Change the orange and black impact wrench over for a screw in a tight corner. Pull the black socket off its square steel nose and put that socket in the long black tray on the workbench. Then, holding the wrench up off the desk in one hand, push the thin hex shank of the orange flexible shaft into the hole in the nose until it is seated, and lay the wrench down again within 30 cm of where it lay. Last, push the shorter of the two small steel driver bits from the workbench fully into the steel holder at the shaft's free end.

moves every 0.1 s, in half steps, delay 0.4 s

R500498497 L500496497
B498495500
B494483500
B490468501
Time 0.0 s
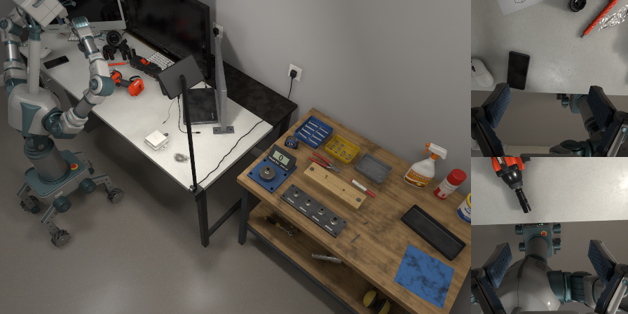C553 R323795628500600500574500433096e350778563 L255805722501600500575500434096e190788692

B486456501
B484450501
B484452501
B486460501
B491474500
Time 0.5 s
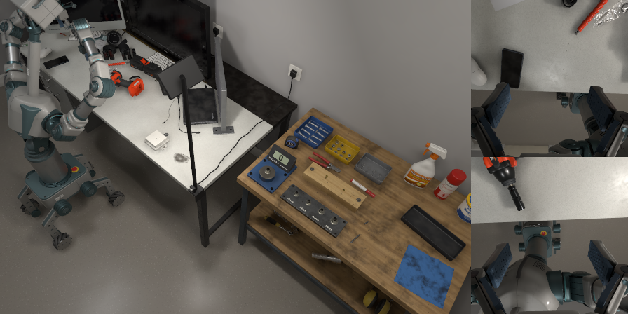C553 R327794621500600499575499433096e354778556 L258806715501600500575499434096e194788686

hold
hold
hold
hold
hold
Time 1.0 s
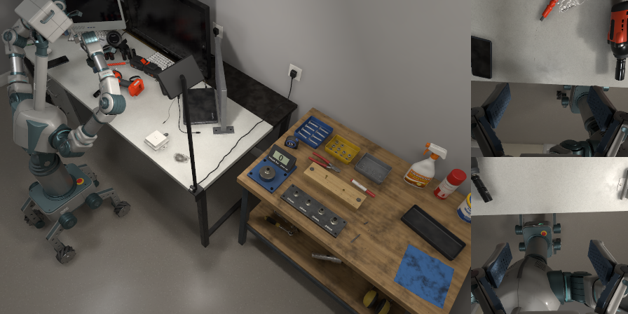C553 R341795598499600501575502434096e367778536 L273804693500600501575501434096e205788665

hold
hold
hold
hold
hold
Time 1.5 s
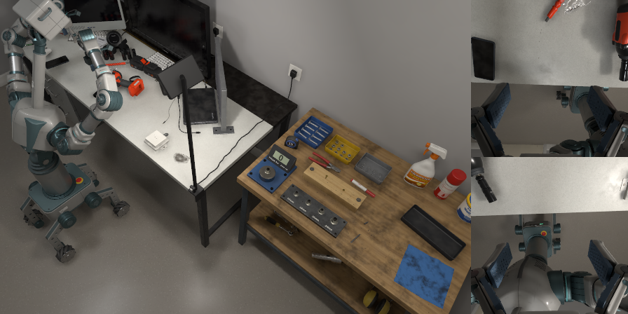C553 R338794602500600500575500433096e365777537 L269805696501600500575499434096e204788666

R481522512507496495495 L533516484500518500497 B500500500
R463546526512492492490 L570534466500534500494
R461556532514492491500 L587542460500540500500
R461554532515492492494 L584540460500540500491e557504508
R456552531516492491500 L580538462500540500500e560504505
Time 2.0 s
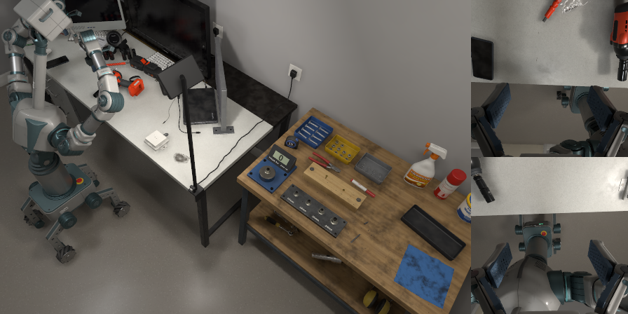C553 R339795602500600501575501434096e366778536 L271805695501600500574500433096e205788665

R455552532516490491496 L581538460500540497500e563508505
R456554534515490492500e502520540 L582542463500540497490e565514505
R458554532515492492495e507532552 L583542464500540500494e571516505
R458552532515492492500e503528551 L582540463500540500500e575516500
R456552531515490492496e494516543 L581538460500542497500e575518497
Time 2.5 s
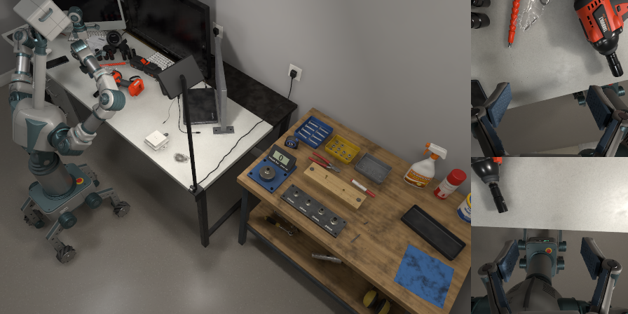C553 R327811611509599514580501440079e367779541 L294817685500600500544500410089e218789667

R456554531514490491500e491518543 L580540462500540497500e576522496
R458554532516490491495e493530556 L582540463501540499494e580524489
R458554532516492491500e490532556 L582542463500540500500e583526486
R458550532515492492495 L582540463500540500500e584526478
R456550531514490491500 L580540462501540499500
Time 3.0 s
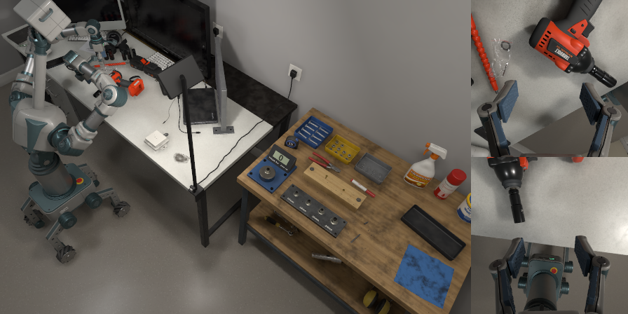C553 R315826621516595528585501447067e366784552 L316829675500600500506500400081e236792667

R461548529514492491500 L575536465500536497500
R474530517510496495500 L546522479500522497500
L515506492501508499497
hold
hold
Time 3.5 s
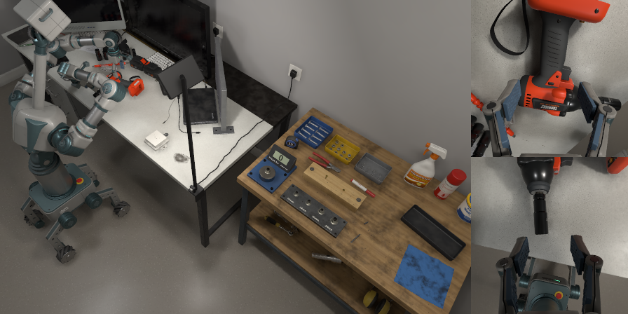C553 R304841630522588542589500455056e360788566 L339841665499600500469500405075e258798662

R501498499
hold
hold
hold
hold
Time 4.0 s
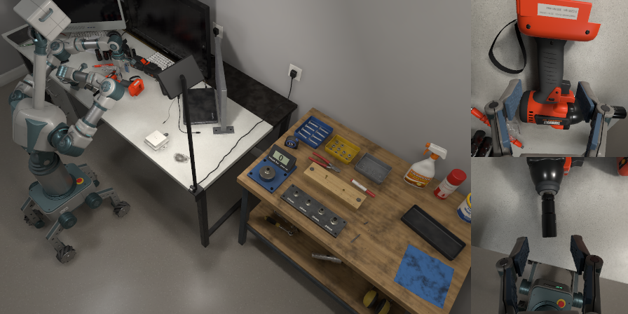C553 R302844632522587545590500456056e358789569 L343843664500600500462500407072e263801660

hold
R500494497 L497494497
hold
L498494496
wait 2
R502524510500498500500 L498530496500502500500
R508548521 L500562492
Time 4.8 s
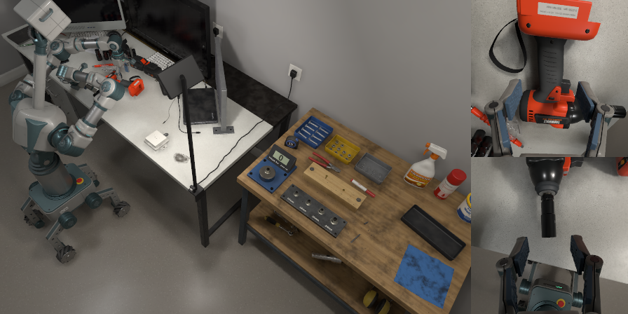C553 R302844632522587545590500456056e358789569 L343843664500600500462500407072e263801660

R511554526 L500572494500502500500e501530514
R510544522 L498558496
R507536517 L497546495
R506530514501500501500 L498542496
R505518510 L500526497
hold
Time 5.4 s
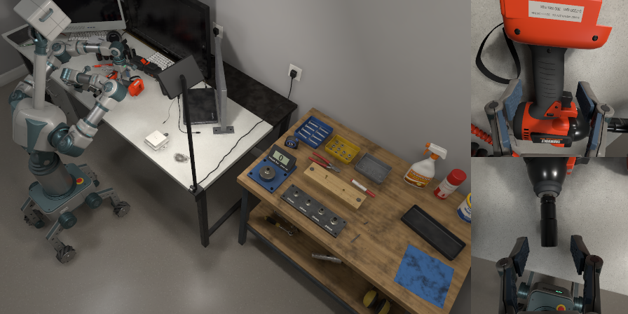C553 R304852636522587544590500456056e359794572 L343854663500600500461500408072e262805663

hold
hold
R501498499
R501498499500500500460 L499498499500500500460
R500496497500500500460 L499496499501500499460
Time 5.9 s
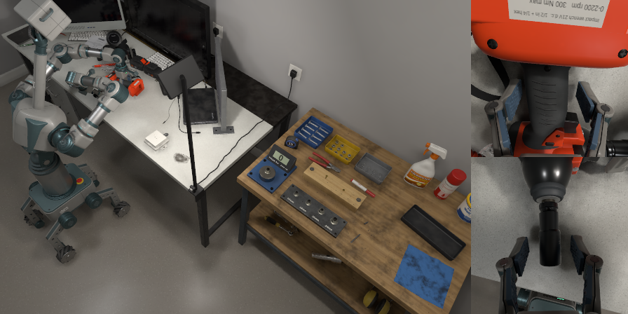C553 R305860639522587545590500456056e360798575 L343864663500600500461500408072e262809665

R500496497500500500460 L499496499501500499460
R499496499500500500463 L499496499500500500460
L498498496499502501460
L498498496499502501490
L498498496499502501490
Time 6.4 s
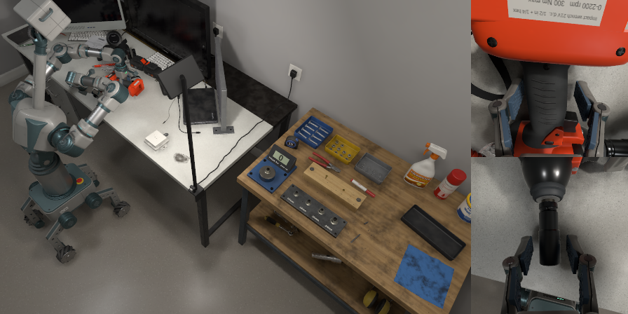C553 R305859639522587545590500456037e360798574 L343863663500600500461500408060e262809665

L498498496499500501490
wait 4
R497498492
R493498483
R490498478
R487498472
R483498466
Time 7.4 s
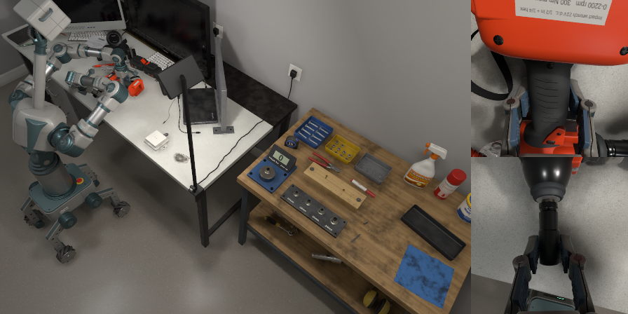C553 R305859639522587545590500456027e360798575 L343863663501600500461501408045e262809665

R486494468500500500500 L501498501501504501500
R486496468e497490495
R484498467
R490496478
hold
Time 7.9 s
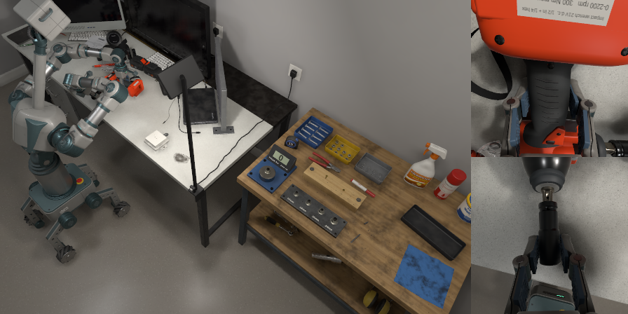C553 R303860634522587545590500457027e360797574 L343863662501600500462500408045e262809665

hold
hold
L499498499500502500525
hold
hold
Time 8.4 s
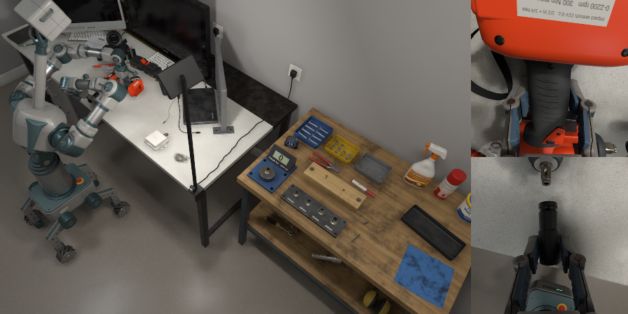C553 R300859628522587545590500456027e359794573 L343863662500600500461500408045e262809665

hold
hold
L499496499
hold
hold
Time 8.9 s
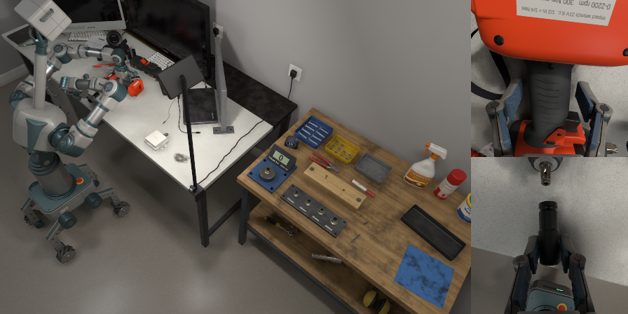C553 R300859629522587545590500456027e359794573 L343863663500600500461500408070e262809665

R510480474 L500460497
R523462451 L500422497
R529454440 L498404496e507464477
R531454442 L495410493e507460474
R531454445 L487418491500498500500
R530454446 L474426484500496500504
R525450448496504502500 L452432476500490500500
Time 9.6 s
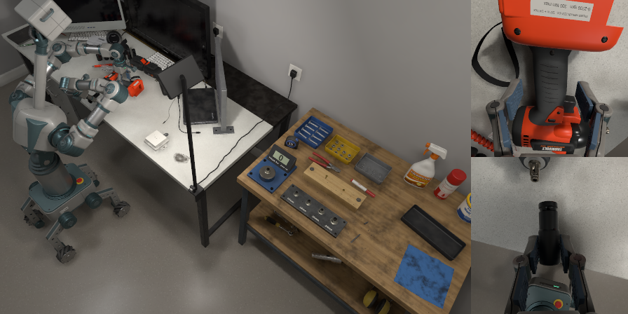C553 R303855622521587545590501457027e362793568 L343853663500600500461500408070e262806664

R524444449490508505500 L431436463500484500505
R523440451485510508500e520492442 L415442456500480500500e433462509
R521436452484512509500 L408448453499480501504e427464507
R523434453482514511500 L405448450499480501500e428470505
R522432455482514511500 L405448450499480501503e431474502
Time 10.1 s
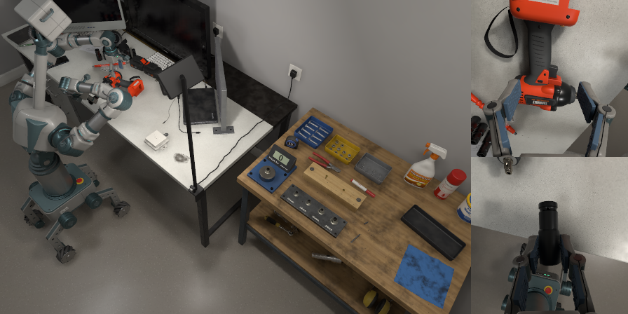C553 R311842608521588543589501455027e370789552 L335832658501600500466501406076e257795661

R522432455482514511500 L407450451499482501500e432476498
R522432455482514511500 L407450451499482501503e435482498
R520432456484514512500 L407450451497480503500e444496503
R519432455484514512500 L405450450497480503504e451504507
R522432455482514511500 L407450451499480501500e457510509
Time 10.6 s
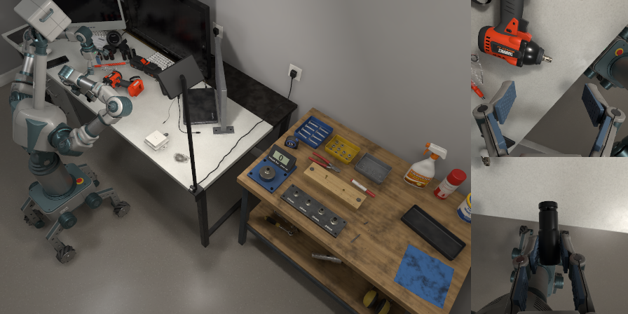C553 R318826595515595527583503445027e373786537 L310819646501600501484501401085e236785662

R522430455482514511500 L407448451499480501503e462508506
R520432454482514511500 L405450450499480501500e469510507
R519436458484514509500 L413452454499482501500e470502500
R511460472489508506500 L445470472497488503500
R504484490
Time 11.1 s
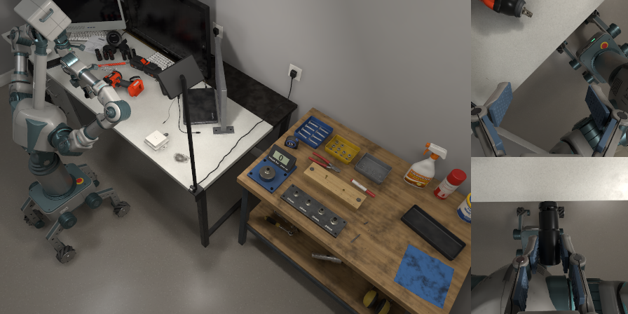C553 R324808583506599510575503434027e374784528 L285806633501600501502501400095e218783663

L499498499
hold
hold
B499496500
B497490500
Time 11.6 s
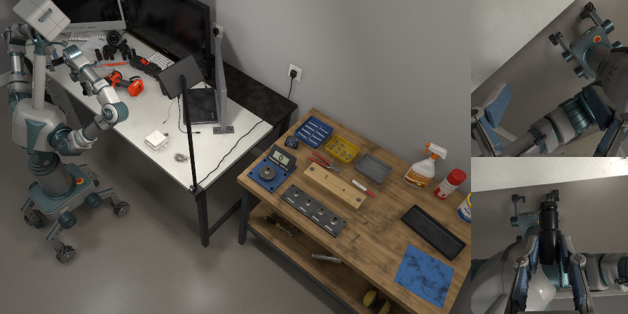C553 R327798576499600500570501429027e373782524 L270798625500600500513500401096e211783662

B496482500
B494474500
B492466500
B490460500
B489455500
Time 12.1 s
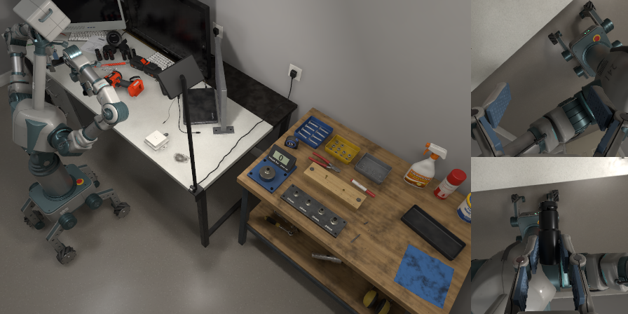C553 R328798575500600500570500429027e374782523 L271798624500600499513499401096e212783661

B487450500
B486445500
B485441500
B484437500
B483434500
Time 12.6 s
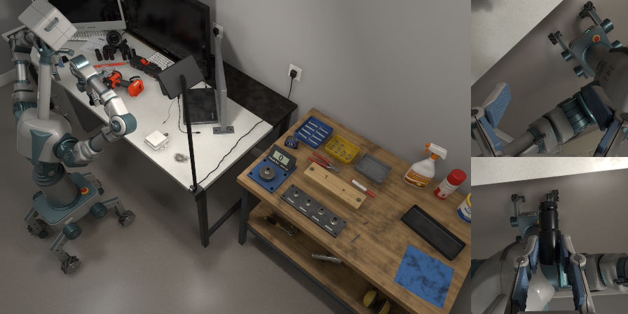C553 R341798556500600500570500429027e386783506 L284798605500600500513500401096e225782644

B483432500
B483431500
B483432500
B483433500
B483433500
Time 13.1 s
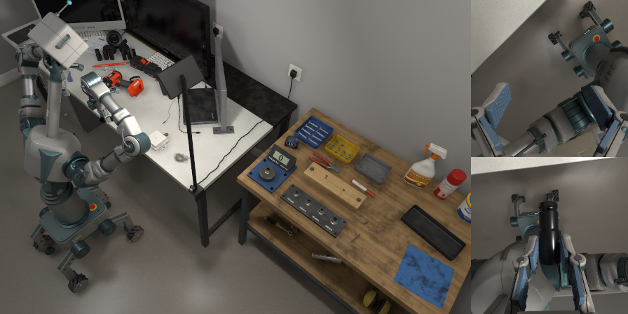C553 R361798527500600500570500429027e405783478 L304798576500600500513500401096e243783616

B484436500
B485439500
B485442500
B486447500
B488453500
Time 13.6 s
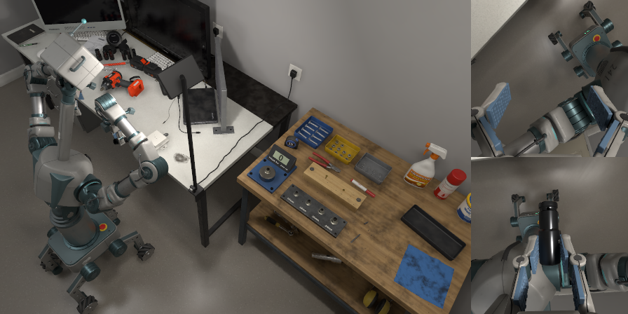C553 R383798496500600500570500429027e426782447 L326798545500600500513500401096e265783585

B490459500
B491465500
B493471500
B495478500
B497486500
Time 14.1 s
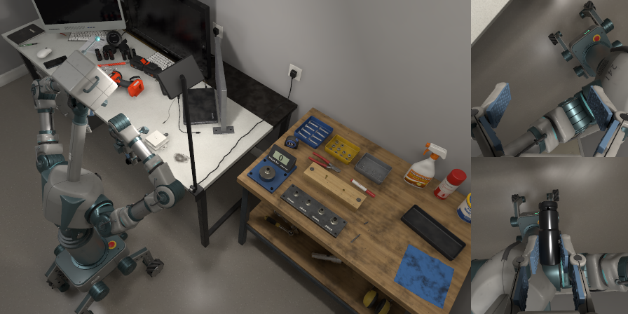C553 R400798470499600501570501429027e444782421 L344798519500600500513500401096e282783559

B498493500
B499497500
B501494500
B502488500
B503481500
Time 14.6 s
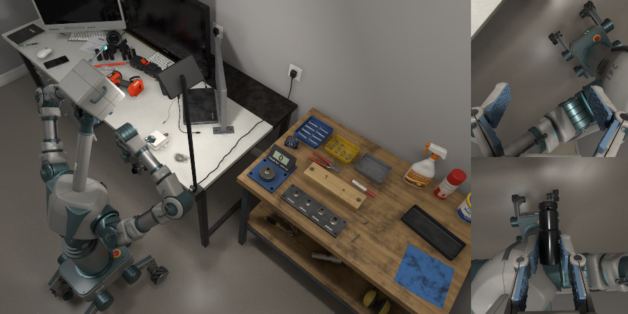C553 R408798460499600501570501429027e452782409 L351798509500600500513500401096e290783547

B503475500
B504470500
B505465500
B506461500
B506456500
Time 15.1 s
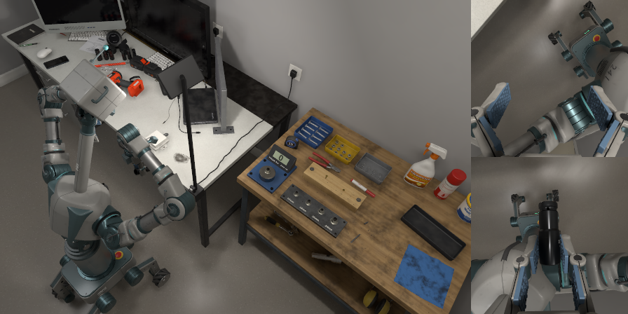C553 R411798458500600500570500429027e457782406 L355798507500600499513499401096e295783544

B507451500
B508447500
B508443500
B508440499
B509436499
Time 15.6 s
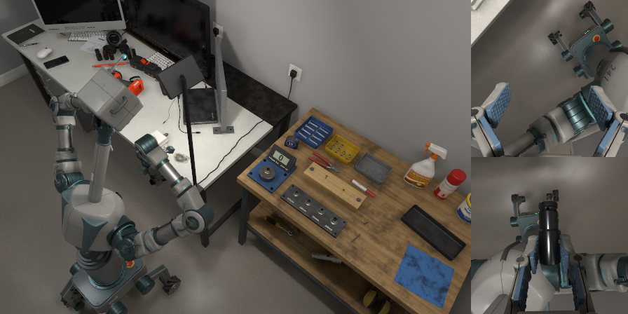C553 R430798445500600500570500429027e474783394 L373798494500600500513500401096e313782532

B509434500
B510431500
B510430500
B510429500
B510429499
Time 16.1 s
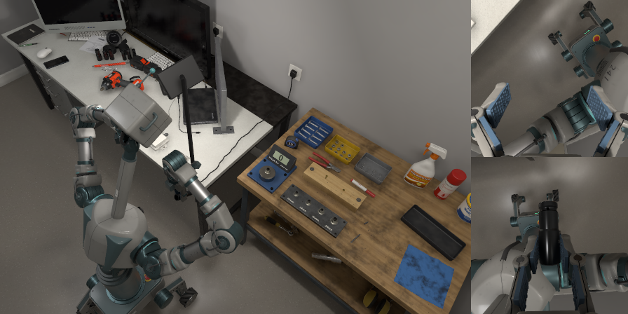C553 R458798427500600500570500429027e501783376 L401798476500600500513500401096e340783515

B510428499
B510427500
B510427500
B510430499
B510431499
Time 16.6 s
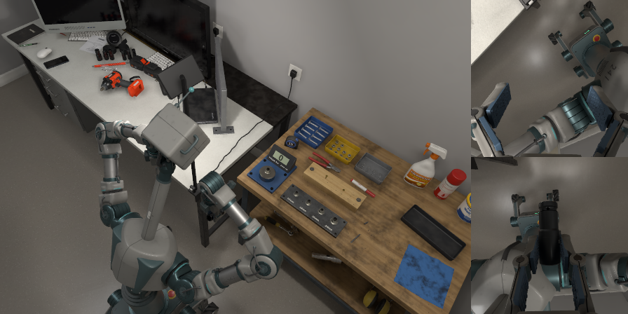C553 R491798405500600500570501429027e533782355 L434798454500600500512500401096e372783494

B509433500
B509435500
B509439500
B508442500
B507445500
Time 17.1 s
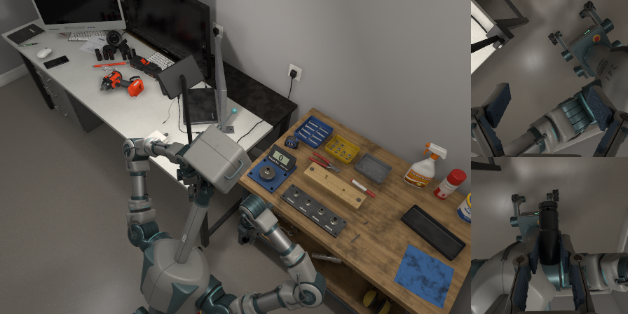C553 R524798383499600500570501428027e566782333 L467798433500600500512500401096e405783472

B507450499
B507454499
B506458500
B505464500
B504469500
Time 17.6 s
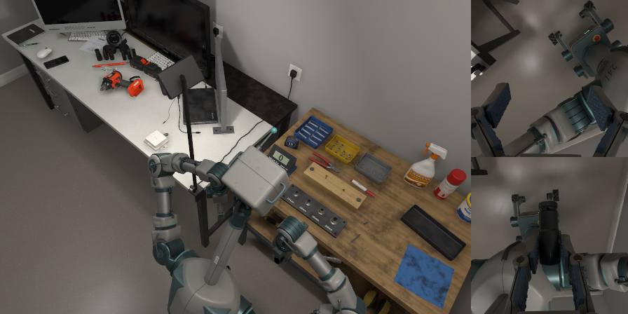C553 R552798365499600500570501429027e594782315 L495798414500600500512500401096e433783453

B504474500
B503480500
B502486500
B501491500
B501496500
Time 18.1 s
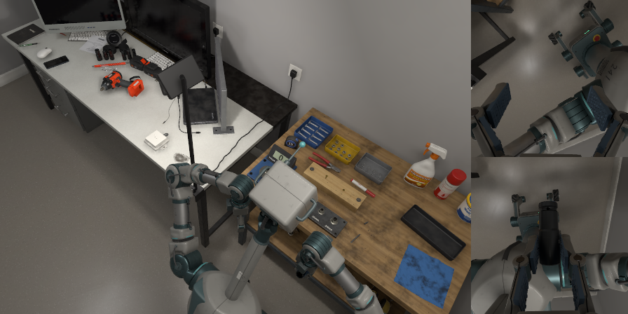C553 R569798353499600500570501428027e612782303 L512798403500600500512500401096e452783441

B507498500
B517496499
B528492499
B538488500
B547485500
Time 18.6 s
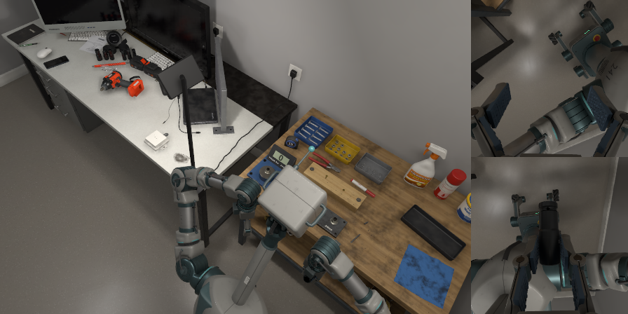C553 R574798350499600500570501428027e618782299 L517798400500600500512500401096e457783438

B554484500
B559483500
B562482500
B563482499
B561483499
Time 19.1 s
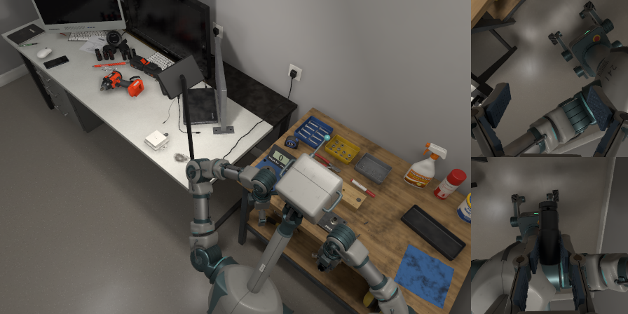C553 R590798361500600500570500428027e633782308 L534798411500600500512500401096e473783447

B558484499
B552485500
B546487500
B537489500
B526492499
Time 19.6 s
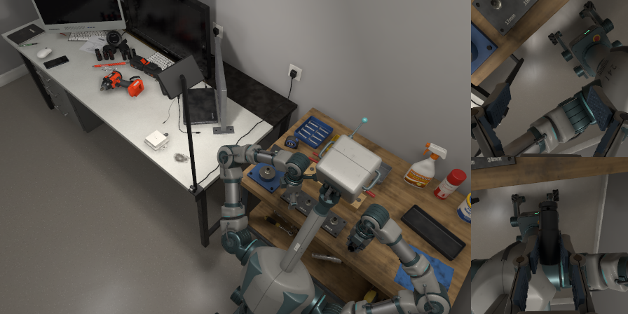C553 R621798380499600500570501428027e663782326 L564798429500600500512500401096e502783465

L493496496501500499500 B516495500
hold
hold
hold
hold
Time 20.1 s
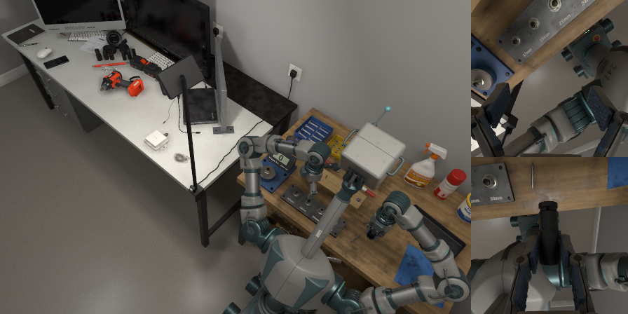C553 R639798391499600500569501428027e683782338 L583798441500600500512500401096e523783478

hold
hold
hold
hold
hold
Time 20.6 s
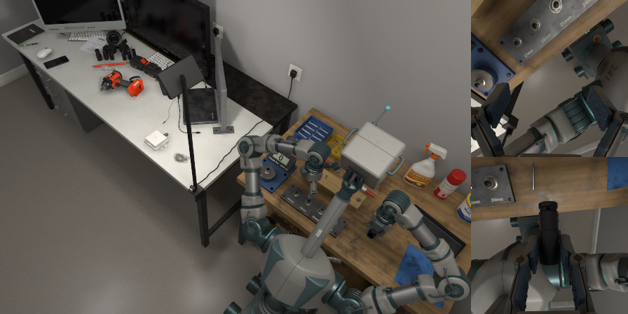C553 R639798391500600500570500428027e684782339 L582798441500600500512500401096e524783479

R542506510503516494500e505504483 L539510492
R583516524504532487500e508508470 L579524487
R604522528505538486500e510512474 L597532485
R604522528506540484500e510514482 L595532483
R598518526506540481500e511514491 L591528482
R598518526506540481500e511514499 L591528485
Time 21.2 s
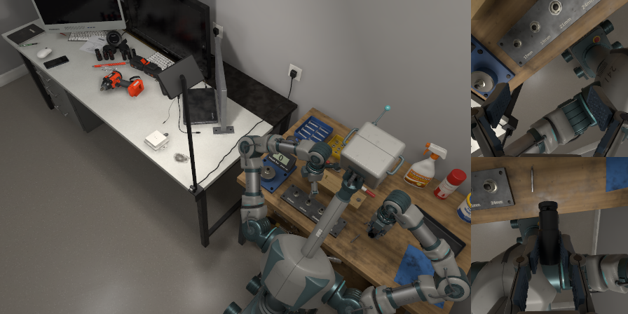C553 R642799393502600501566499425027e684782337 L585799441501600500512500401096e526782478

R598520529506538481500e512516505 L593530486
R599520530505538483500e512516511 L593530486
R597518530505540483500e509514516 L591530485
R597518530506540481500e508512521 L588530485
R595520529506538481500e508514524 L587532487
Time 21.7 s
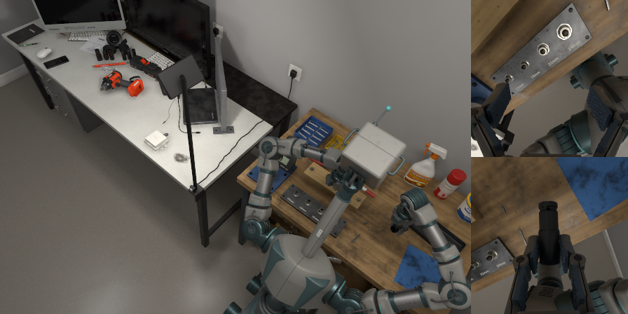C553 R670806400516599501534495406027e687786333 L612808437499600500512500401096e548781475

R594522528505538483500e507512528 L583534488500498497484
R588526528505540483500 L574540489500490497500
R584528527502542483500 L565548491501482499460
R578536524498544482500 L556558491501472499465
R572542522496544483500 L548564495500464497460
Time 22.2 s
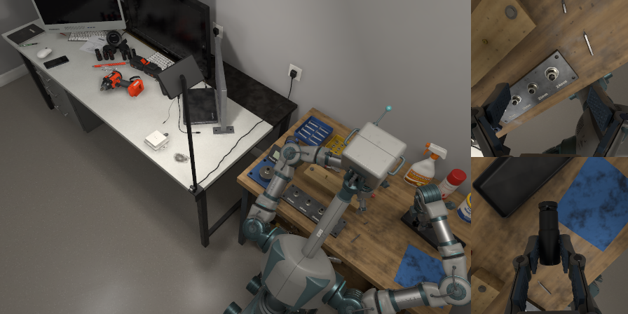C553 R698813408530595496498496400027e689789336 L637817433499600500512500401096e569784468

R568544520496546483500 L542566495500462497471e536524487
R561542519495544485500 L535562494501464499500
R536524511497528489500 L520536496501476499500
L504512498
hold
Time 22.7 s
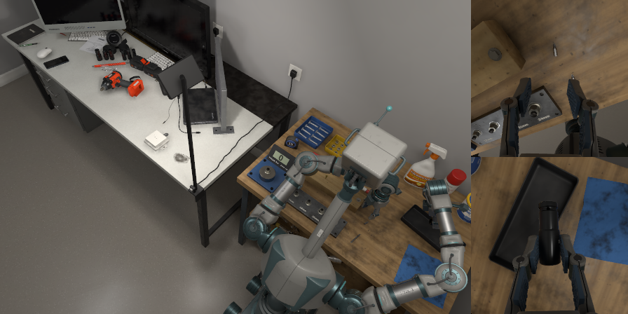C553 R721823414538590481458498409027e690793347 L655832430499600500531500405043e583790463

hold
R497498500
hold
R496496502
R493496502 L496496502
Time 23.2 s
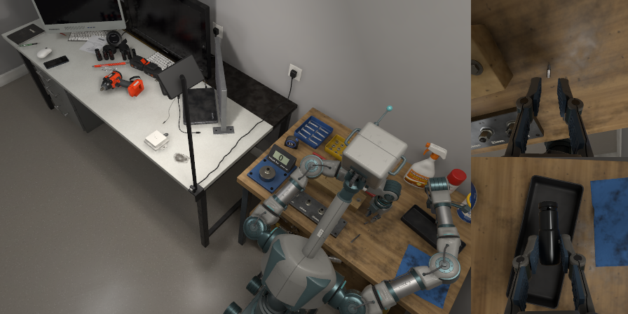C553 R730829417540587470440500420027e690795355 L661841429500600500548501412022e587792461

hold
R497496500
hold
hold
R499522499 L497516497
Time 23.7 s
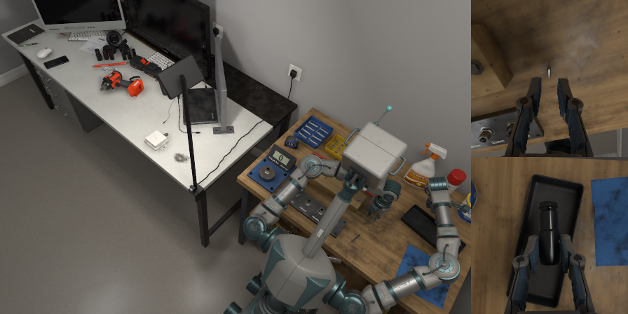C553 R730830417540587470440500420027e690795356 L661841430500600500547500412022e586793461

R501548499499500499500 L499534499499500499496
R504560498 L500542500
R504556498 L497536500
R501548496 L496522499
R500542497 L496510499
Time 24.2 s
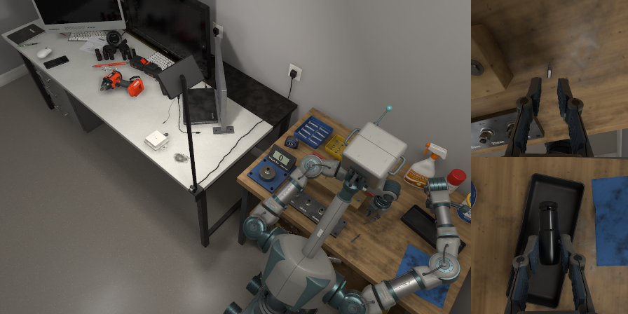C553 R730832417540587470440500420027e691796356 L661842430500600500547500412022e587793461

R499528499 L499508499
R497518500e502510507 L499508499
R497510500e499504507 L497508500e504506498
R497506500 L497506500
L496502499
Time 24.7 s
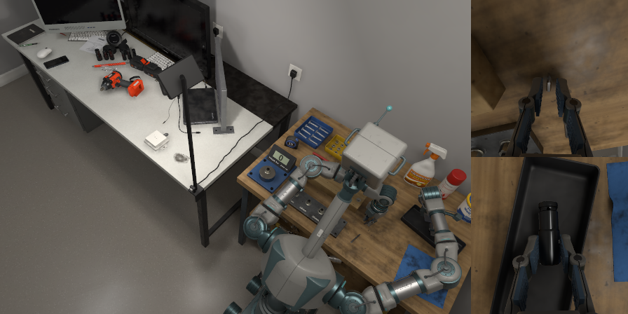C553 R731848416540586470440500420027e695803354 L661851430500600500547500412018e587797464

R496498499
hold
hold
L497502500
L497504500
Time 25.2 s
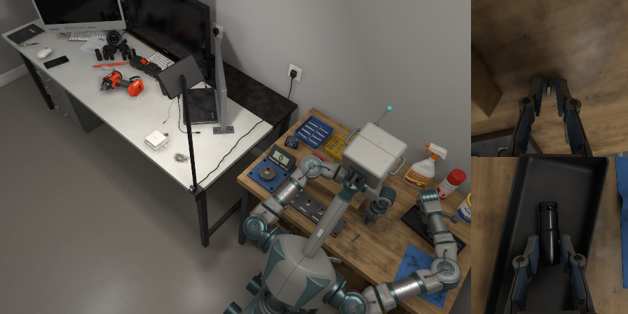C553 R732852417540586470440500420027e695804354 L661853430500600500548500412018e588798464

R497498500
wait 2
R497500500500500500513 L497502500500500500491
L497500500500500500491
R499496499 L497500500500500500492
L496498499500500500493
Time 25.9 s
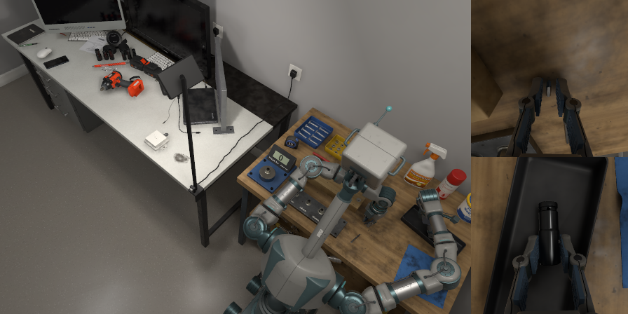C553 R731852416540587470440500420027e695804354 L661853430500600500548500412018e588798464

hold
R497496500
hold
hold
hold
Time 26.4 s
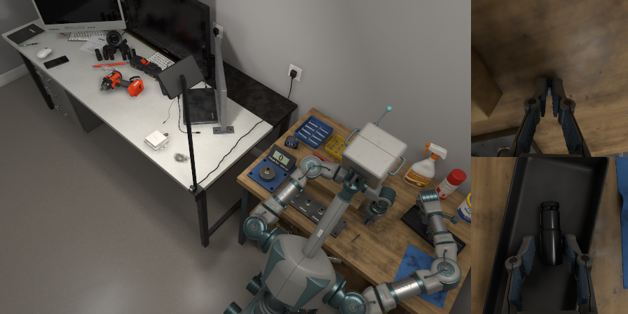C553 R732853416540587470440500420040e695804354 L661854430500600500548500412007e588798464

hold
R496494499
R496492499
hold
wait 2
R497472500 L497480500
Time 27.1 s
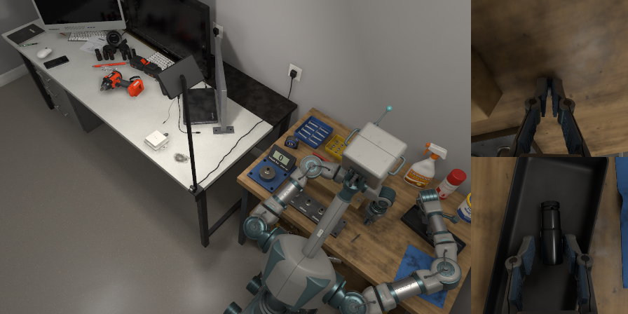C553 R731852416540587470440500420040e695804354 L661854430500600500548500412006e588798464

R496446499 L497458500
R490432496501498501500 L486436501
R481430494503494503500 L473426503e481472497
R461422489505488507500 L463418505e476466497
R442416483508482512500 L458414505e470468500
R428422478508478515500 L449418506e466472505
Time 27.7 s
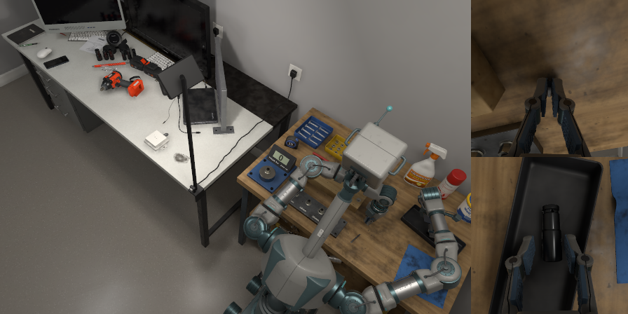C553 R731847417540587470440500420040e694802354 L661850430500600500548500412006e587796463

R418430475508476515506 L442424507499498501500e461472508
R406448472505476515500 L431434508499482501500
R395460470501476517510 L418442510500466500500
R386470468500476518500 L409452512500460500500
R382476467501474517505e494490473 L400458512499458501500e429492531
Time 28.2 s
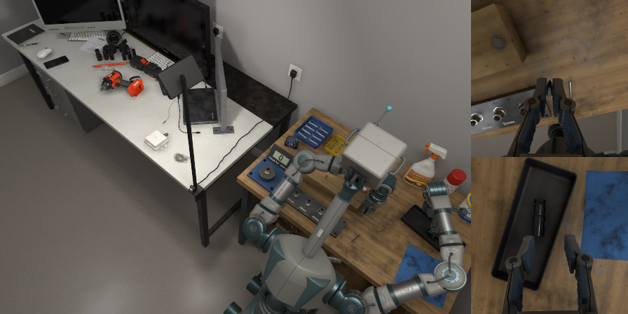C553 R720827413536591480451500413040e691794346 L651828431501600500547500412008e578786464

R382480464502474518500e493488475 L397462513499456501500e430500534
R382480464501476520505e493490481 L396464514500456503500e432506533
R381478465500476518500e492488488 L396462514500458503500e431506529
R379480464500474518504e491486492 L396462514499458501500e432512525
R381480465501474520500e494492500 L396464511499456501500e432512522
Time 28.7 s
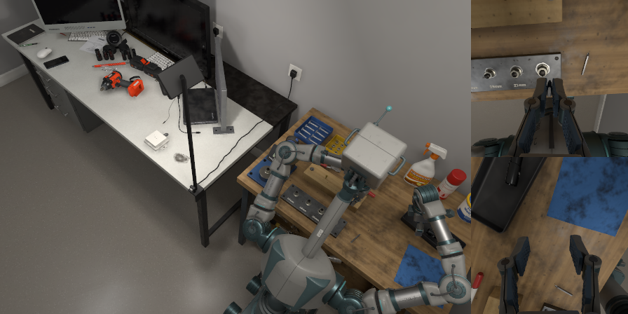C553 R692816405526596491474498403057e690790336 L629814434501600500570499429007e559779469

R381480465501476520505e499498513 L396464511500456503500e436518520
R381480465501476520500e502502528 L397462513500458503500e436516515
R389482468501476517500e499500531 L404466514499460501500e438516512
R431486478501484511500 L440478508499474501500e464512508
R473494492 L477490501500490503500
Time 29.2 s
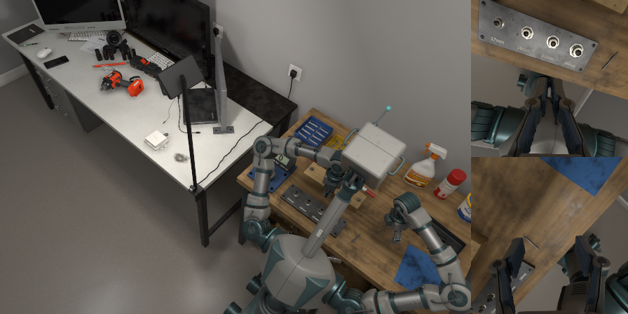C553 R660811396512599498498498400067e687786332 L601805438502600500593498462006e537780477

R499500499499500504500
hold
hold
R497496497
L500498497
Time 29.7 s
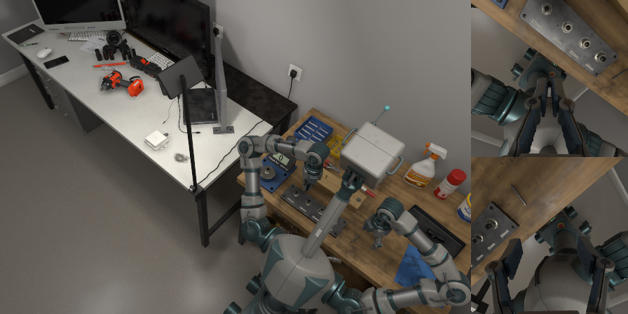C553 R638807390502600501515500401072e686784336 L582798440501600500599499488006e524783479

L501498496
hold
hold
hold
hold
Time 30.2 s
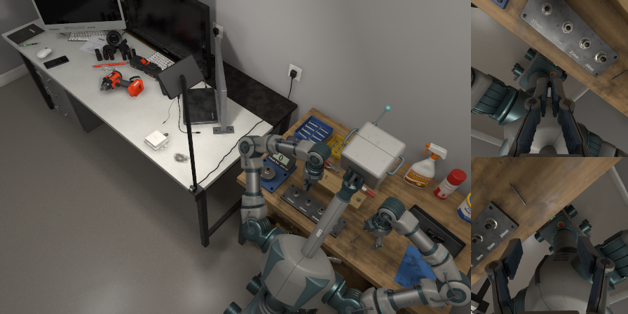C553 R638808390501600500515500401072e686785336 L582798440500600500599500489006e525783479

B494502500
B485504500
B474507499
B464511499
B455514499
B448515500
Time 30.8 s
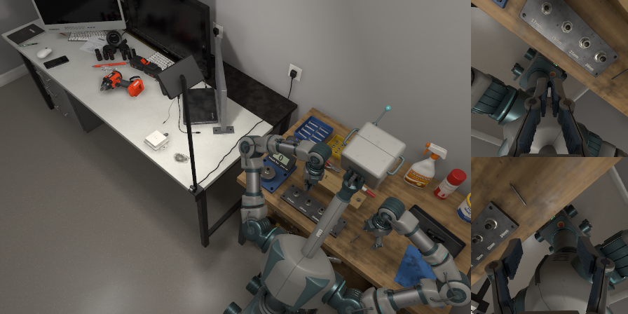C553 R638808390500600500515500401072e685785335 L583798440500600500599500489006e524783478

B442516500
B439517499
B438518499
B438518499
B440518499
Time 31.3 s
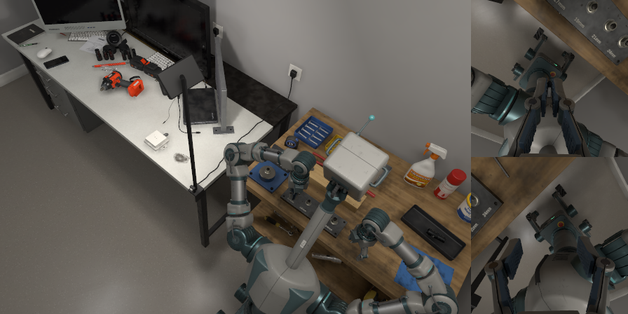C553 R620808378500600500514500401072e667784324 L564798428500600500599500488006e506783467

B443517499
B450514499
L501498501 B456512500
B465510500
B475507499
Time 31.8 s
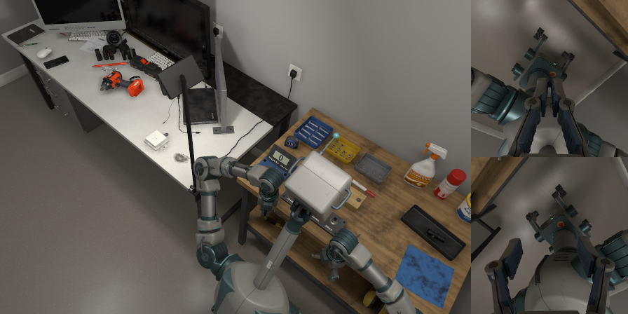C553 R590808359500600500514500401072e637785304 L534798409500600500599500488006e476783448

B486504500
B495503500
B500505500
B500510500
B499516500
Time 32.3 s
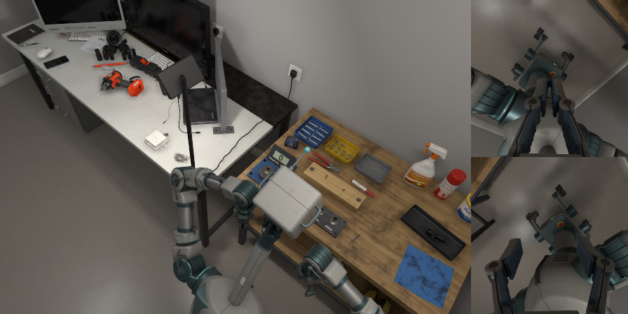C553 R570807347501600500514500401072e617785292 L514798397501600500599499488006e458783436

B498523500
B497529500
B496534500
B496538500
B496543500
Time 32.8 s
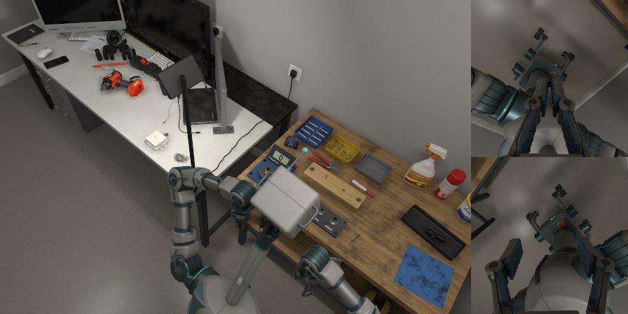C553 R567808348500600501514501401072e613785294 L512798398500600500599500488006e453783438

B495548500
B494552500
B494556500
B494560500
B494564500
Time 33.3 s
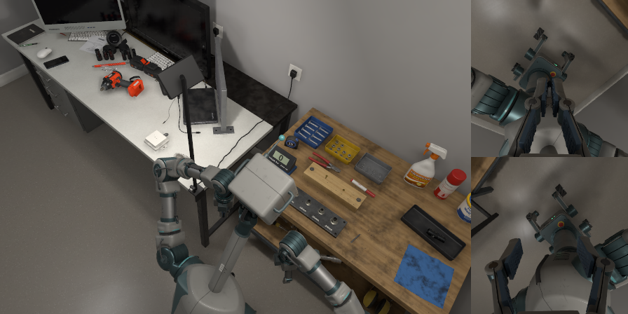C553 R551808360500600500514500401072e597784306 L495798410500600500599500488006e437783450

B493566500
B493568500
B492570500
B492571501
B492573501
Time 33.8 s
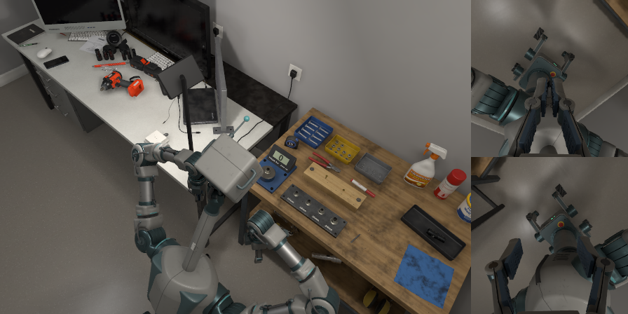C553 R525808379500600500514500401072e572784325 L470798429500600500599500488006e411783469

B493573500
B493572500
B493572500
B493571500
B493569500
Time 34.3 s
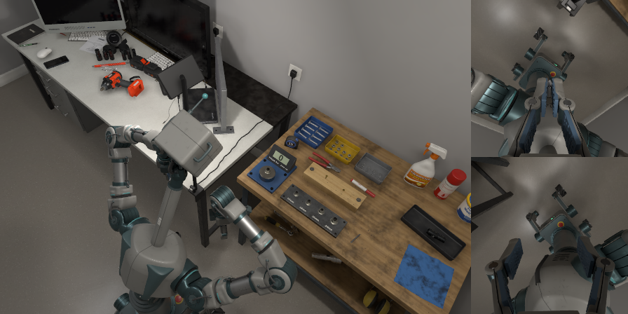C553 R494808402500600500514500401072e540784348 L438798452500600500599500488006e380783491

B493567500
B493564500
B493562500
B494558501
B494554501
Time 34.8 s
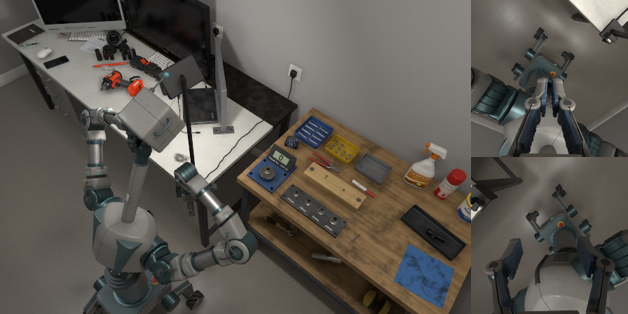C553 R462808425500600500514500401072e509785371 L406798476500600500599500488006e349783515

B495549500
B495546500
B496541500
B496536500
B497530500
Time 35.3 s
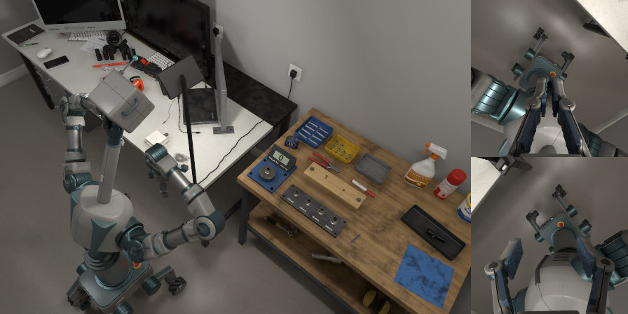C553 R434807446501600500514500401072e482785391 L379798496501600500599499488006e322783534

B498524500
B498519500
B498513500
B499507500
B501503500
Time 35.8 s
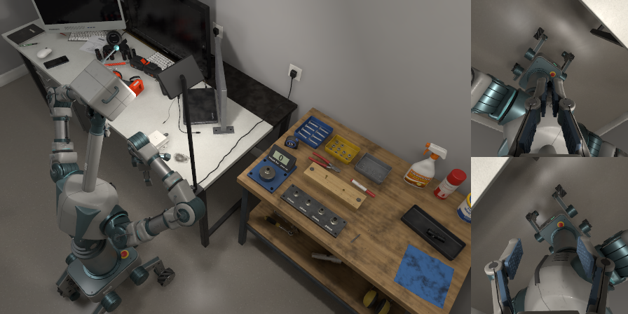C553 R417807458501600500514500401072e465785403 L361798508501600500599499488006e304783547

B502505500
B503511500
B505519500
B508526500
B510532500
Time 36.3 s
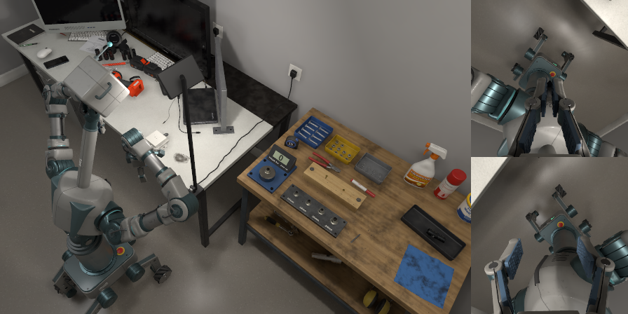C553 R412807462501600500514500401072e460785407 L356798512501600500599499488006e300782551

B511536500
B513541499
B514546499
B516551500
B517555500
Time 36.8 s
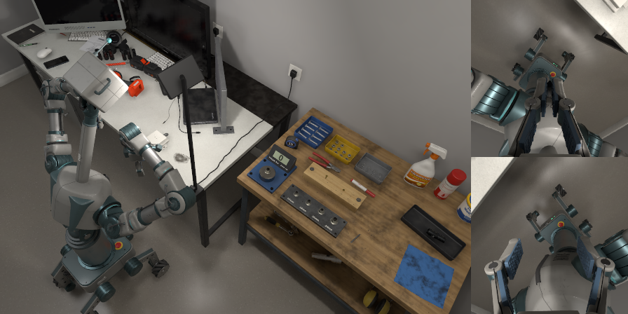C553 R407808471500600500514500401072e453784418 L351798521500600500599500488006e292783561

B518559500
B519562500
B520565500
B521566499
B521567500
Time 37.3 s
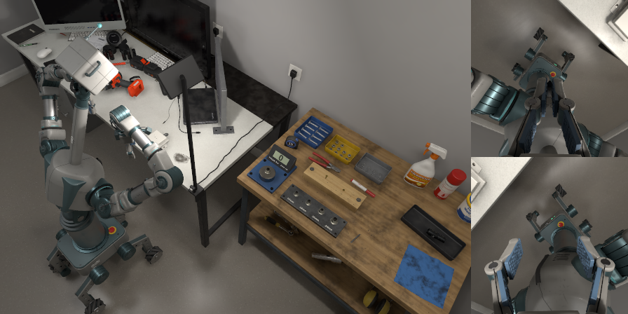C553 R393808495500600500514500401072e439784441 L337798545500600500599500488006e279783585

B521568500
B521569500
B521569500
B521568500
B520565499
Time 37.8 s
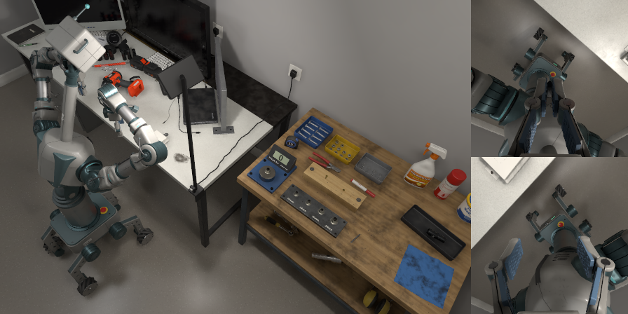C553 R373808527500600500514500401072e420784473 L318798577500600500599500488006e260783617

B520563500
B519561500
B517557500
B516553500
B515549500
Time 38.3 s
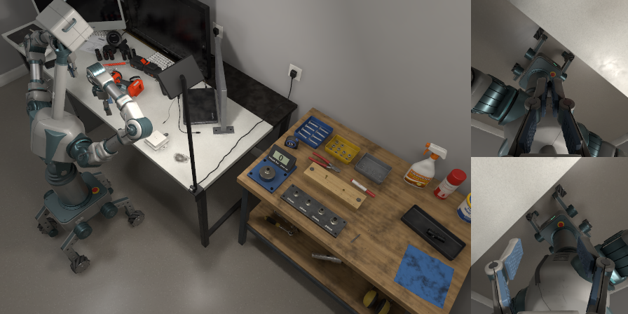C553 R353808561501600500514500401072e400785506 L298798611500600500599500488006e240783650

B514543500
B512539500
B510533500
B508527499
B507521500
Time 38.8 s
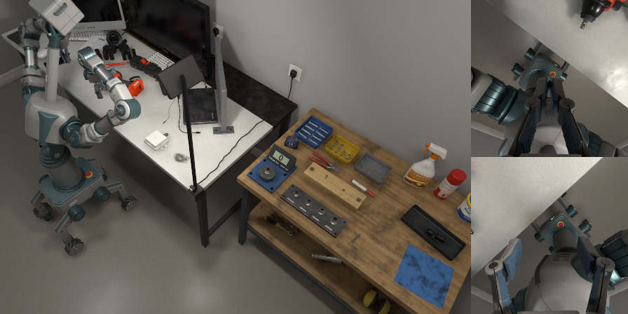C553 R336807589501600500514500401072e384785533 L281798639501600500599499488006e224783678

B505515500
B503508500
hold
hold
hold
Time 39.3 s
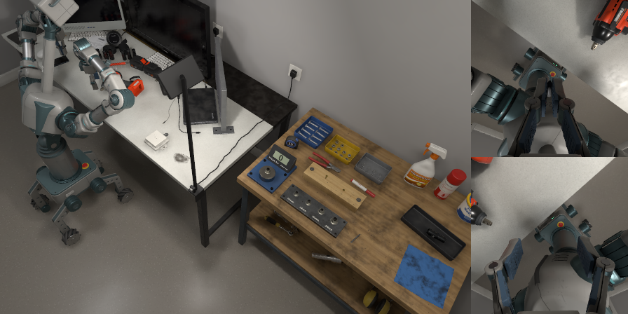C553 R327807604501600500514500401072e375785548 L272798654501600500599499488006e216782693

hold
hold
hold
hold
hold
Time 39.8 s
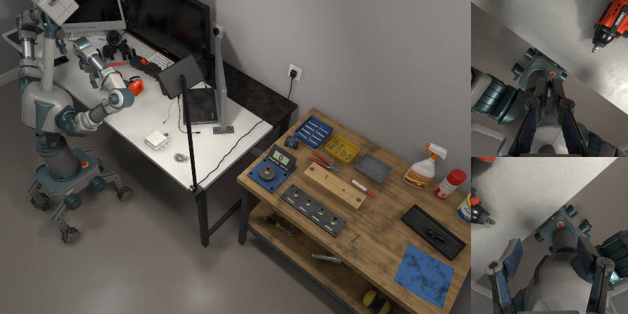C553 R327808605500600500514500401072e374785550 L272798655500600500599500488006e215782695

hold
R509512541500512500500 L485520535500494500500
R519528581500522500500 L470544572500486500500e446546527
R522538601500526500500 L465556593499484501500e432552525
R522538598500526500500 L465554587500484500500e439552520
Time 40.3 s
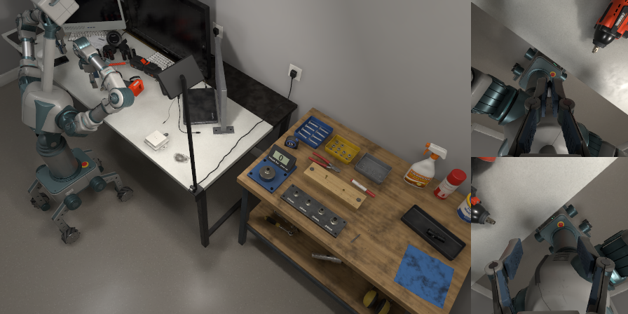C553 R327808606501600500514500401072e374785551 L272798656500600500599500488006e214783695

R522542592503526500500 L466556580503484500500e444558520
R522548589503526500500 L469562577503486500500e449562518
R523552585503524500500 L474568571501488501500
R521556581501522499500 L475570564501488501500
R521560575501522499500e494522554 L478574558503488500500
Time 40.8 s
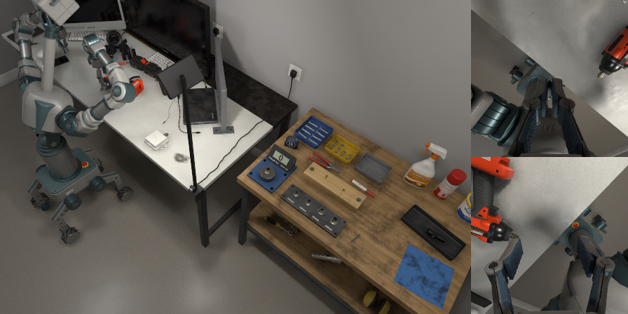C553 R332815625500600499495499400072e374786563 L265809674500600499600500499006e201794700

R521564575503522500500e493524556 L476578557501490499500
R521564578503522500500 L476580557500490500500
R519562571503520500500 L477580555501488501500
R512538543503512500500 L479582556503488500500
R505512512 L480580552503490500500
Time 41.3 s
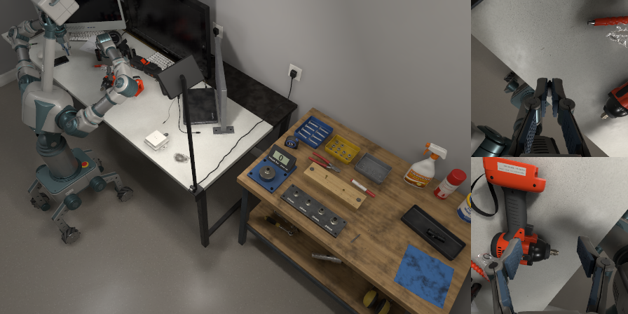C553 R338831648500600499473499404072e372791578 L258829693500600500599500511006e187810704

L486568530
L495560509
L501546499
L501532499
L500520497
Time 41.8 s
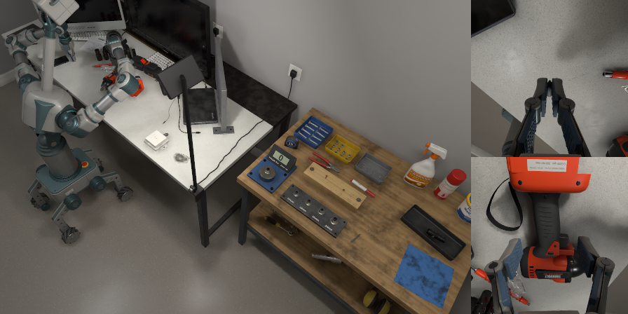C553 R342843663500600499460499408072e371796589 L253853710500600500598500521006e177824702

L500514497
hold
L500498497
hold
hold
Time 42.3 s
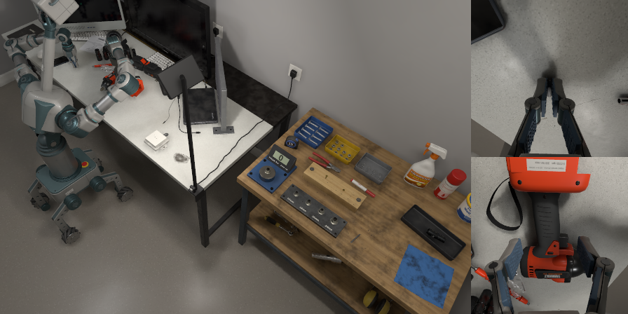C553 R342843663500600500461500408072e371796588 L252865711500600500598500522006e174829701

hold
hold
R503498497
hold
hold
R500496497
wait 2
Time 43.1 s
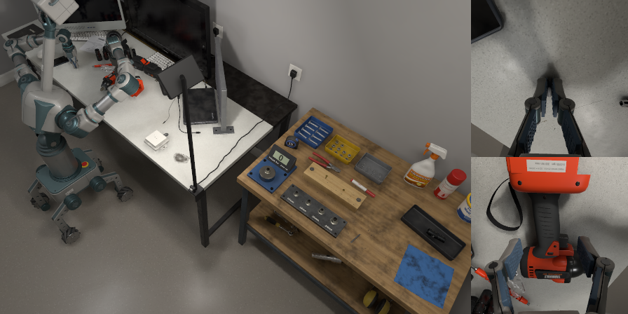C553 R343843663500600500461500408072e371796588 L252866711500600500598500522006e174829701

L500502497
L500504497
hold
hold
L500504497499498501518
hold
L500504497500500500500
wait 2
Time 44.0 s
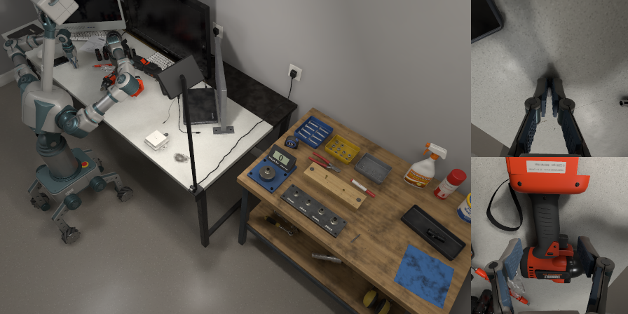C553 R343843663500600500461500408072e371796588 L252866711500600500598500522006e174829701

hold
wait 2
L501472499
Re500504503 L508440500500504500500e519474509
L531418501500524500500e543454517
L555412504500546500500e567450528
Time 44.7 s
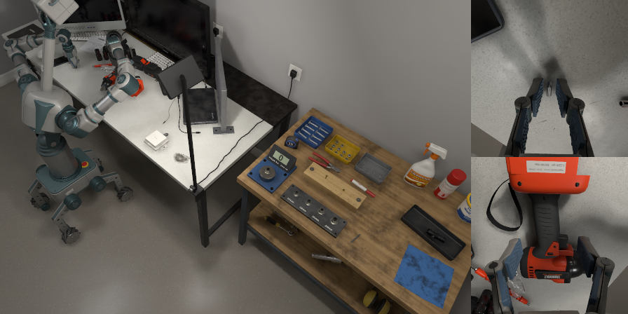C553 R343843663500600500461500408072e371796588 L252866711500600500597500522023e174829701

L573416509500560500500
L584422511500566500500
L593434511500568500500
L600448512500570500500
L603468511501570499500e604466510
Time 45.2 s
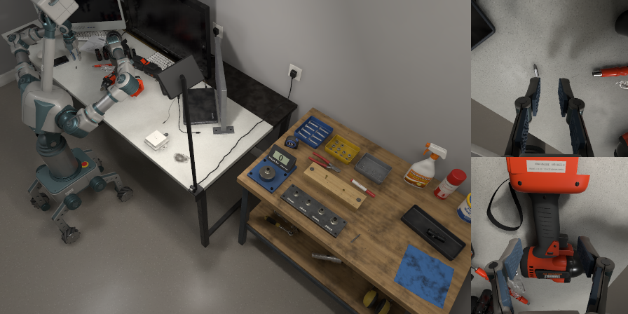C553 R343843663500600500461500408072e371796588 L260849713500600500600500499024e182821704

L607482513501570499500e603466501
L610490515501568499500e607474497
L611496514501568499500e611484493
L611502514501570499500
L606506514501566499500
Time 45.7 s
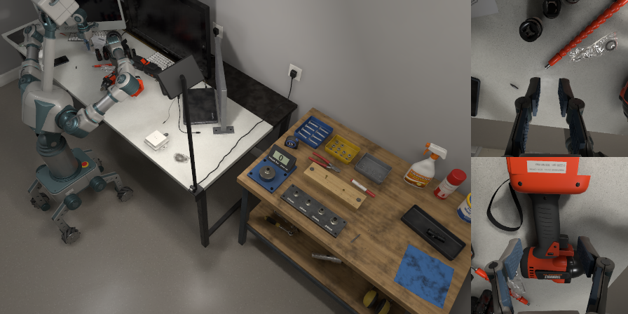C553 R343843663500600500461500408072e371796588 L286835716500600499579500439024e208810709

L590520511501548499500
L571536507501530499500
L554552506
L541556505503504497500
L523538502
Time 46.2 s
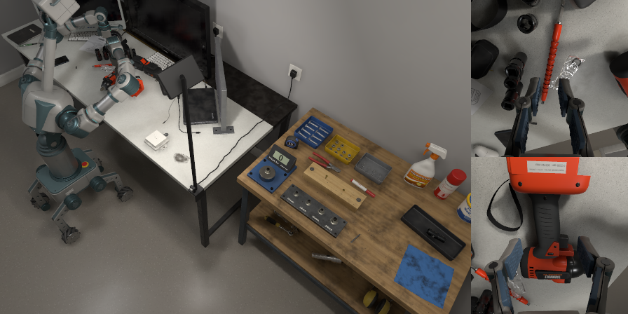C553 R343843663500600500461500408072e371796588 L315836721499600499530499405024e237805707

hold
hold
hold
R497520500508500518500 L501524496500498500500
R496542502516502536500 L503550494500496500500e500522506
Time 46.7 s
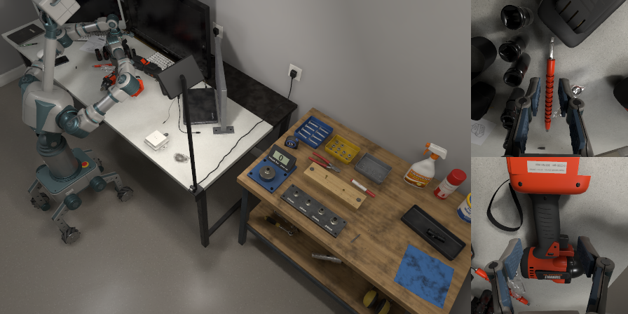C553 R343843663500600500461500408072e371796588 L327847722500600500520500402024e250811705

R499550501519502544500 L503556494500496500500
R497546500519502544500 L500548494
R496544499516502536500e537566468 L498542496
R496544499511500529500e526556477 L499538499
R499540499507500517500 L499528499
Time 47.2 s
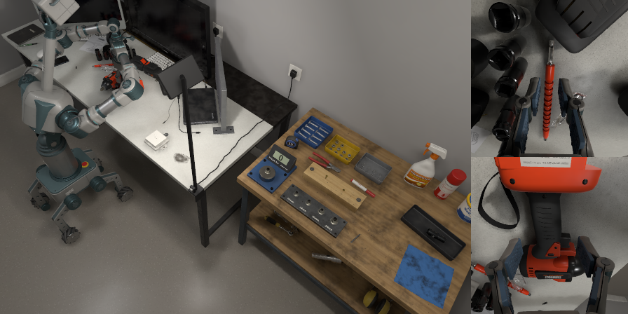C553 R342850663483598508460500408072e376802585 L327854722500600500522500403024e249813706

R499538499 L497518497
R499520499 L499506499
hold
hold
R499498499500500500460 L499498499500500500490
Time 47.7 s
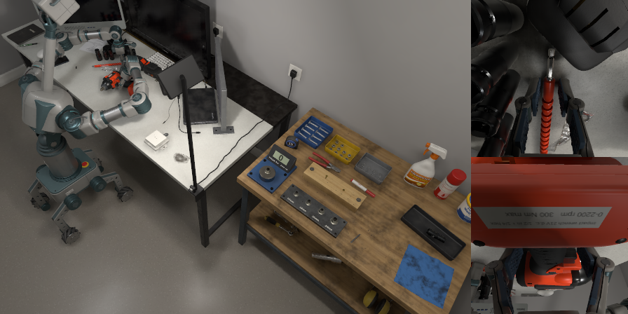C553 R342862663459589518459500409072e385817577 L327865721500600500523500403024e247819708

R499498499500500500460 L499498499500500500490
R499496499500500500460 L499498499500500500478
R499496499500500500460
R499496499500500500490
R499496499500500500490
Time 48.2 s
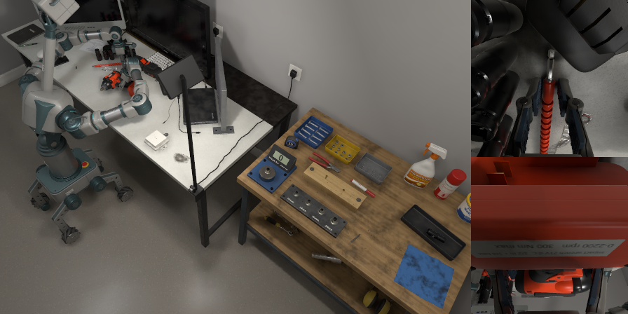C553 R342864663459589518459500409064e386819577 L327866721500600500523500403017e247819708

R499496499500500500490
hold
hold
hold
hold
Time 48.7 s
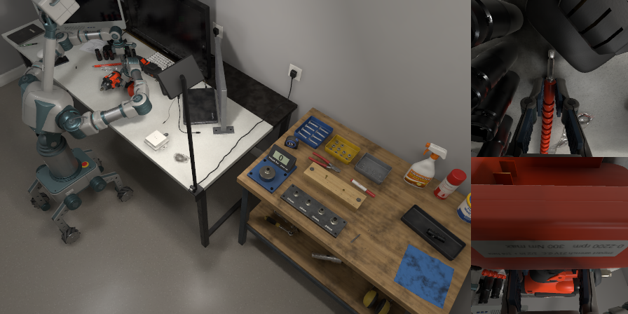C553 R342864663459589518459500409045e386819577 L327866722500600500523500403014e247819708

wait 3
R497496500
hold
hold
R497482500 L497494497500506500500
R497466500 L497492497500514500500
R499446499 L499488499500518500500
R498434496 L497482497500516500500
R501426493 L498468496500510500500
R504426493502502504500 L497450495
R505444491502512504500e497478492 L495430490500502500500
R505464488501522501500 L491416484e513462485
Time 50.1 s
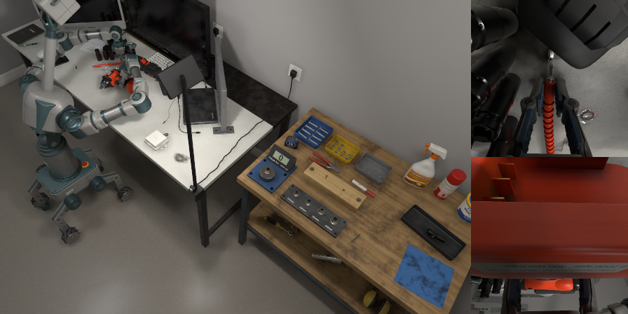C553 R342858664460590518459500409045e385817577 L327864722500600500513500401014e247819708

R507474490501528501500 L486416474e508460485
R507474490502532504500 L481418464e498466490
R507478490500532506500 L469440451e487478496
R507480490500532506500 L461460438e476486503
R508480491500534503500 L452474425e462490506
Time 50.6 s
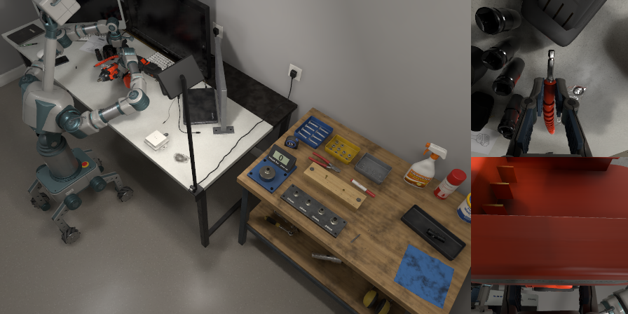C553 R343846662463590523448501414045e384809574 L326848720500600500509500400014e248812706

R508478488500534503500 L444484415e458494508
R506478487502532504500 L443488411e461498508
R509480487503532503500 L450492415501502501500e472498504
R511480488503532503500 L465494434513502504500e490488496
R509482487501532501500 L478496453526502504500e507480490
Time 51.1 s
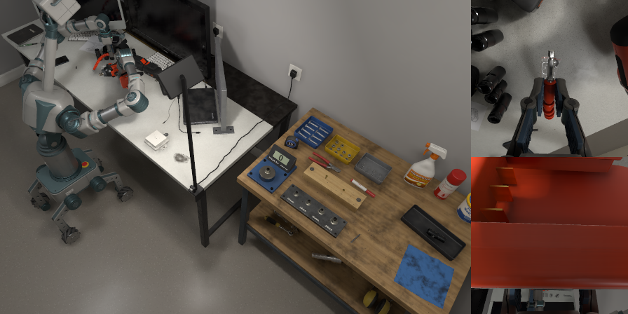C553 R346842660471590534423500436045e384805567 L316836704501600501509501400014e240805706

R509478487501532501500 L484494464533502502500e513474485
R508478485503532503500 L485494465536502502500e516470482
R508480485503532503500 L485494465536502502500
R506482487501530501500e499498499 L488494465536502502500
R502484491501518501500e500502503 L490494467534502504500
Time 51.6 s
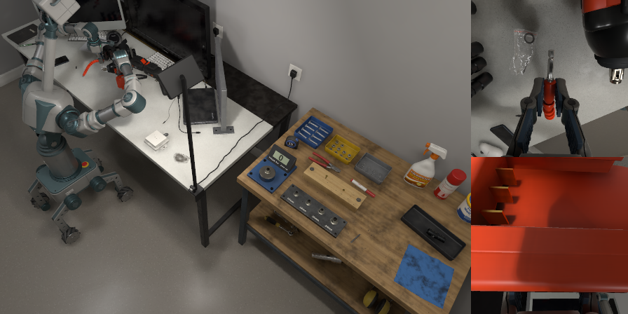C553 R348840658484590542407500464045e383800560 L306835686499599515508515401014e233801706

Re503506505 L490494467536502505500
R500490497504500501500 L488494465534502504500
L488494468533502502500
L492496479520502502500
L495496490507500501500
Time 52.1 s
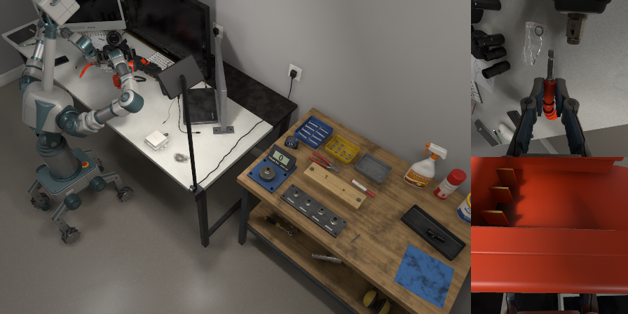C553 R350837655494590544401500488045e381797557 L303835678498588547506547412014e238791699

R496490499504502501500
L497496500
hold
hold
hold
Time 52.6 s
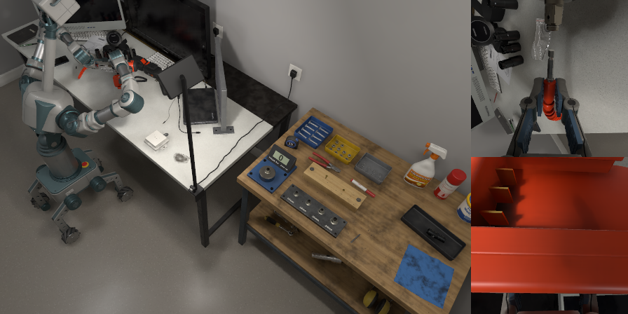C553 R351837655495589544401500488045e381797557 L302835672497577563504563423014e245785692

R496490499
L493496499
R494488497
R494488497 L496496499
hold
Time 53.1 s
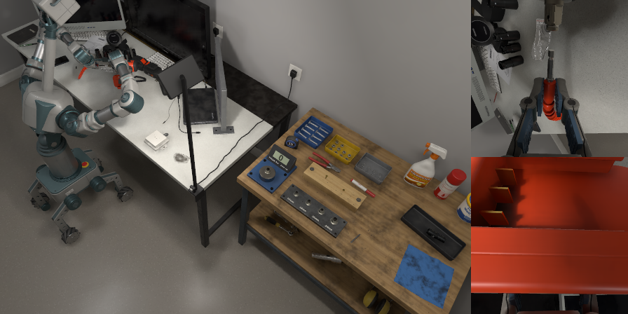C553 R351837655495589545401500489045e381797557 L302835673497578563504563423014e245785692

hold
L505496497507496504500e517486481
L511496497515492511500e533468457
L514494494519490512500e543474455
L512492495519490512500
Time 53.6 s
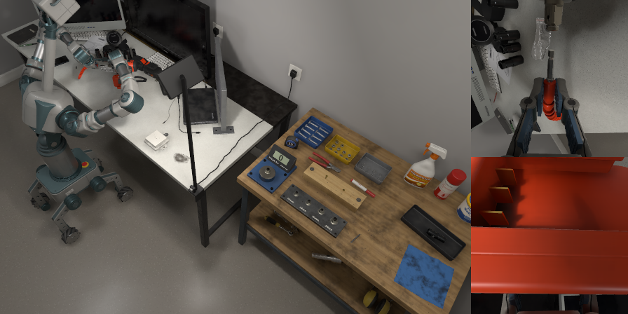C553 R350837655495589545401500489045e381796557 L301835673497578563504563423014e244785693

L507494498
hold
hold
R496488499503500500500
hold
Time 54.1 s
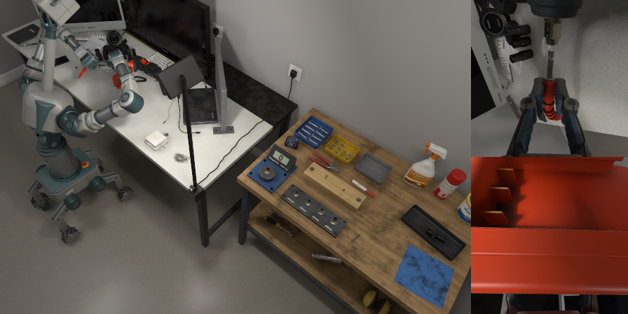C553 R350837655495589545401500489045e381796557 L305834672485568572503573432014e252780684

hold
L501496499499500501500
L504496498
L504496498499500501500
L501496499
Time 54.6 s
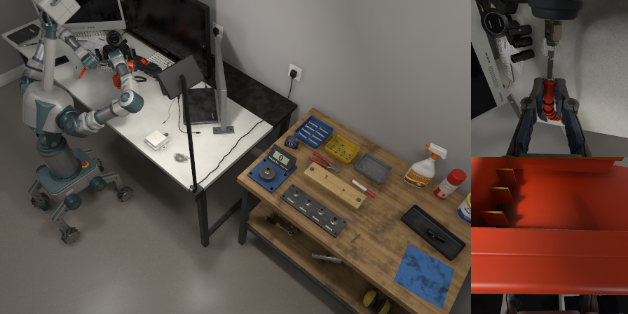C553 R350837655495589545401500489045e381796557 L305834672485568572503573432014e253779683

L500494497
L498492496
L497492495
L497492495
L498494496500502497500
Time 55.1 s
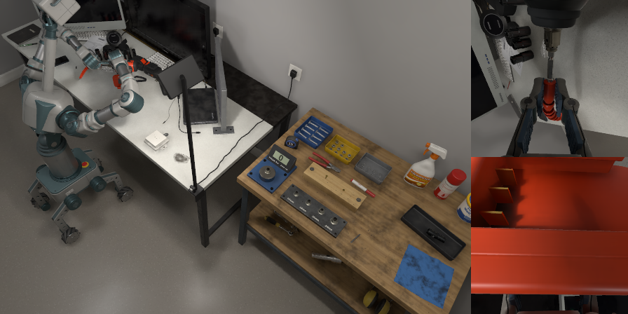C553 R350837655495589545401500489045e381796557 L307834672484568571502573431014e254780683

L498498496498504496500
L497498497500506494500
L497496500501508493500
L497496500501510493500
L497498500500510492500
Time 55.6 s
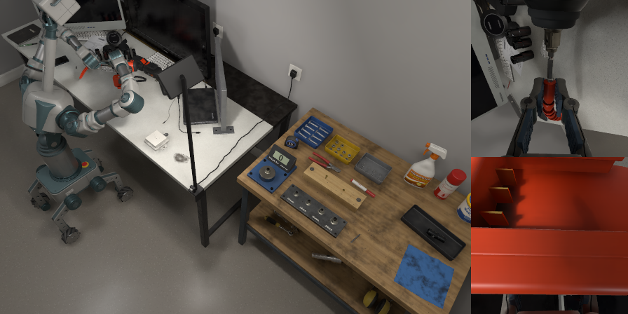C553 R350837655494589545401500488045e381797557 L307834672485568571503573431014e254780682

L497498503500510492500
L497500503500510494500
L499498501
L500498500500502497500
hold
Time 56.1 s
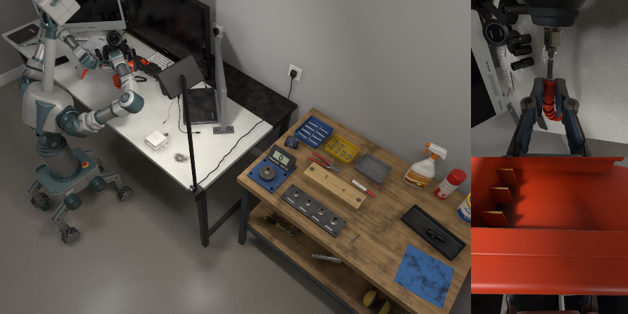C553 R350837655495589545401500489045e381797557 L307835673494569572502573431014e251780685

hold
hold
hold
hold
hold
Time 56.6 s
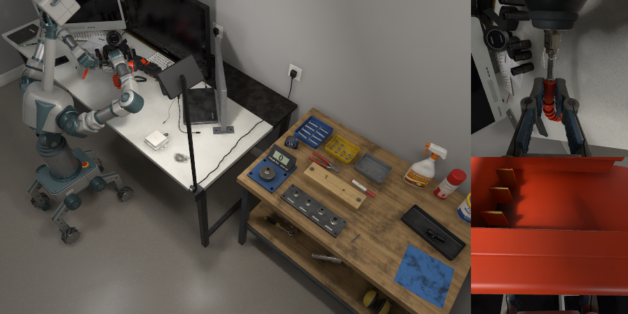C553 R350837655495589545401500489045e381796557 L307835673498569572501572431014e250781686

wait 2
L501496499
L506496500
L507496498
L507496498
L505496497
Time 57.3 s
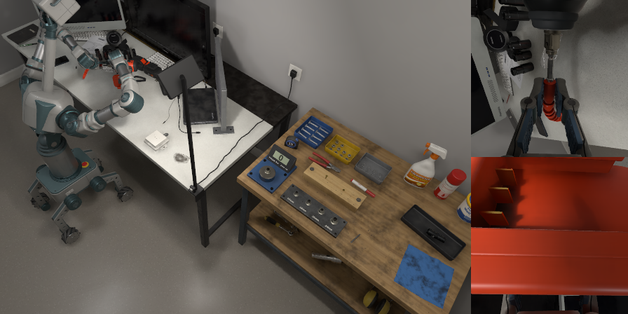C553 R350837655495589545401500489045e381796557 L307835673498569572501572431014e250781686

L504496498500498500500
L503496497499500501500
L501494499500504503500
L500496500501504499500
L499496499501504496500
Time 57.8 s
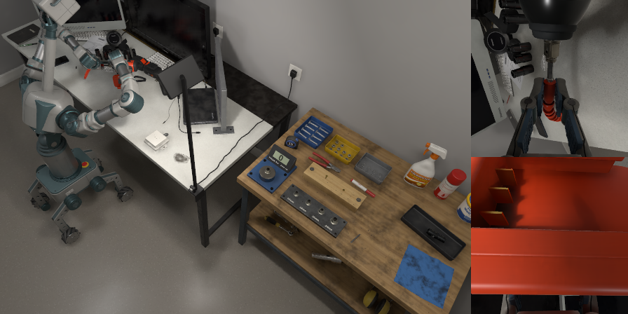C553 R350837655495589545401500489045e381796557 L310835674498569572502572431014e252781685

hold
L500496497500500497500
hold
L503494497500500500500
hold
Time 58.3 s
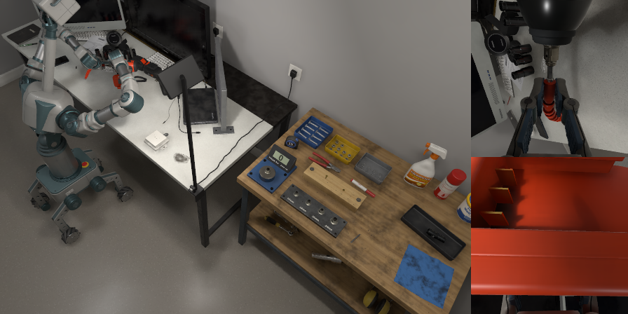C553 R350837655496589545401500490045e381796557 L311835674498569572501573431014e252781685

hold
hold
L494496497
L490496496
L489494498
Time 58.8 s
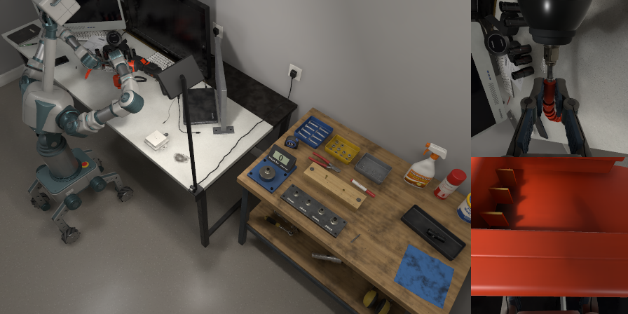C553 R351837655495589545401500490045e381796557 L311835674498569572501572431014e253781685

L489494498
hold
hold
hold
L493496499500502500520
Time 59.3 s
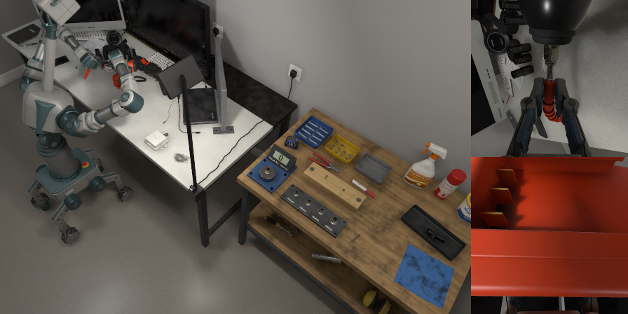C553 R350837655495589545401500489045e381796557 L310835674498569572502572431014e252781685

hold
hold
hold
hold
hold
hold
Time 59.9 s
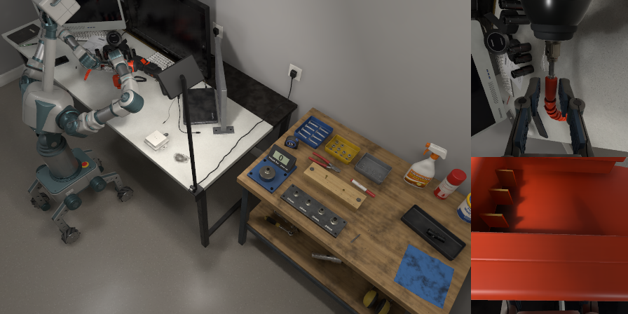C553 R350837655495589544401501489045e381796557 L310835673498569572501572431033e251781686

hold
hold
L498470472
L496446448e509472465
L485442454495506503500
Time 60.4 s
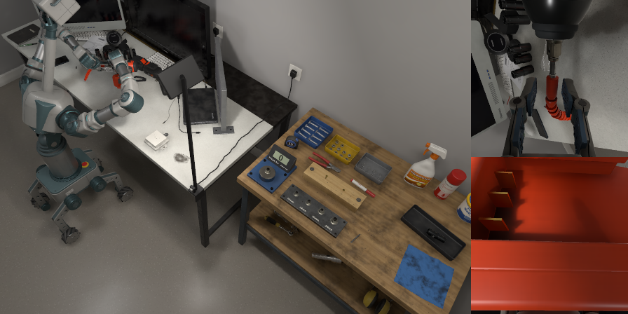C553 R350837655496589544401501489045e381796557 L310835673498569572501572431034e251781686

R493488493504500504500 L471452482485514505500
R481486483507504504500e508518494 L450470525472526510500
R467482471511508502500e511522485 L431482559464536513500
R460480461513508501500e507514474 L419488572460540515500
R462482458513508501500e506514476 L417488571458540516500
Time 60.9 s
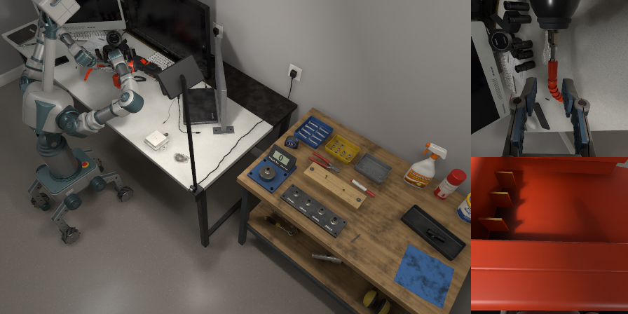C553 R350837655495589545401500489045e381796557 L308825665499571570497570429034e251776681

R475494465511506502500e512526481 L420488571460540518500
R491512474509504502500 L423488571460542518500
R508530483 L423492571460542518500
R519540490503500503500 L423500568460540518500
R527544494 L428514562467542516500e444550509
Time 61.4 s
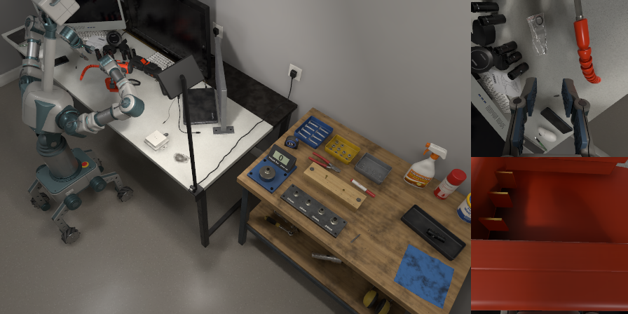C553 R342836647500585552400502497045e383799552 L289821682508592539462539416034e222789700

R528544496 L433530553478542513495e445534499
R527544494 L440550543488542508500e446538497
R525540493 L447566535497542503493e448550499
R522538493 L449582532501542501500e449556497
R518528495 L451586531501542501497
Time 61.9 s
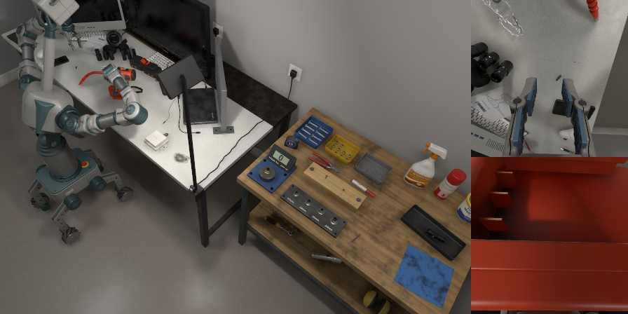C553 R347848644500585553400501498045e386807547 L270823700502600503427503431034e200806706

R511518494 L449588530500542500500
R507510495 L453582528500538500500
R505506497 L471548517503524500500
R505506494 L492512503
R505504494 L500496497501502501500
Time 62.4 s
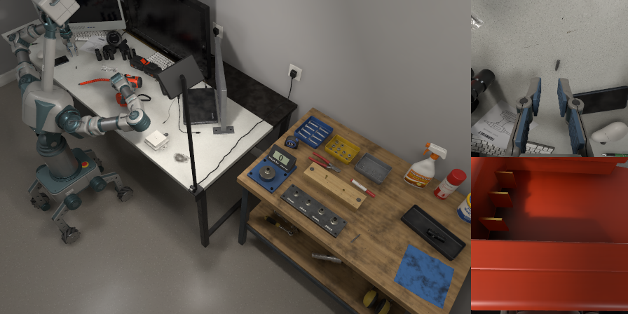C553 R353861644500585553400501498045e389815544 L256844711500600499406500465023e183819704

R504502496
L501496499500500500500
hold
hold
hold
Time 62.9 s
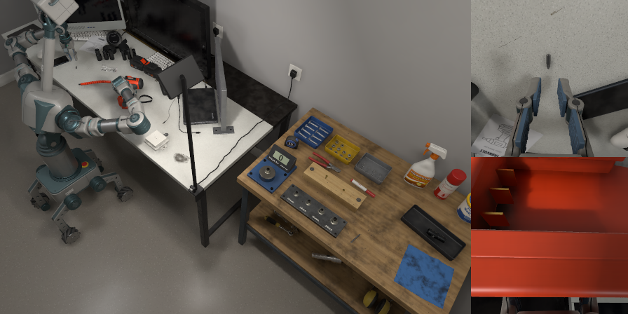C553 R354864644500583555400502497045e389818542 L251854714500600500402500479023e176826702

L501494496
L504494496
hold
L501494499
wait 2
R500502497496502502523
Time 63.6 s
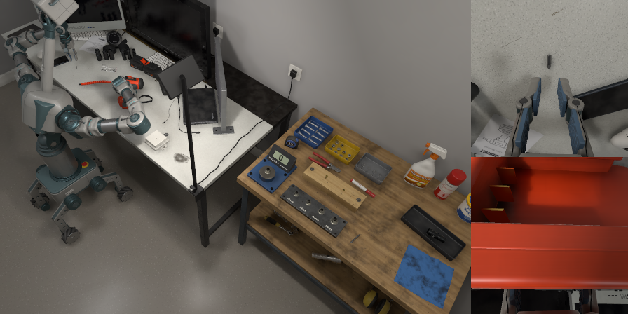C553 R354864644500583555400502497045e389818542 L251854714500600500402500479023e176826702

hold
hold
hold
hold
hold
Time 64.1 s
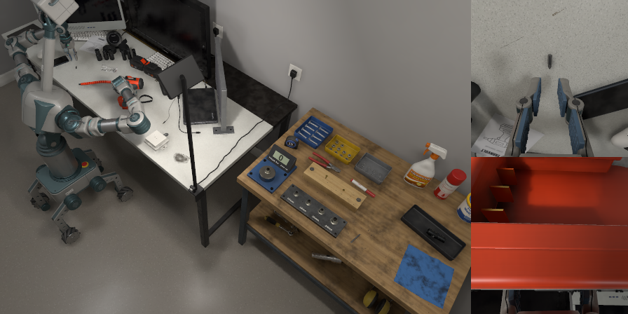C553 R354864644500584554400502498053e389818542 L251853714500600500402500479023e177826702

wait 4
R503496497
hold
hold
hold
R499466477e493484481
R501434457
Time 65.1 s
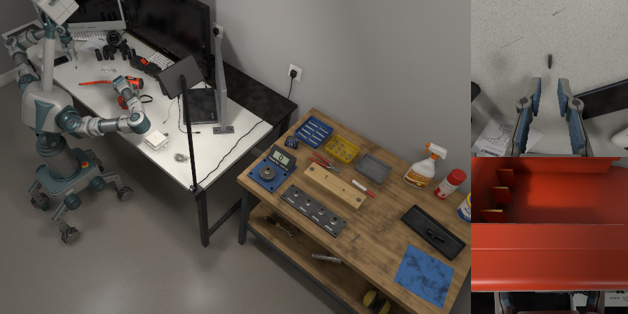C553 R355864644500585553400501498068e389818543 L251853714500600500402500479023e177826702

R500420449
R496428453499498499500
R480440471496488496500
R458452490493478493494
R433470515488462489500
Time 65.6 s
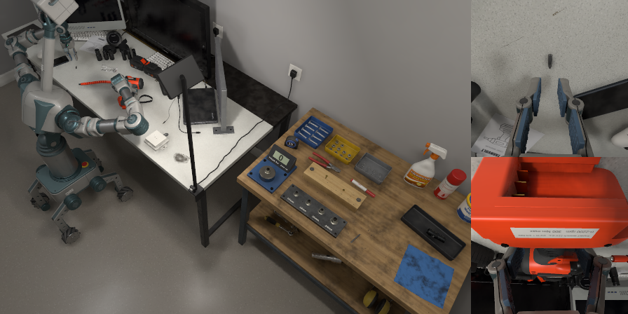C553 R355855638500584554400501498068e388815537 L251853714500600500402500479023e177826702

R413484534484450485494e490448604
R403494545481444483500e484448623
R401494548481442483496e476458632
R400494545482442484500e465462629
R402494544484444485496
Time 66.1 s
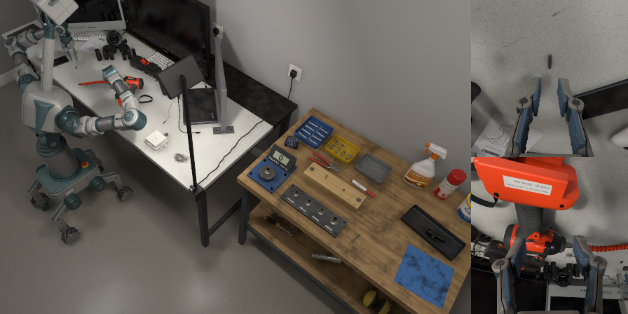C553 R344843636495588547403507476059e386809539 L251853714500600500402500479023e176826702

R402494546484444485500
R402496546484444485496
R403496545484444485500
R405494543482444484496e410492613
R405496543482442484500e401498605
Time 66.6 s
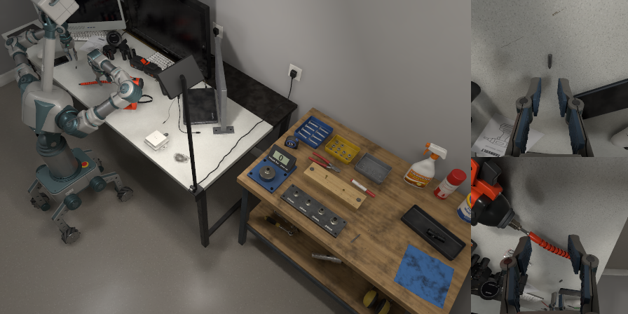C553 R317842649490596526431512428049e378796573 L251853714500600500402500479023e177826702

R406502542485446487496e396506595
R421514534490464491500
R436526526497480495496
R447536517
R455540511
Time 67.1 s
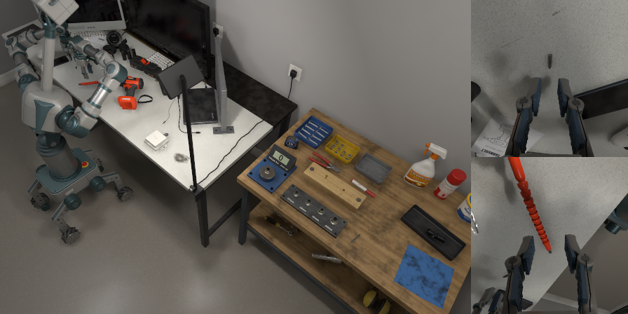C553 R290842663497600504480503402039e354792605 L251853714500600500402500479023e177826702

R475526507
hold
hold
R501496496500500500500
hold
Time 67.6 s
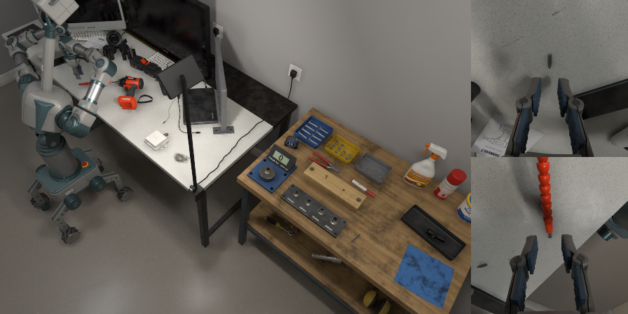C553 R275851669501600500493500400032e337796619 L251853714500600500402500479023e177826702

R500502497 L500502497500500500496
R505528497500494500500 L501528493
R508552497500490500500 L501554487
R507552498499492501500 L501552490
R503538497 L500532494
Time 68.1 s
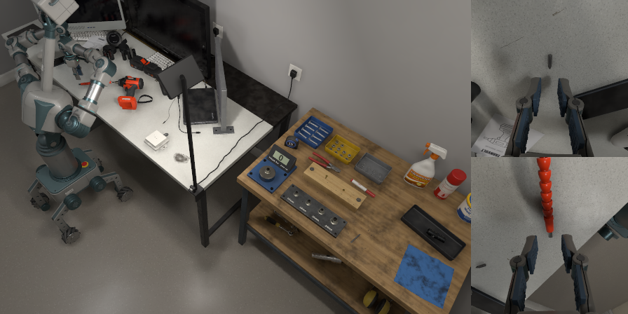C553 R274851669500600500493500400032e337797620 L251853714500600500402500479022e177826702

R501530496 L498518496501500499500
R500524497 L500514497
R501514499 L500506497
L500502497
hold
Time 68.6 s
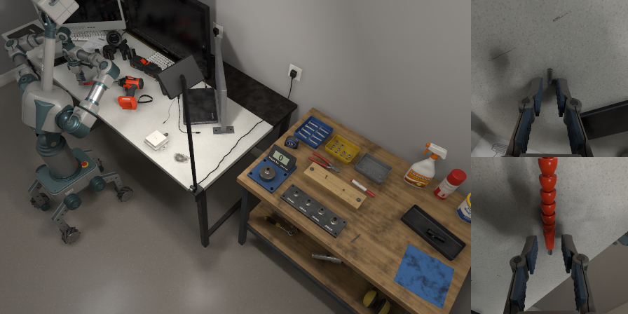C553 R276863669500600499498499400032e339803622 L251865713500600500402500479019e175829702

hold
R500496497501500501468 L500500497499500501491
L500498497499500501491
L500498497500500500485
hold
hold
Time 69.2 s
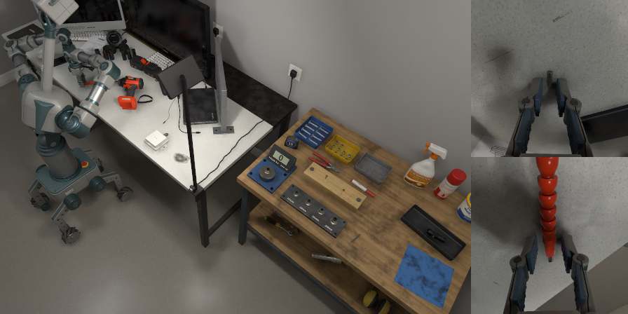C553 R276866669500600499498499400032e340804622 L251866713501600500402501479018e174830701

hold
hold
R499488499 L500478497e506488505
R500478497 L500458494499498501500
R501472496504500501500 L498456485495490506500
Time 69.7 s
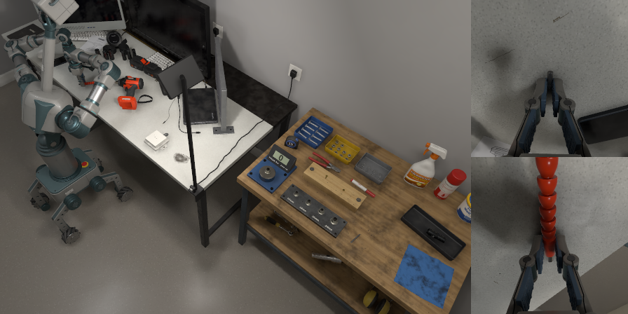C553 R276866669499600500498500400014e340804622 L251866713501600500402501479006e174830701

R503474497509500505500 L497470476486482512500
R504472498515498511500 L498480466480472517500
R505470497519498515500e535490475 L496486456476464521500
R504470496521498516500e538496475 L493490454474462523500
R504472496519500515500e534502480 L493490454473462521500
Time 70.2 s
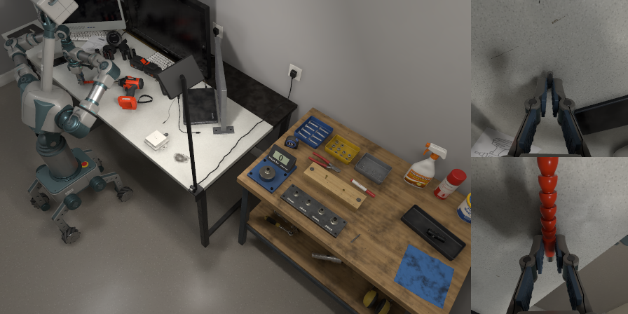C553 R275863669499600501498501400014e340803621 L251860712499600498403498476006e176828702

R503482497512500508500e521504489 L493490454473464521500
Re504502498 L492490452473464521500
L493490454473462521500
R500498500500500500500 L496490453473462521500
L496490453473462524500
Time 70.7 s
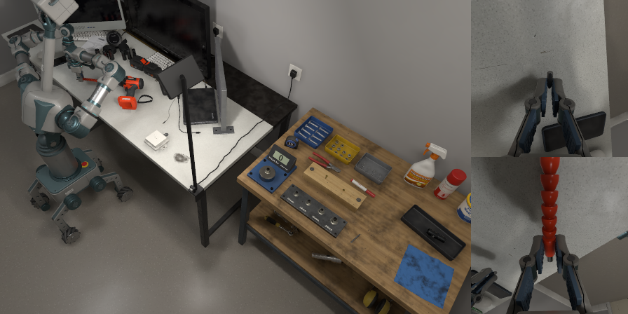C553 R276856669486598517499517401014e349801615 L250857701485595473418473450006e181826704

R500496497 L495490452473462524500
L495490452473462521500
L496490453474462520500
L496488456473462521500
L498490458473462521500
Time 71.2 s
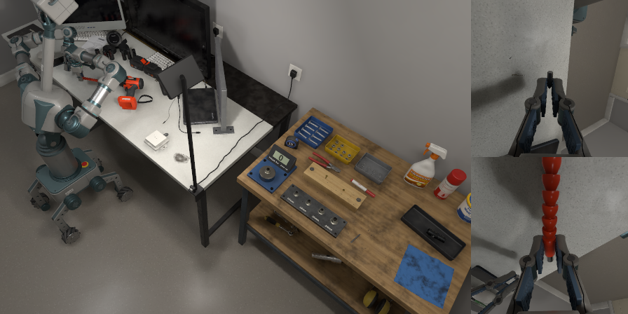C553 R276855669485597519499519402014e350800615 L248855689481581445447444436006e181827705

L505492461474464520500
L511494467478468518500
L521498476488482511500
L532500486e524492516
L542502492e537484522
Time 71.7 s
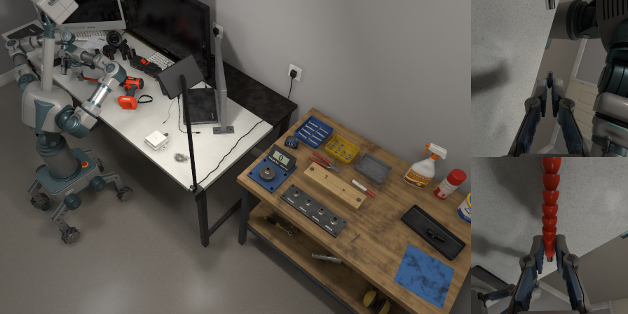C553 R276855669485597519499519402014e350800614 L247853677491561421484421441006e174831701

L544504496
L527502497
L508500497
hold
hold
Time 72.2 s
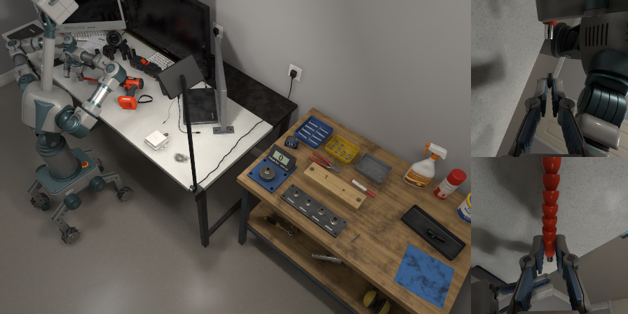C553 R276855669485597519499519402014e350800615 L254854672498551414499414449006e176830703

L500496497
hold
L507496498499508504500
L514496496499516510500
L517498496499520513500
L517498496499518513500
L510496498499510507500
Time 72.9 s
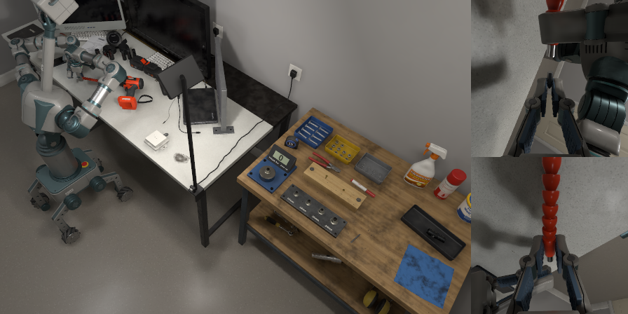C553 R276855669485597519499519402014e350800615 L257854672498552414499414448006e179830704

L503496497500504503500
hold
hold
hold
hold
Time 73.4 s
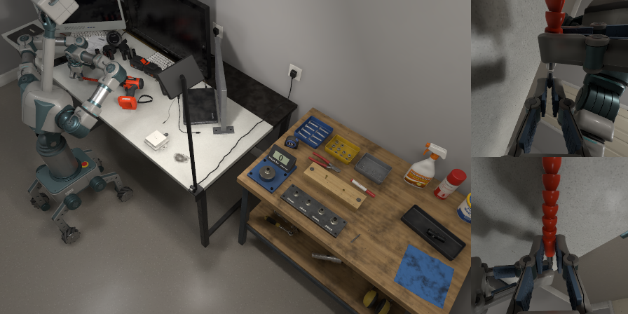C553 R276855669485597519499519402014e350800615 L261854672481550415500414450006e191827709

hold
L500498497
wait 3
L500496497501502499500
L503496497503502500500
L505498497
L508498497
L507496498
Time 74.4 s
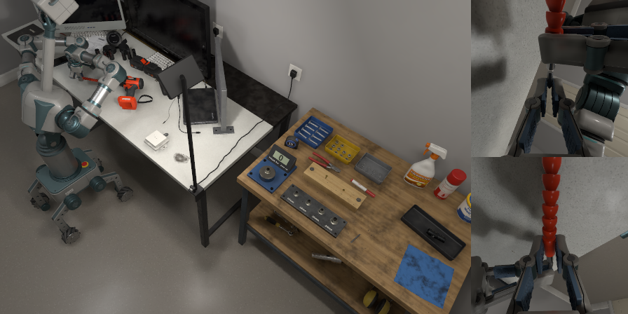C553 R276855669485597519499519402014e350800615 L261854672481550415500414449006e191827709

L505496497
L503496500
L501494501
L501494501
L501496501501500499500
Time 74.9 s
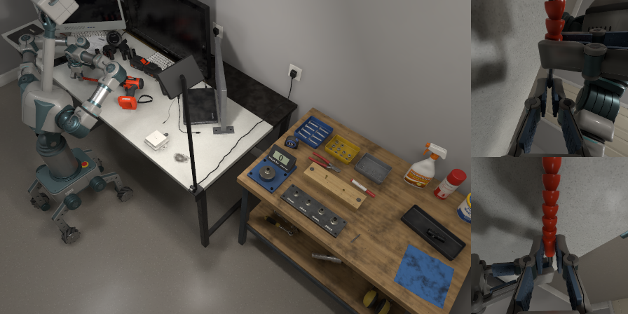C553 R276855669485597519499519402014e350800615 L263854672480551416499414448006e193827710

L501494501500496497500
L501494499501494496500
L500496497501492496500
L500496497501490493500
L500498497500486492500
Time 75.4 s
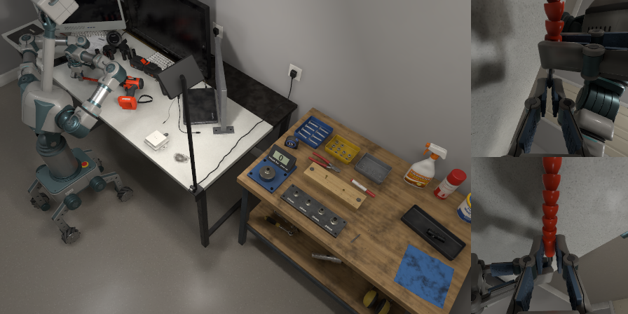C553 R276855669485597519498519402014e350800615 L263854672480551416499414448006e194826710

L500498497500486492500
L501498496500486492500
L501498496501488493500
L501498496501492496500
L503498494
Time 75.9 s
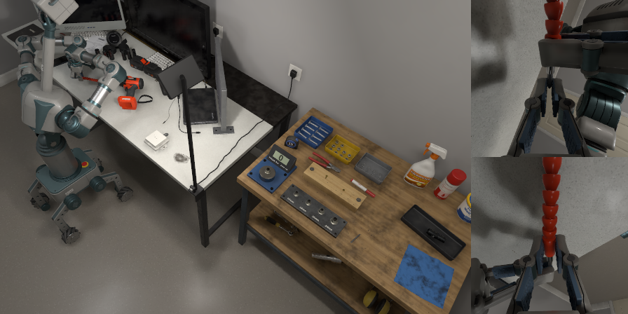C553 R276855669485597519498519402014e350800614 L263854672491551415499414449006e189828708

hold
hold
hold
L505498497e510490504
L510498498e512494505
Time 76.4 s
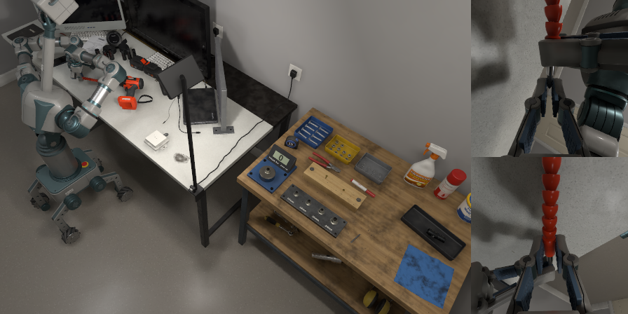C553 R276855669486597519499519402014e350800615 L263855671499552415499415448006e184829706

L511496497500496500500e510500504
hold
L507496495501498501500
L508498497500502503500
L510498498500504500500
L511498497501502496500
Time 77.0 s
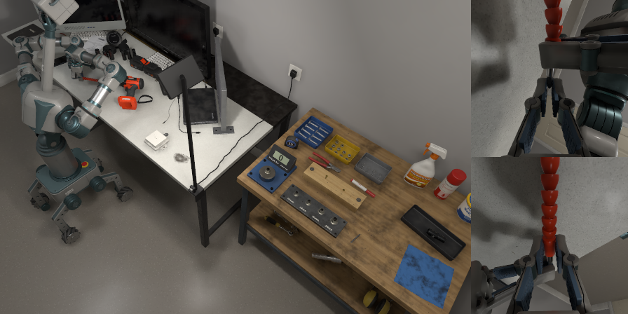C553 R276855669486597518499518402014e350800614 L264855671499552414500414448006e185828707

L510498495501498493500
L505498497500496494500
L505496497
L507496498500498503500
hold
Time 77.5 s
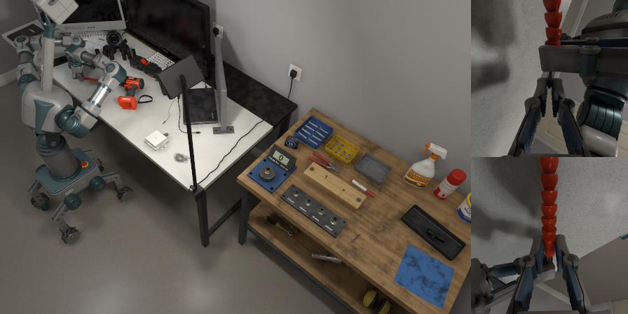C553 R277855669486597518499518402014e350800614 L265855671497552414498414448006e187828708

hold
L507498495501496499500
hold
hold
L503496497
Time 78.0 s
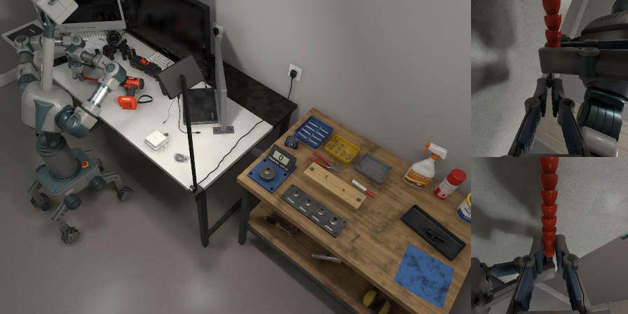C553 R277855669486597519499519402014e350800614 L265855671498551414499414449006e187828708

L497496497
L494496497
L491496498
hold
hold
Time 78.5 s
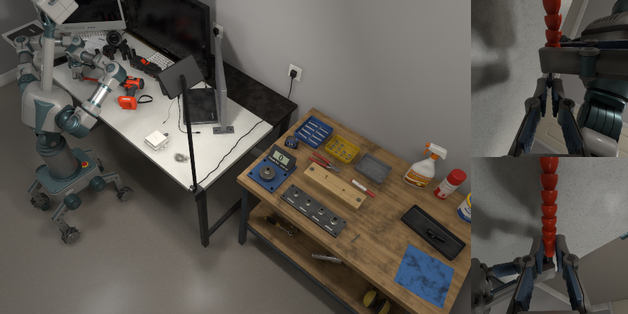C553 R277855669486597519499519402014e350800614 L265855671499552414499414448006e186828707

hold
L500498497500498500500
L504498496500496500500
L505496497500500503500
L508496497500504506500
L510498498501504501500
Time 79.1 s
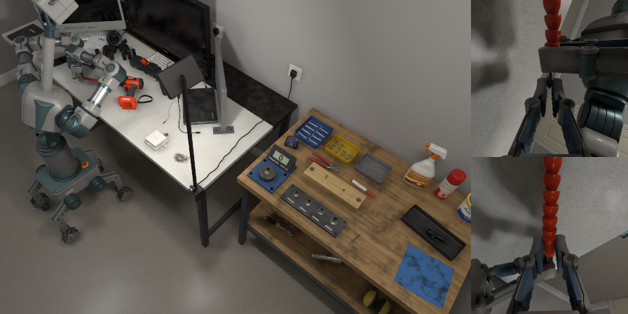C553 R276855669485597519499519402014e350800615 L264855671500552414499414448006e185828707

L508498497501504496500
L505498497500500494500
L507496495500496494500
L508496497500496497500
L511496497501496501500
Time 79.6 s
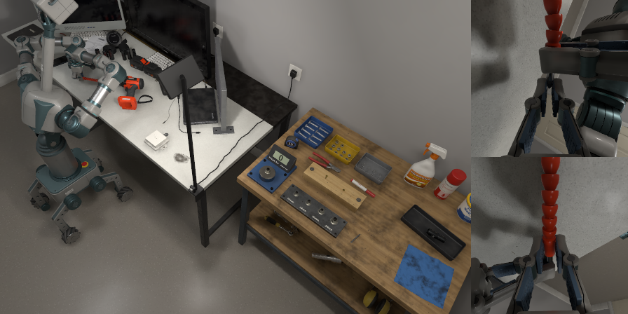C553 R277855669486597518499518402014e350800614 L265855671497552415499414448006e187828708

hold
hold
hold
L511496497499500499500
L513498498500502497500
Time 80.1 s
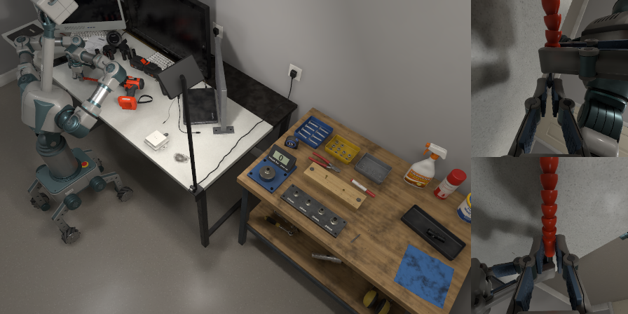C553 R277855669486597518499518402014e350800614 L266855671498552415498415448006e187828708

L514498496500498494500
L512496495500494494500
L512496495
L514496496500494500500
hold
L514496496500498500500
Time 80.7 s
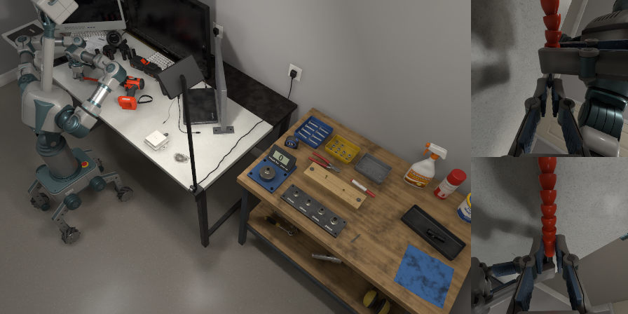C553 R277855669487597518499518402014e350800614 L266855671497552414497414448006e188828708

hold
hold
hold
L504496496501494499500
L496496496
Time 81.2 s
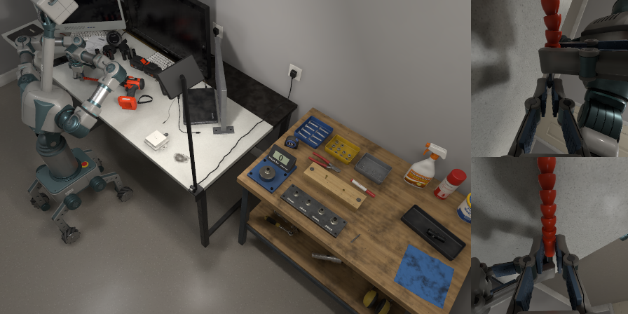C553 R278855669487597518499518402014e350800614 L266855671497552414498414448006e188828708

L490496496500496500500
L489498498
L491498498
L494498497500500500500
hold
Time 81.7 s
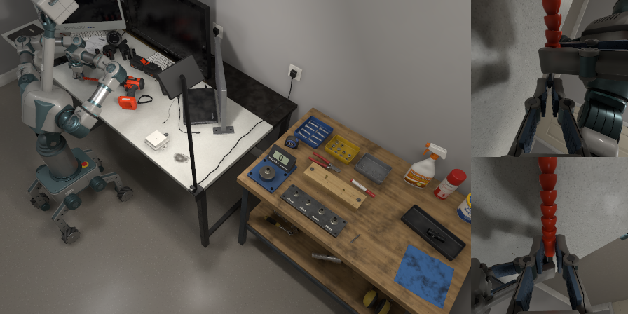C553 R277855669486597518499518402014e350800614 L266855671498552415498415448006e187828708

hold
L497496497500500500520
hold
hold
hold
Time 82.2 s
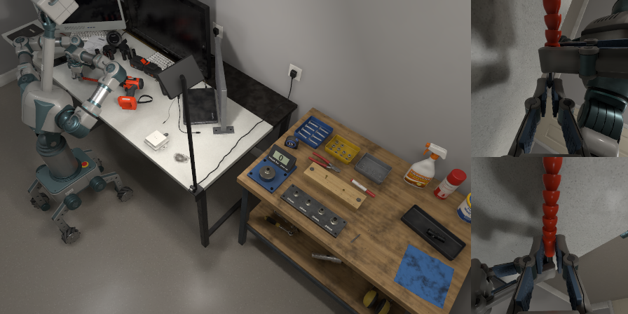C553 R276855669485597519499519402014e350800615 L265855671500552414499414448006e185829707

hold
hold
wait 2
L500498497501500501489
L497498497
hold
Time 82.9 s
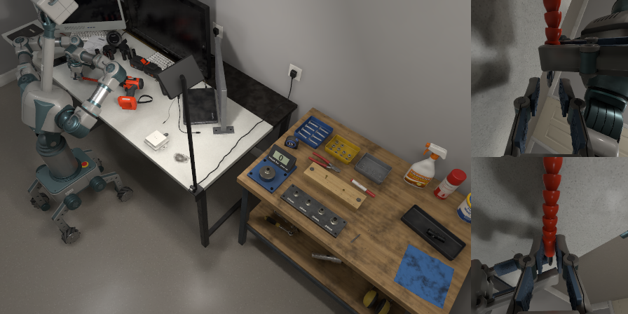C553 R276855669485597519499519402014e350800615 L264855671500551414499414449026e185829707

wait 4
L500496497500500500485
L503496497
hold
hold
hold
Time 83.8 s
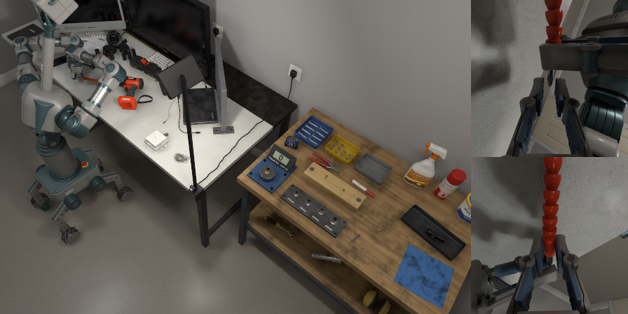C553 R276855669485597519499519402014e350800615 L264855671499552415499415448015e184829707

hold
hold
hold
hold
hold
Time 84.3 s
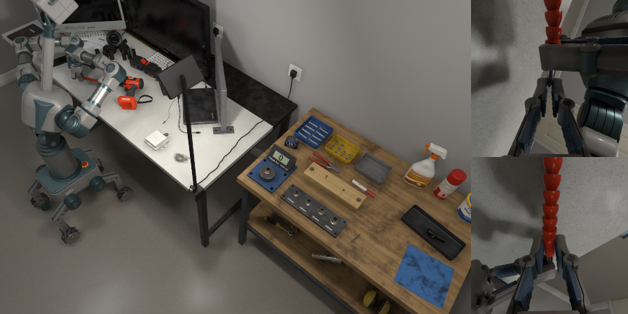C553 R276855669486597519499519402014e350800614 L264855671499552414499414448006e185829707

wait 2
L503496497500498500500
L505496497500496500500
L507496498500498500500
L508496497500502503500e516488506
L510496498500504500500e520492507
L510496498501504496500e516498506
L507496498500500494500
L505496497500496494500
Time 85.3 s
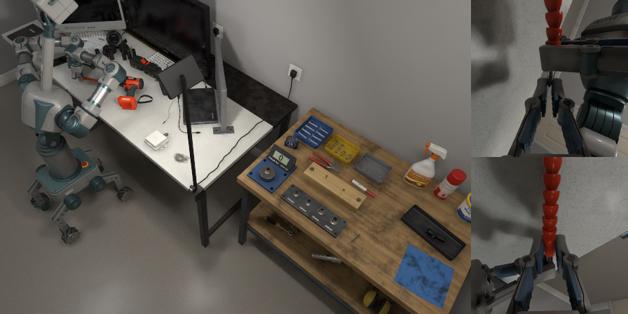C553 R276855669486597519499519402014e350800614 L264855671499552414500414448006e185829707

L508496497501494499500
L511496497501496501500
hold
hold
hold
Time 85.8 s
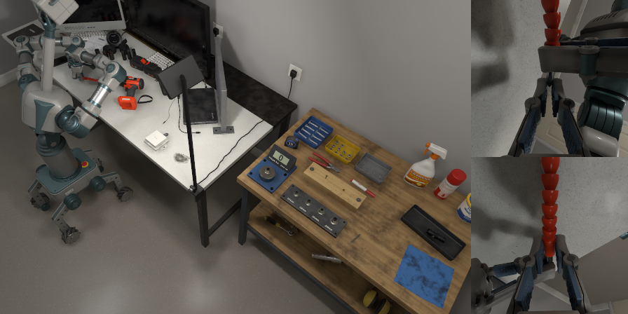C553 R277855669486597519499519402014e350800614 L265855671498551414498414449006e186828707

hold
L500496497
L493496499
L489496498
L490496496
hold
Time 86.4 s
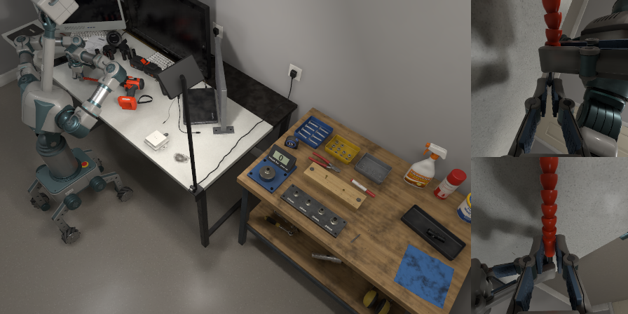C553 R277855669487597519499519402014e350800614 L265855671498552414499414448006e187827708

L496498499
hold
hold
L504496498
L510496498
L511496497
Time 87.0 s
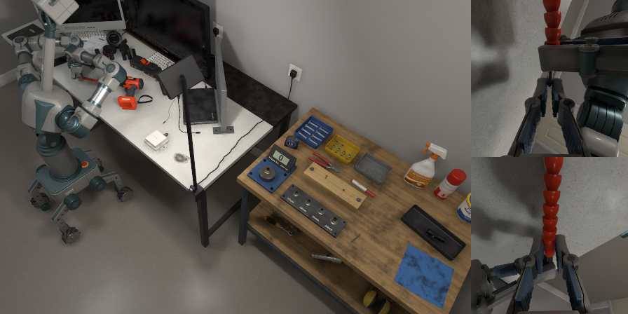C553 R276855669485597519499519402014e350801615 L264855671500552414499414448006e184828707

hold
L504496498
L501496499
L500498497
hold
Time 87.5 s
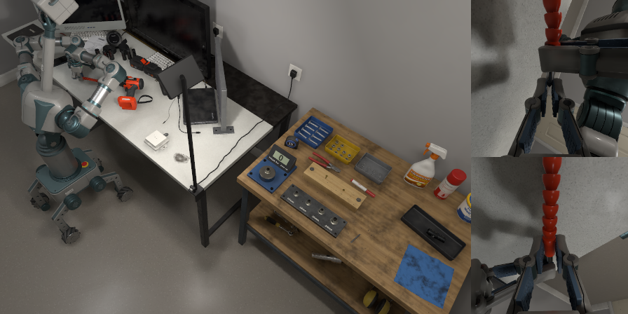C553 R276855669486597519499519402014e350800615 L265855671498552414499414448006e186828707

hold
hold
L501496499500500500520
hold
hold
hold
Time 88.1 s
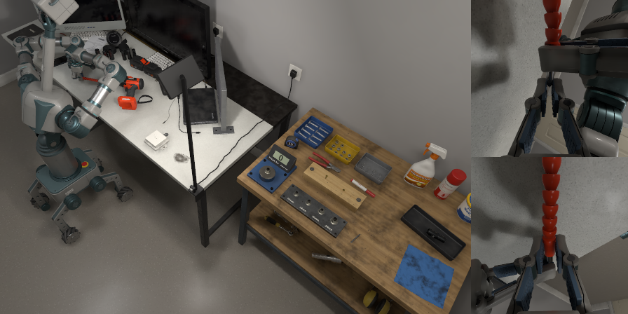C553 R276855669486597519499519402014e350800614 L265855671499552414499414448006e185828707

hold
hold
hold
hold
L478488510
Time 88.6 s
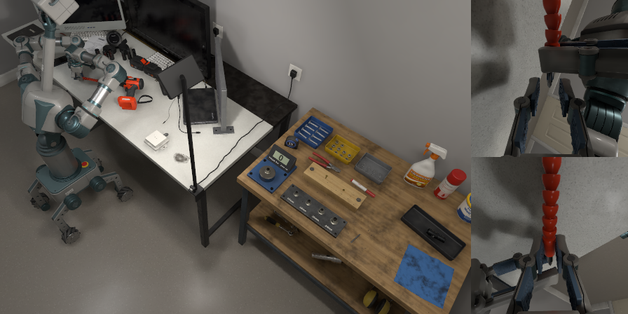C553 R276855669486597519499519402014e350800615 L265855671499552414499414448026e186828707

L455480524503500500513
L452468535511500499500
R498498496 L463460542524500500529
R500506497494500495500 L471452547534502501500
R499516499487500491500 L476446551540502501530
R499524499482502487500 L477442552543502501500e505466497
R500526497481502485500 L479444551543502501530
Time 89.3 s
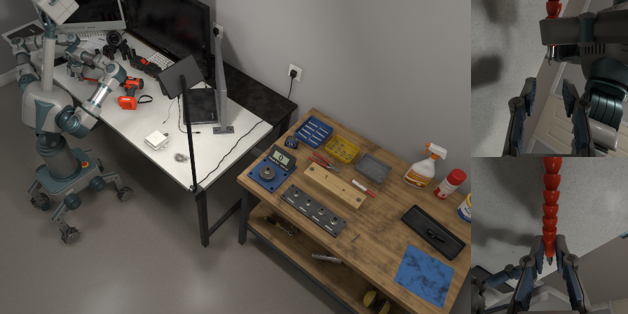C553 R276855669486597519499519402014e350800615 L258851676500555416499416445040e180829704

R500522497485502487500 L481448545540502501500
R500518497490500491500 L484454542537502501500e505464494
R500514497491500495500 L489462533528502501500e499450486
R500514497 L492476515516500501500
R500512497
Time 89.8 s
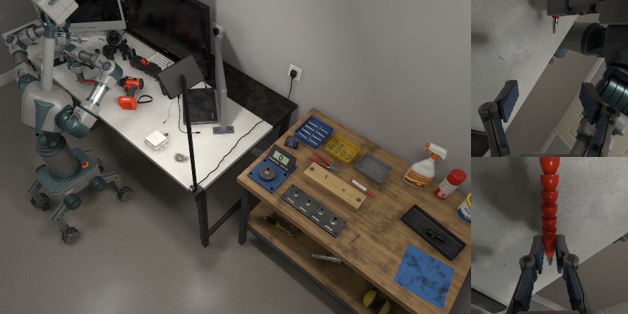C553 R276860669495600506499506400014e343801619 L251838690499580440498440420085e178822703

hold
hold
R497496497 L500496497
hold
R497498497501500501520
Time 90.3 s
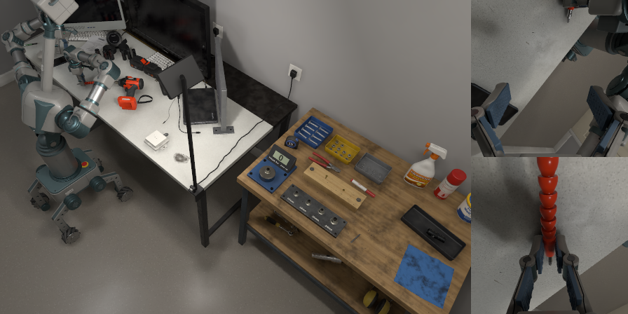C553 R276865669500600500499500400014e340804622 L248831697499591458498458409096e178814700

hold
hold
hold
hold
hold
R500462497
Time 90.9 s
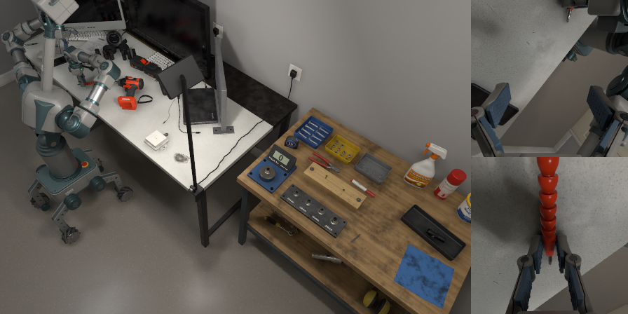C553 R276866669499600500499500400026e340804622 L248831698499591458498458409096e178814700

R501428496500500500508
R507416490
R515418484500500500534e500466482
R527418473e513462471
R536418465500500500540
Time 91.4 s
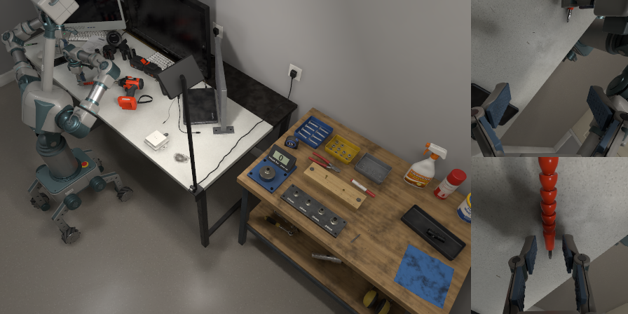C553 R276861669499600500499500400035e340803622 L248831698499591458498458409096e178814700

R543420461499500499529
R540426461
R524454473
hold
R501498499500500500500
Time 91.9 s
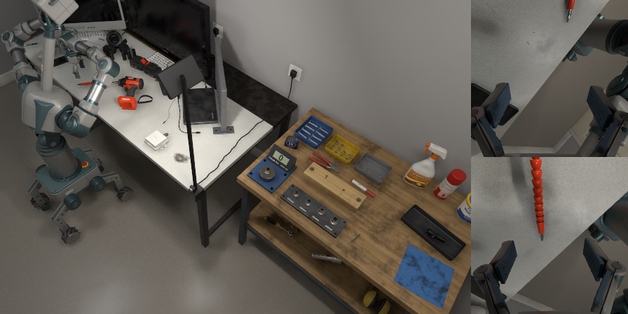C553 R282839663499600500499500400095e343792614 L248831698499591458498458409096e178814700

hold
hold
hold
hold
hold
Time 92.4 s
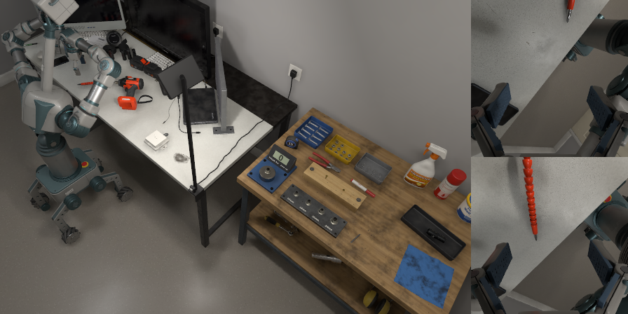C553 R287831659499600500499500400096e347789608 L248831698499591458498458409096e178814700

hold
hold
hold
hold
hold
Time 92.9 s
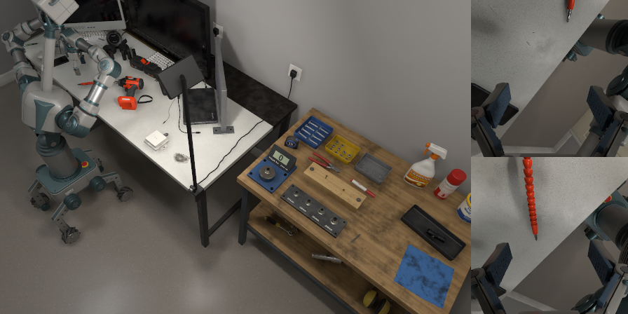C553 R287831659499600500499500400096e347789608 L248831698499591458498458409096e178814700

hold
hold
hold
hold
hold
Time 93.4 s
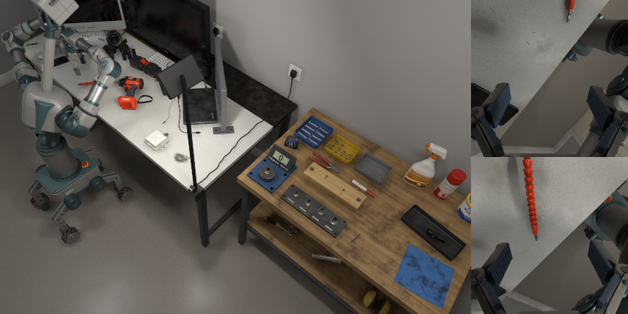C553 R287831659499600500499500400096e347789608 L248831698499591458498458409096e178814700

done
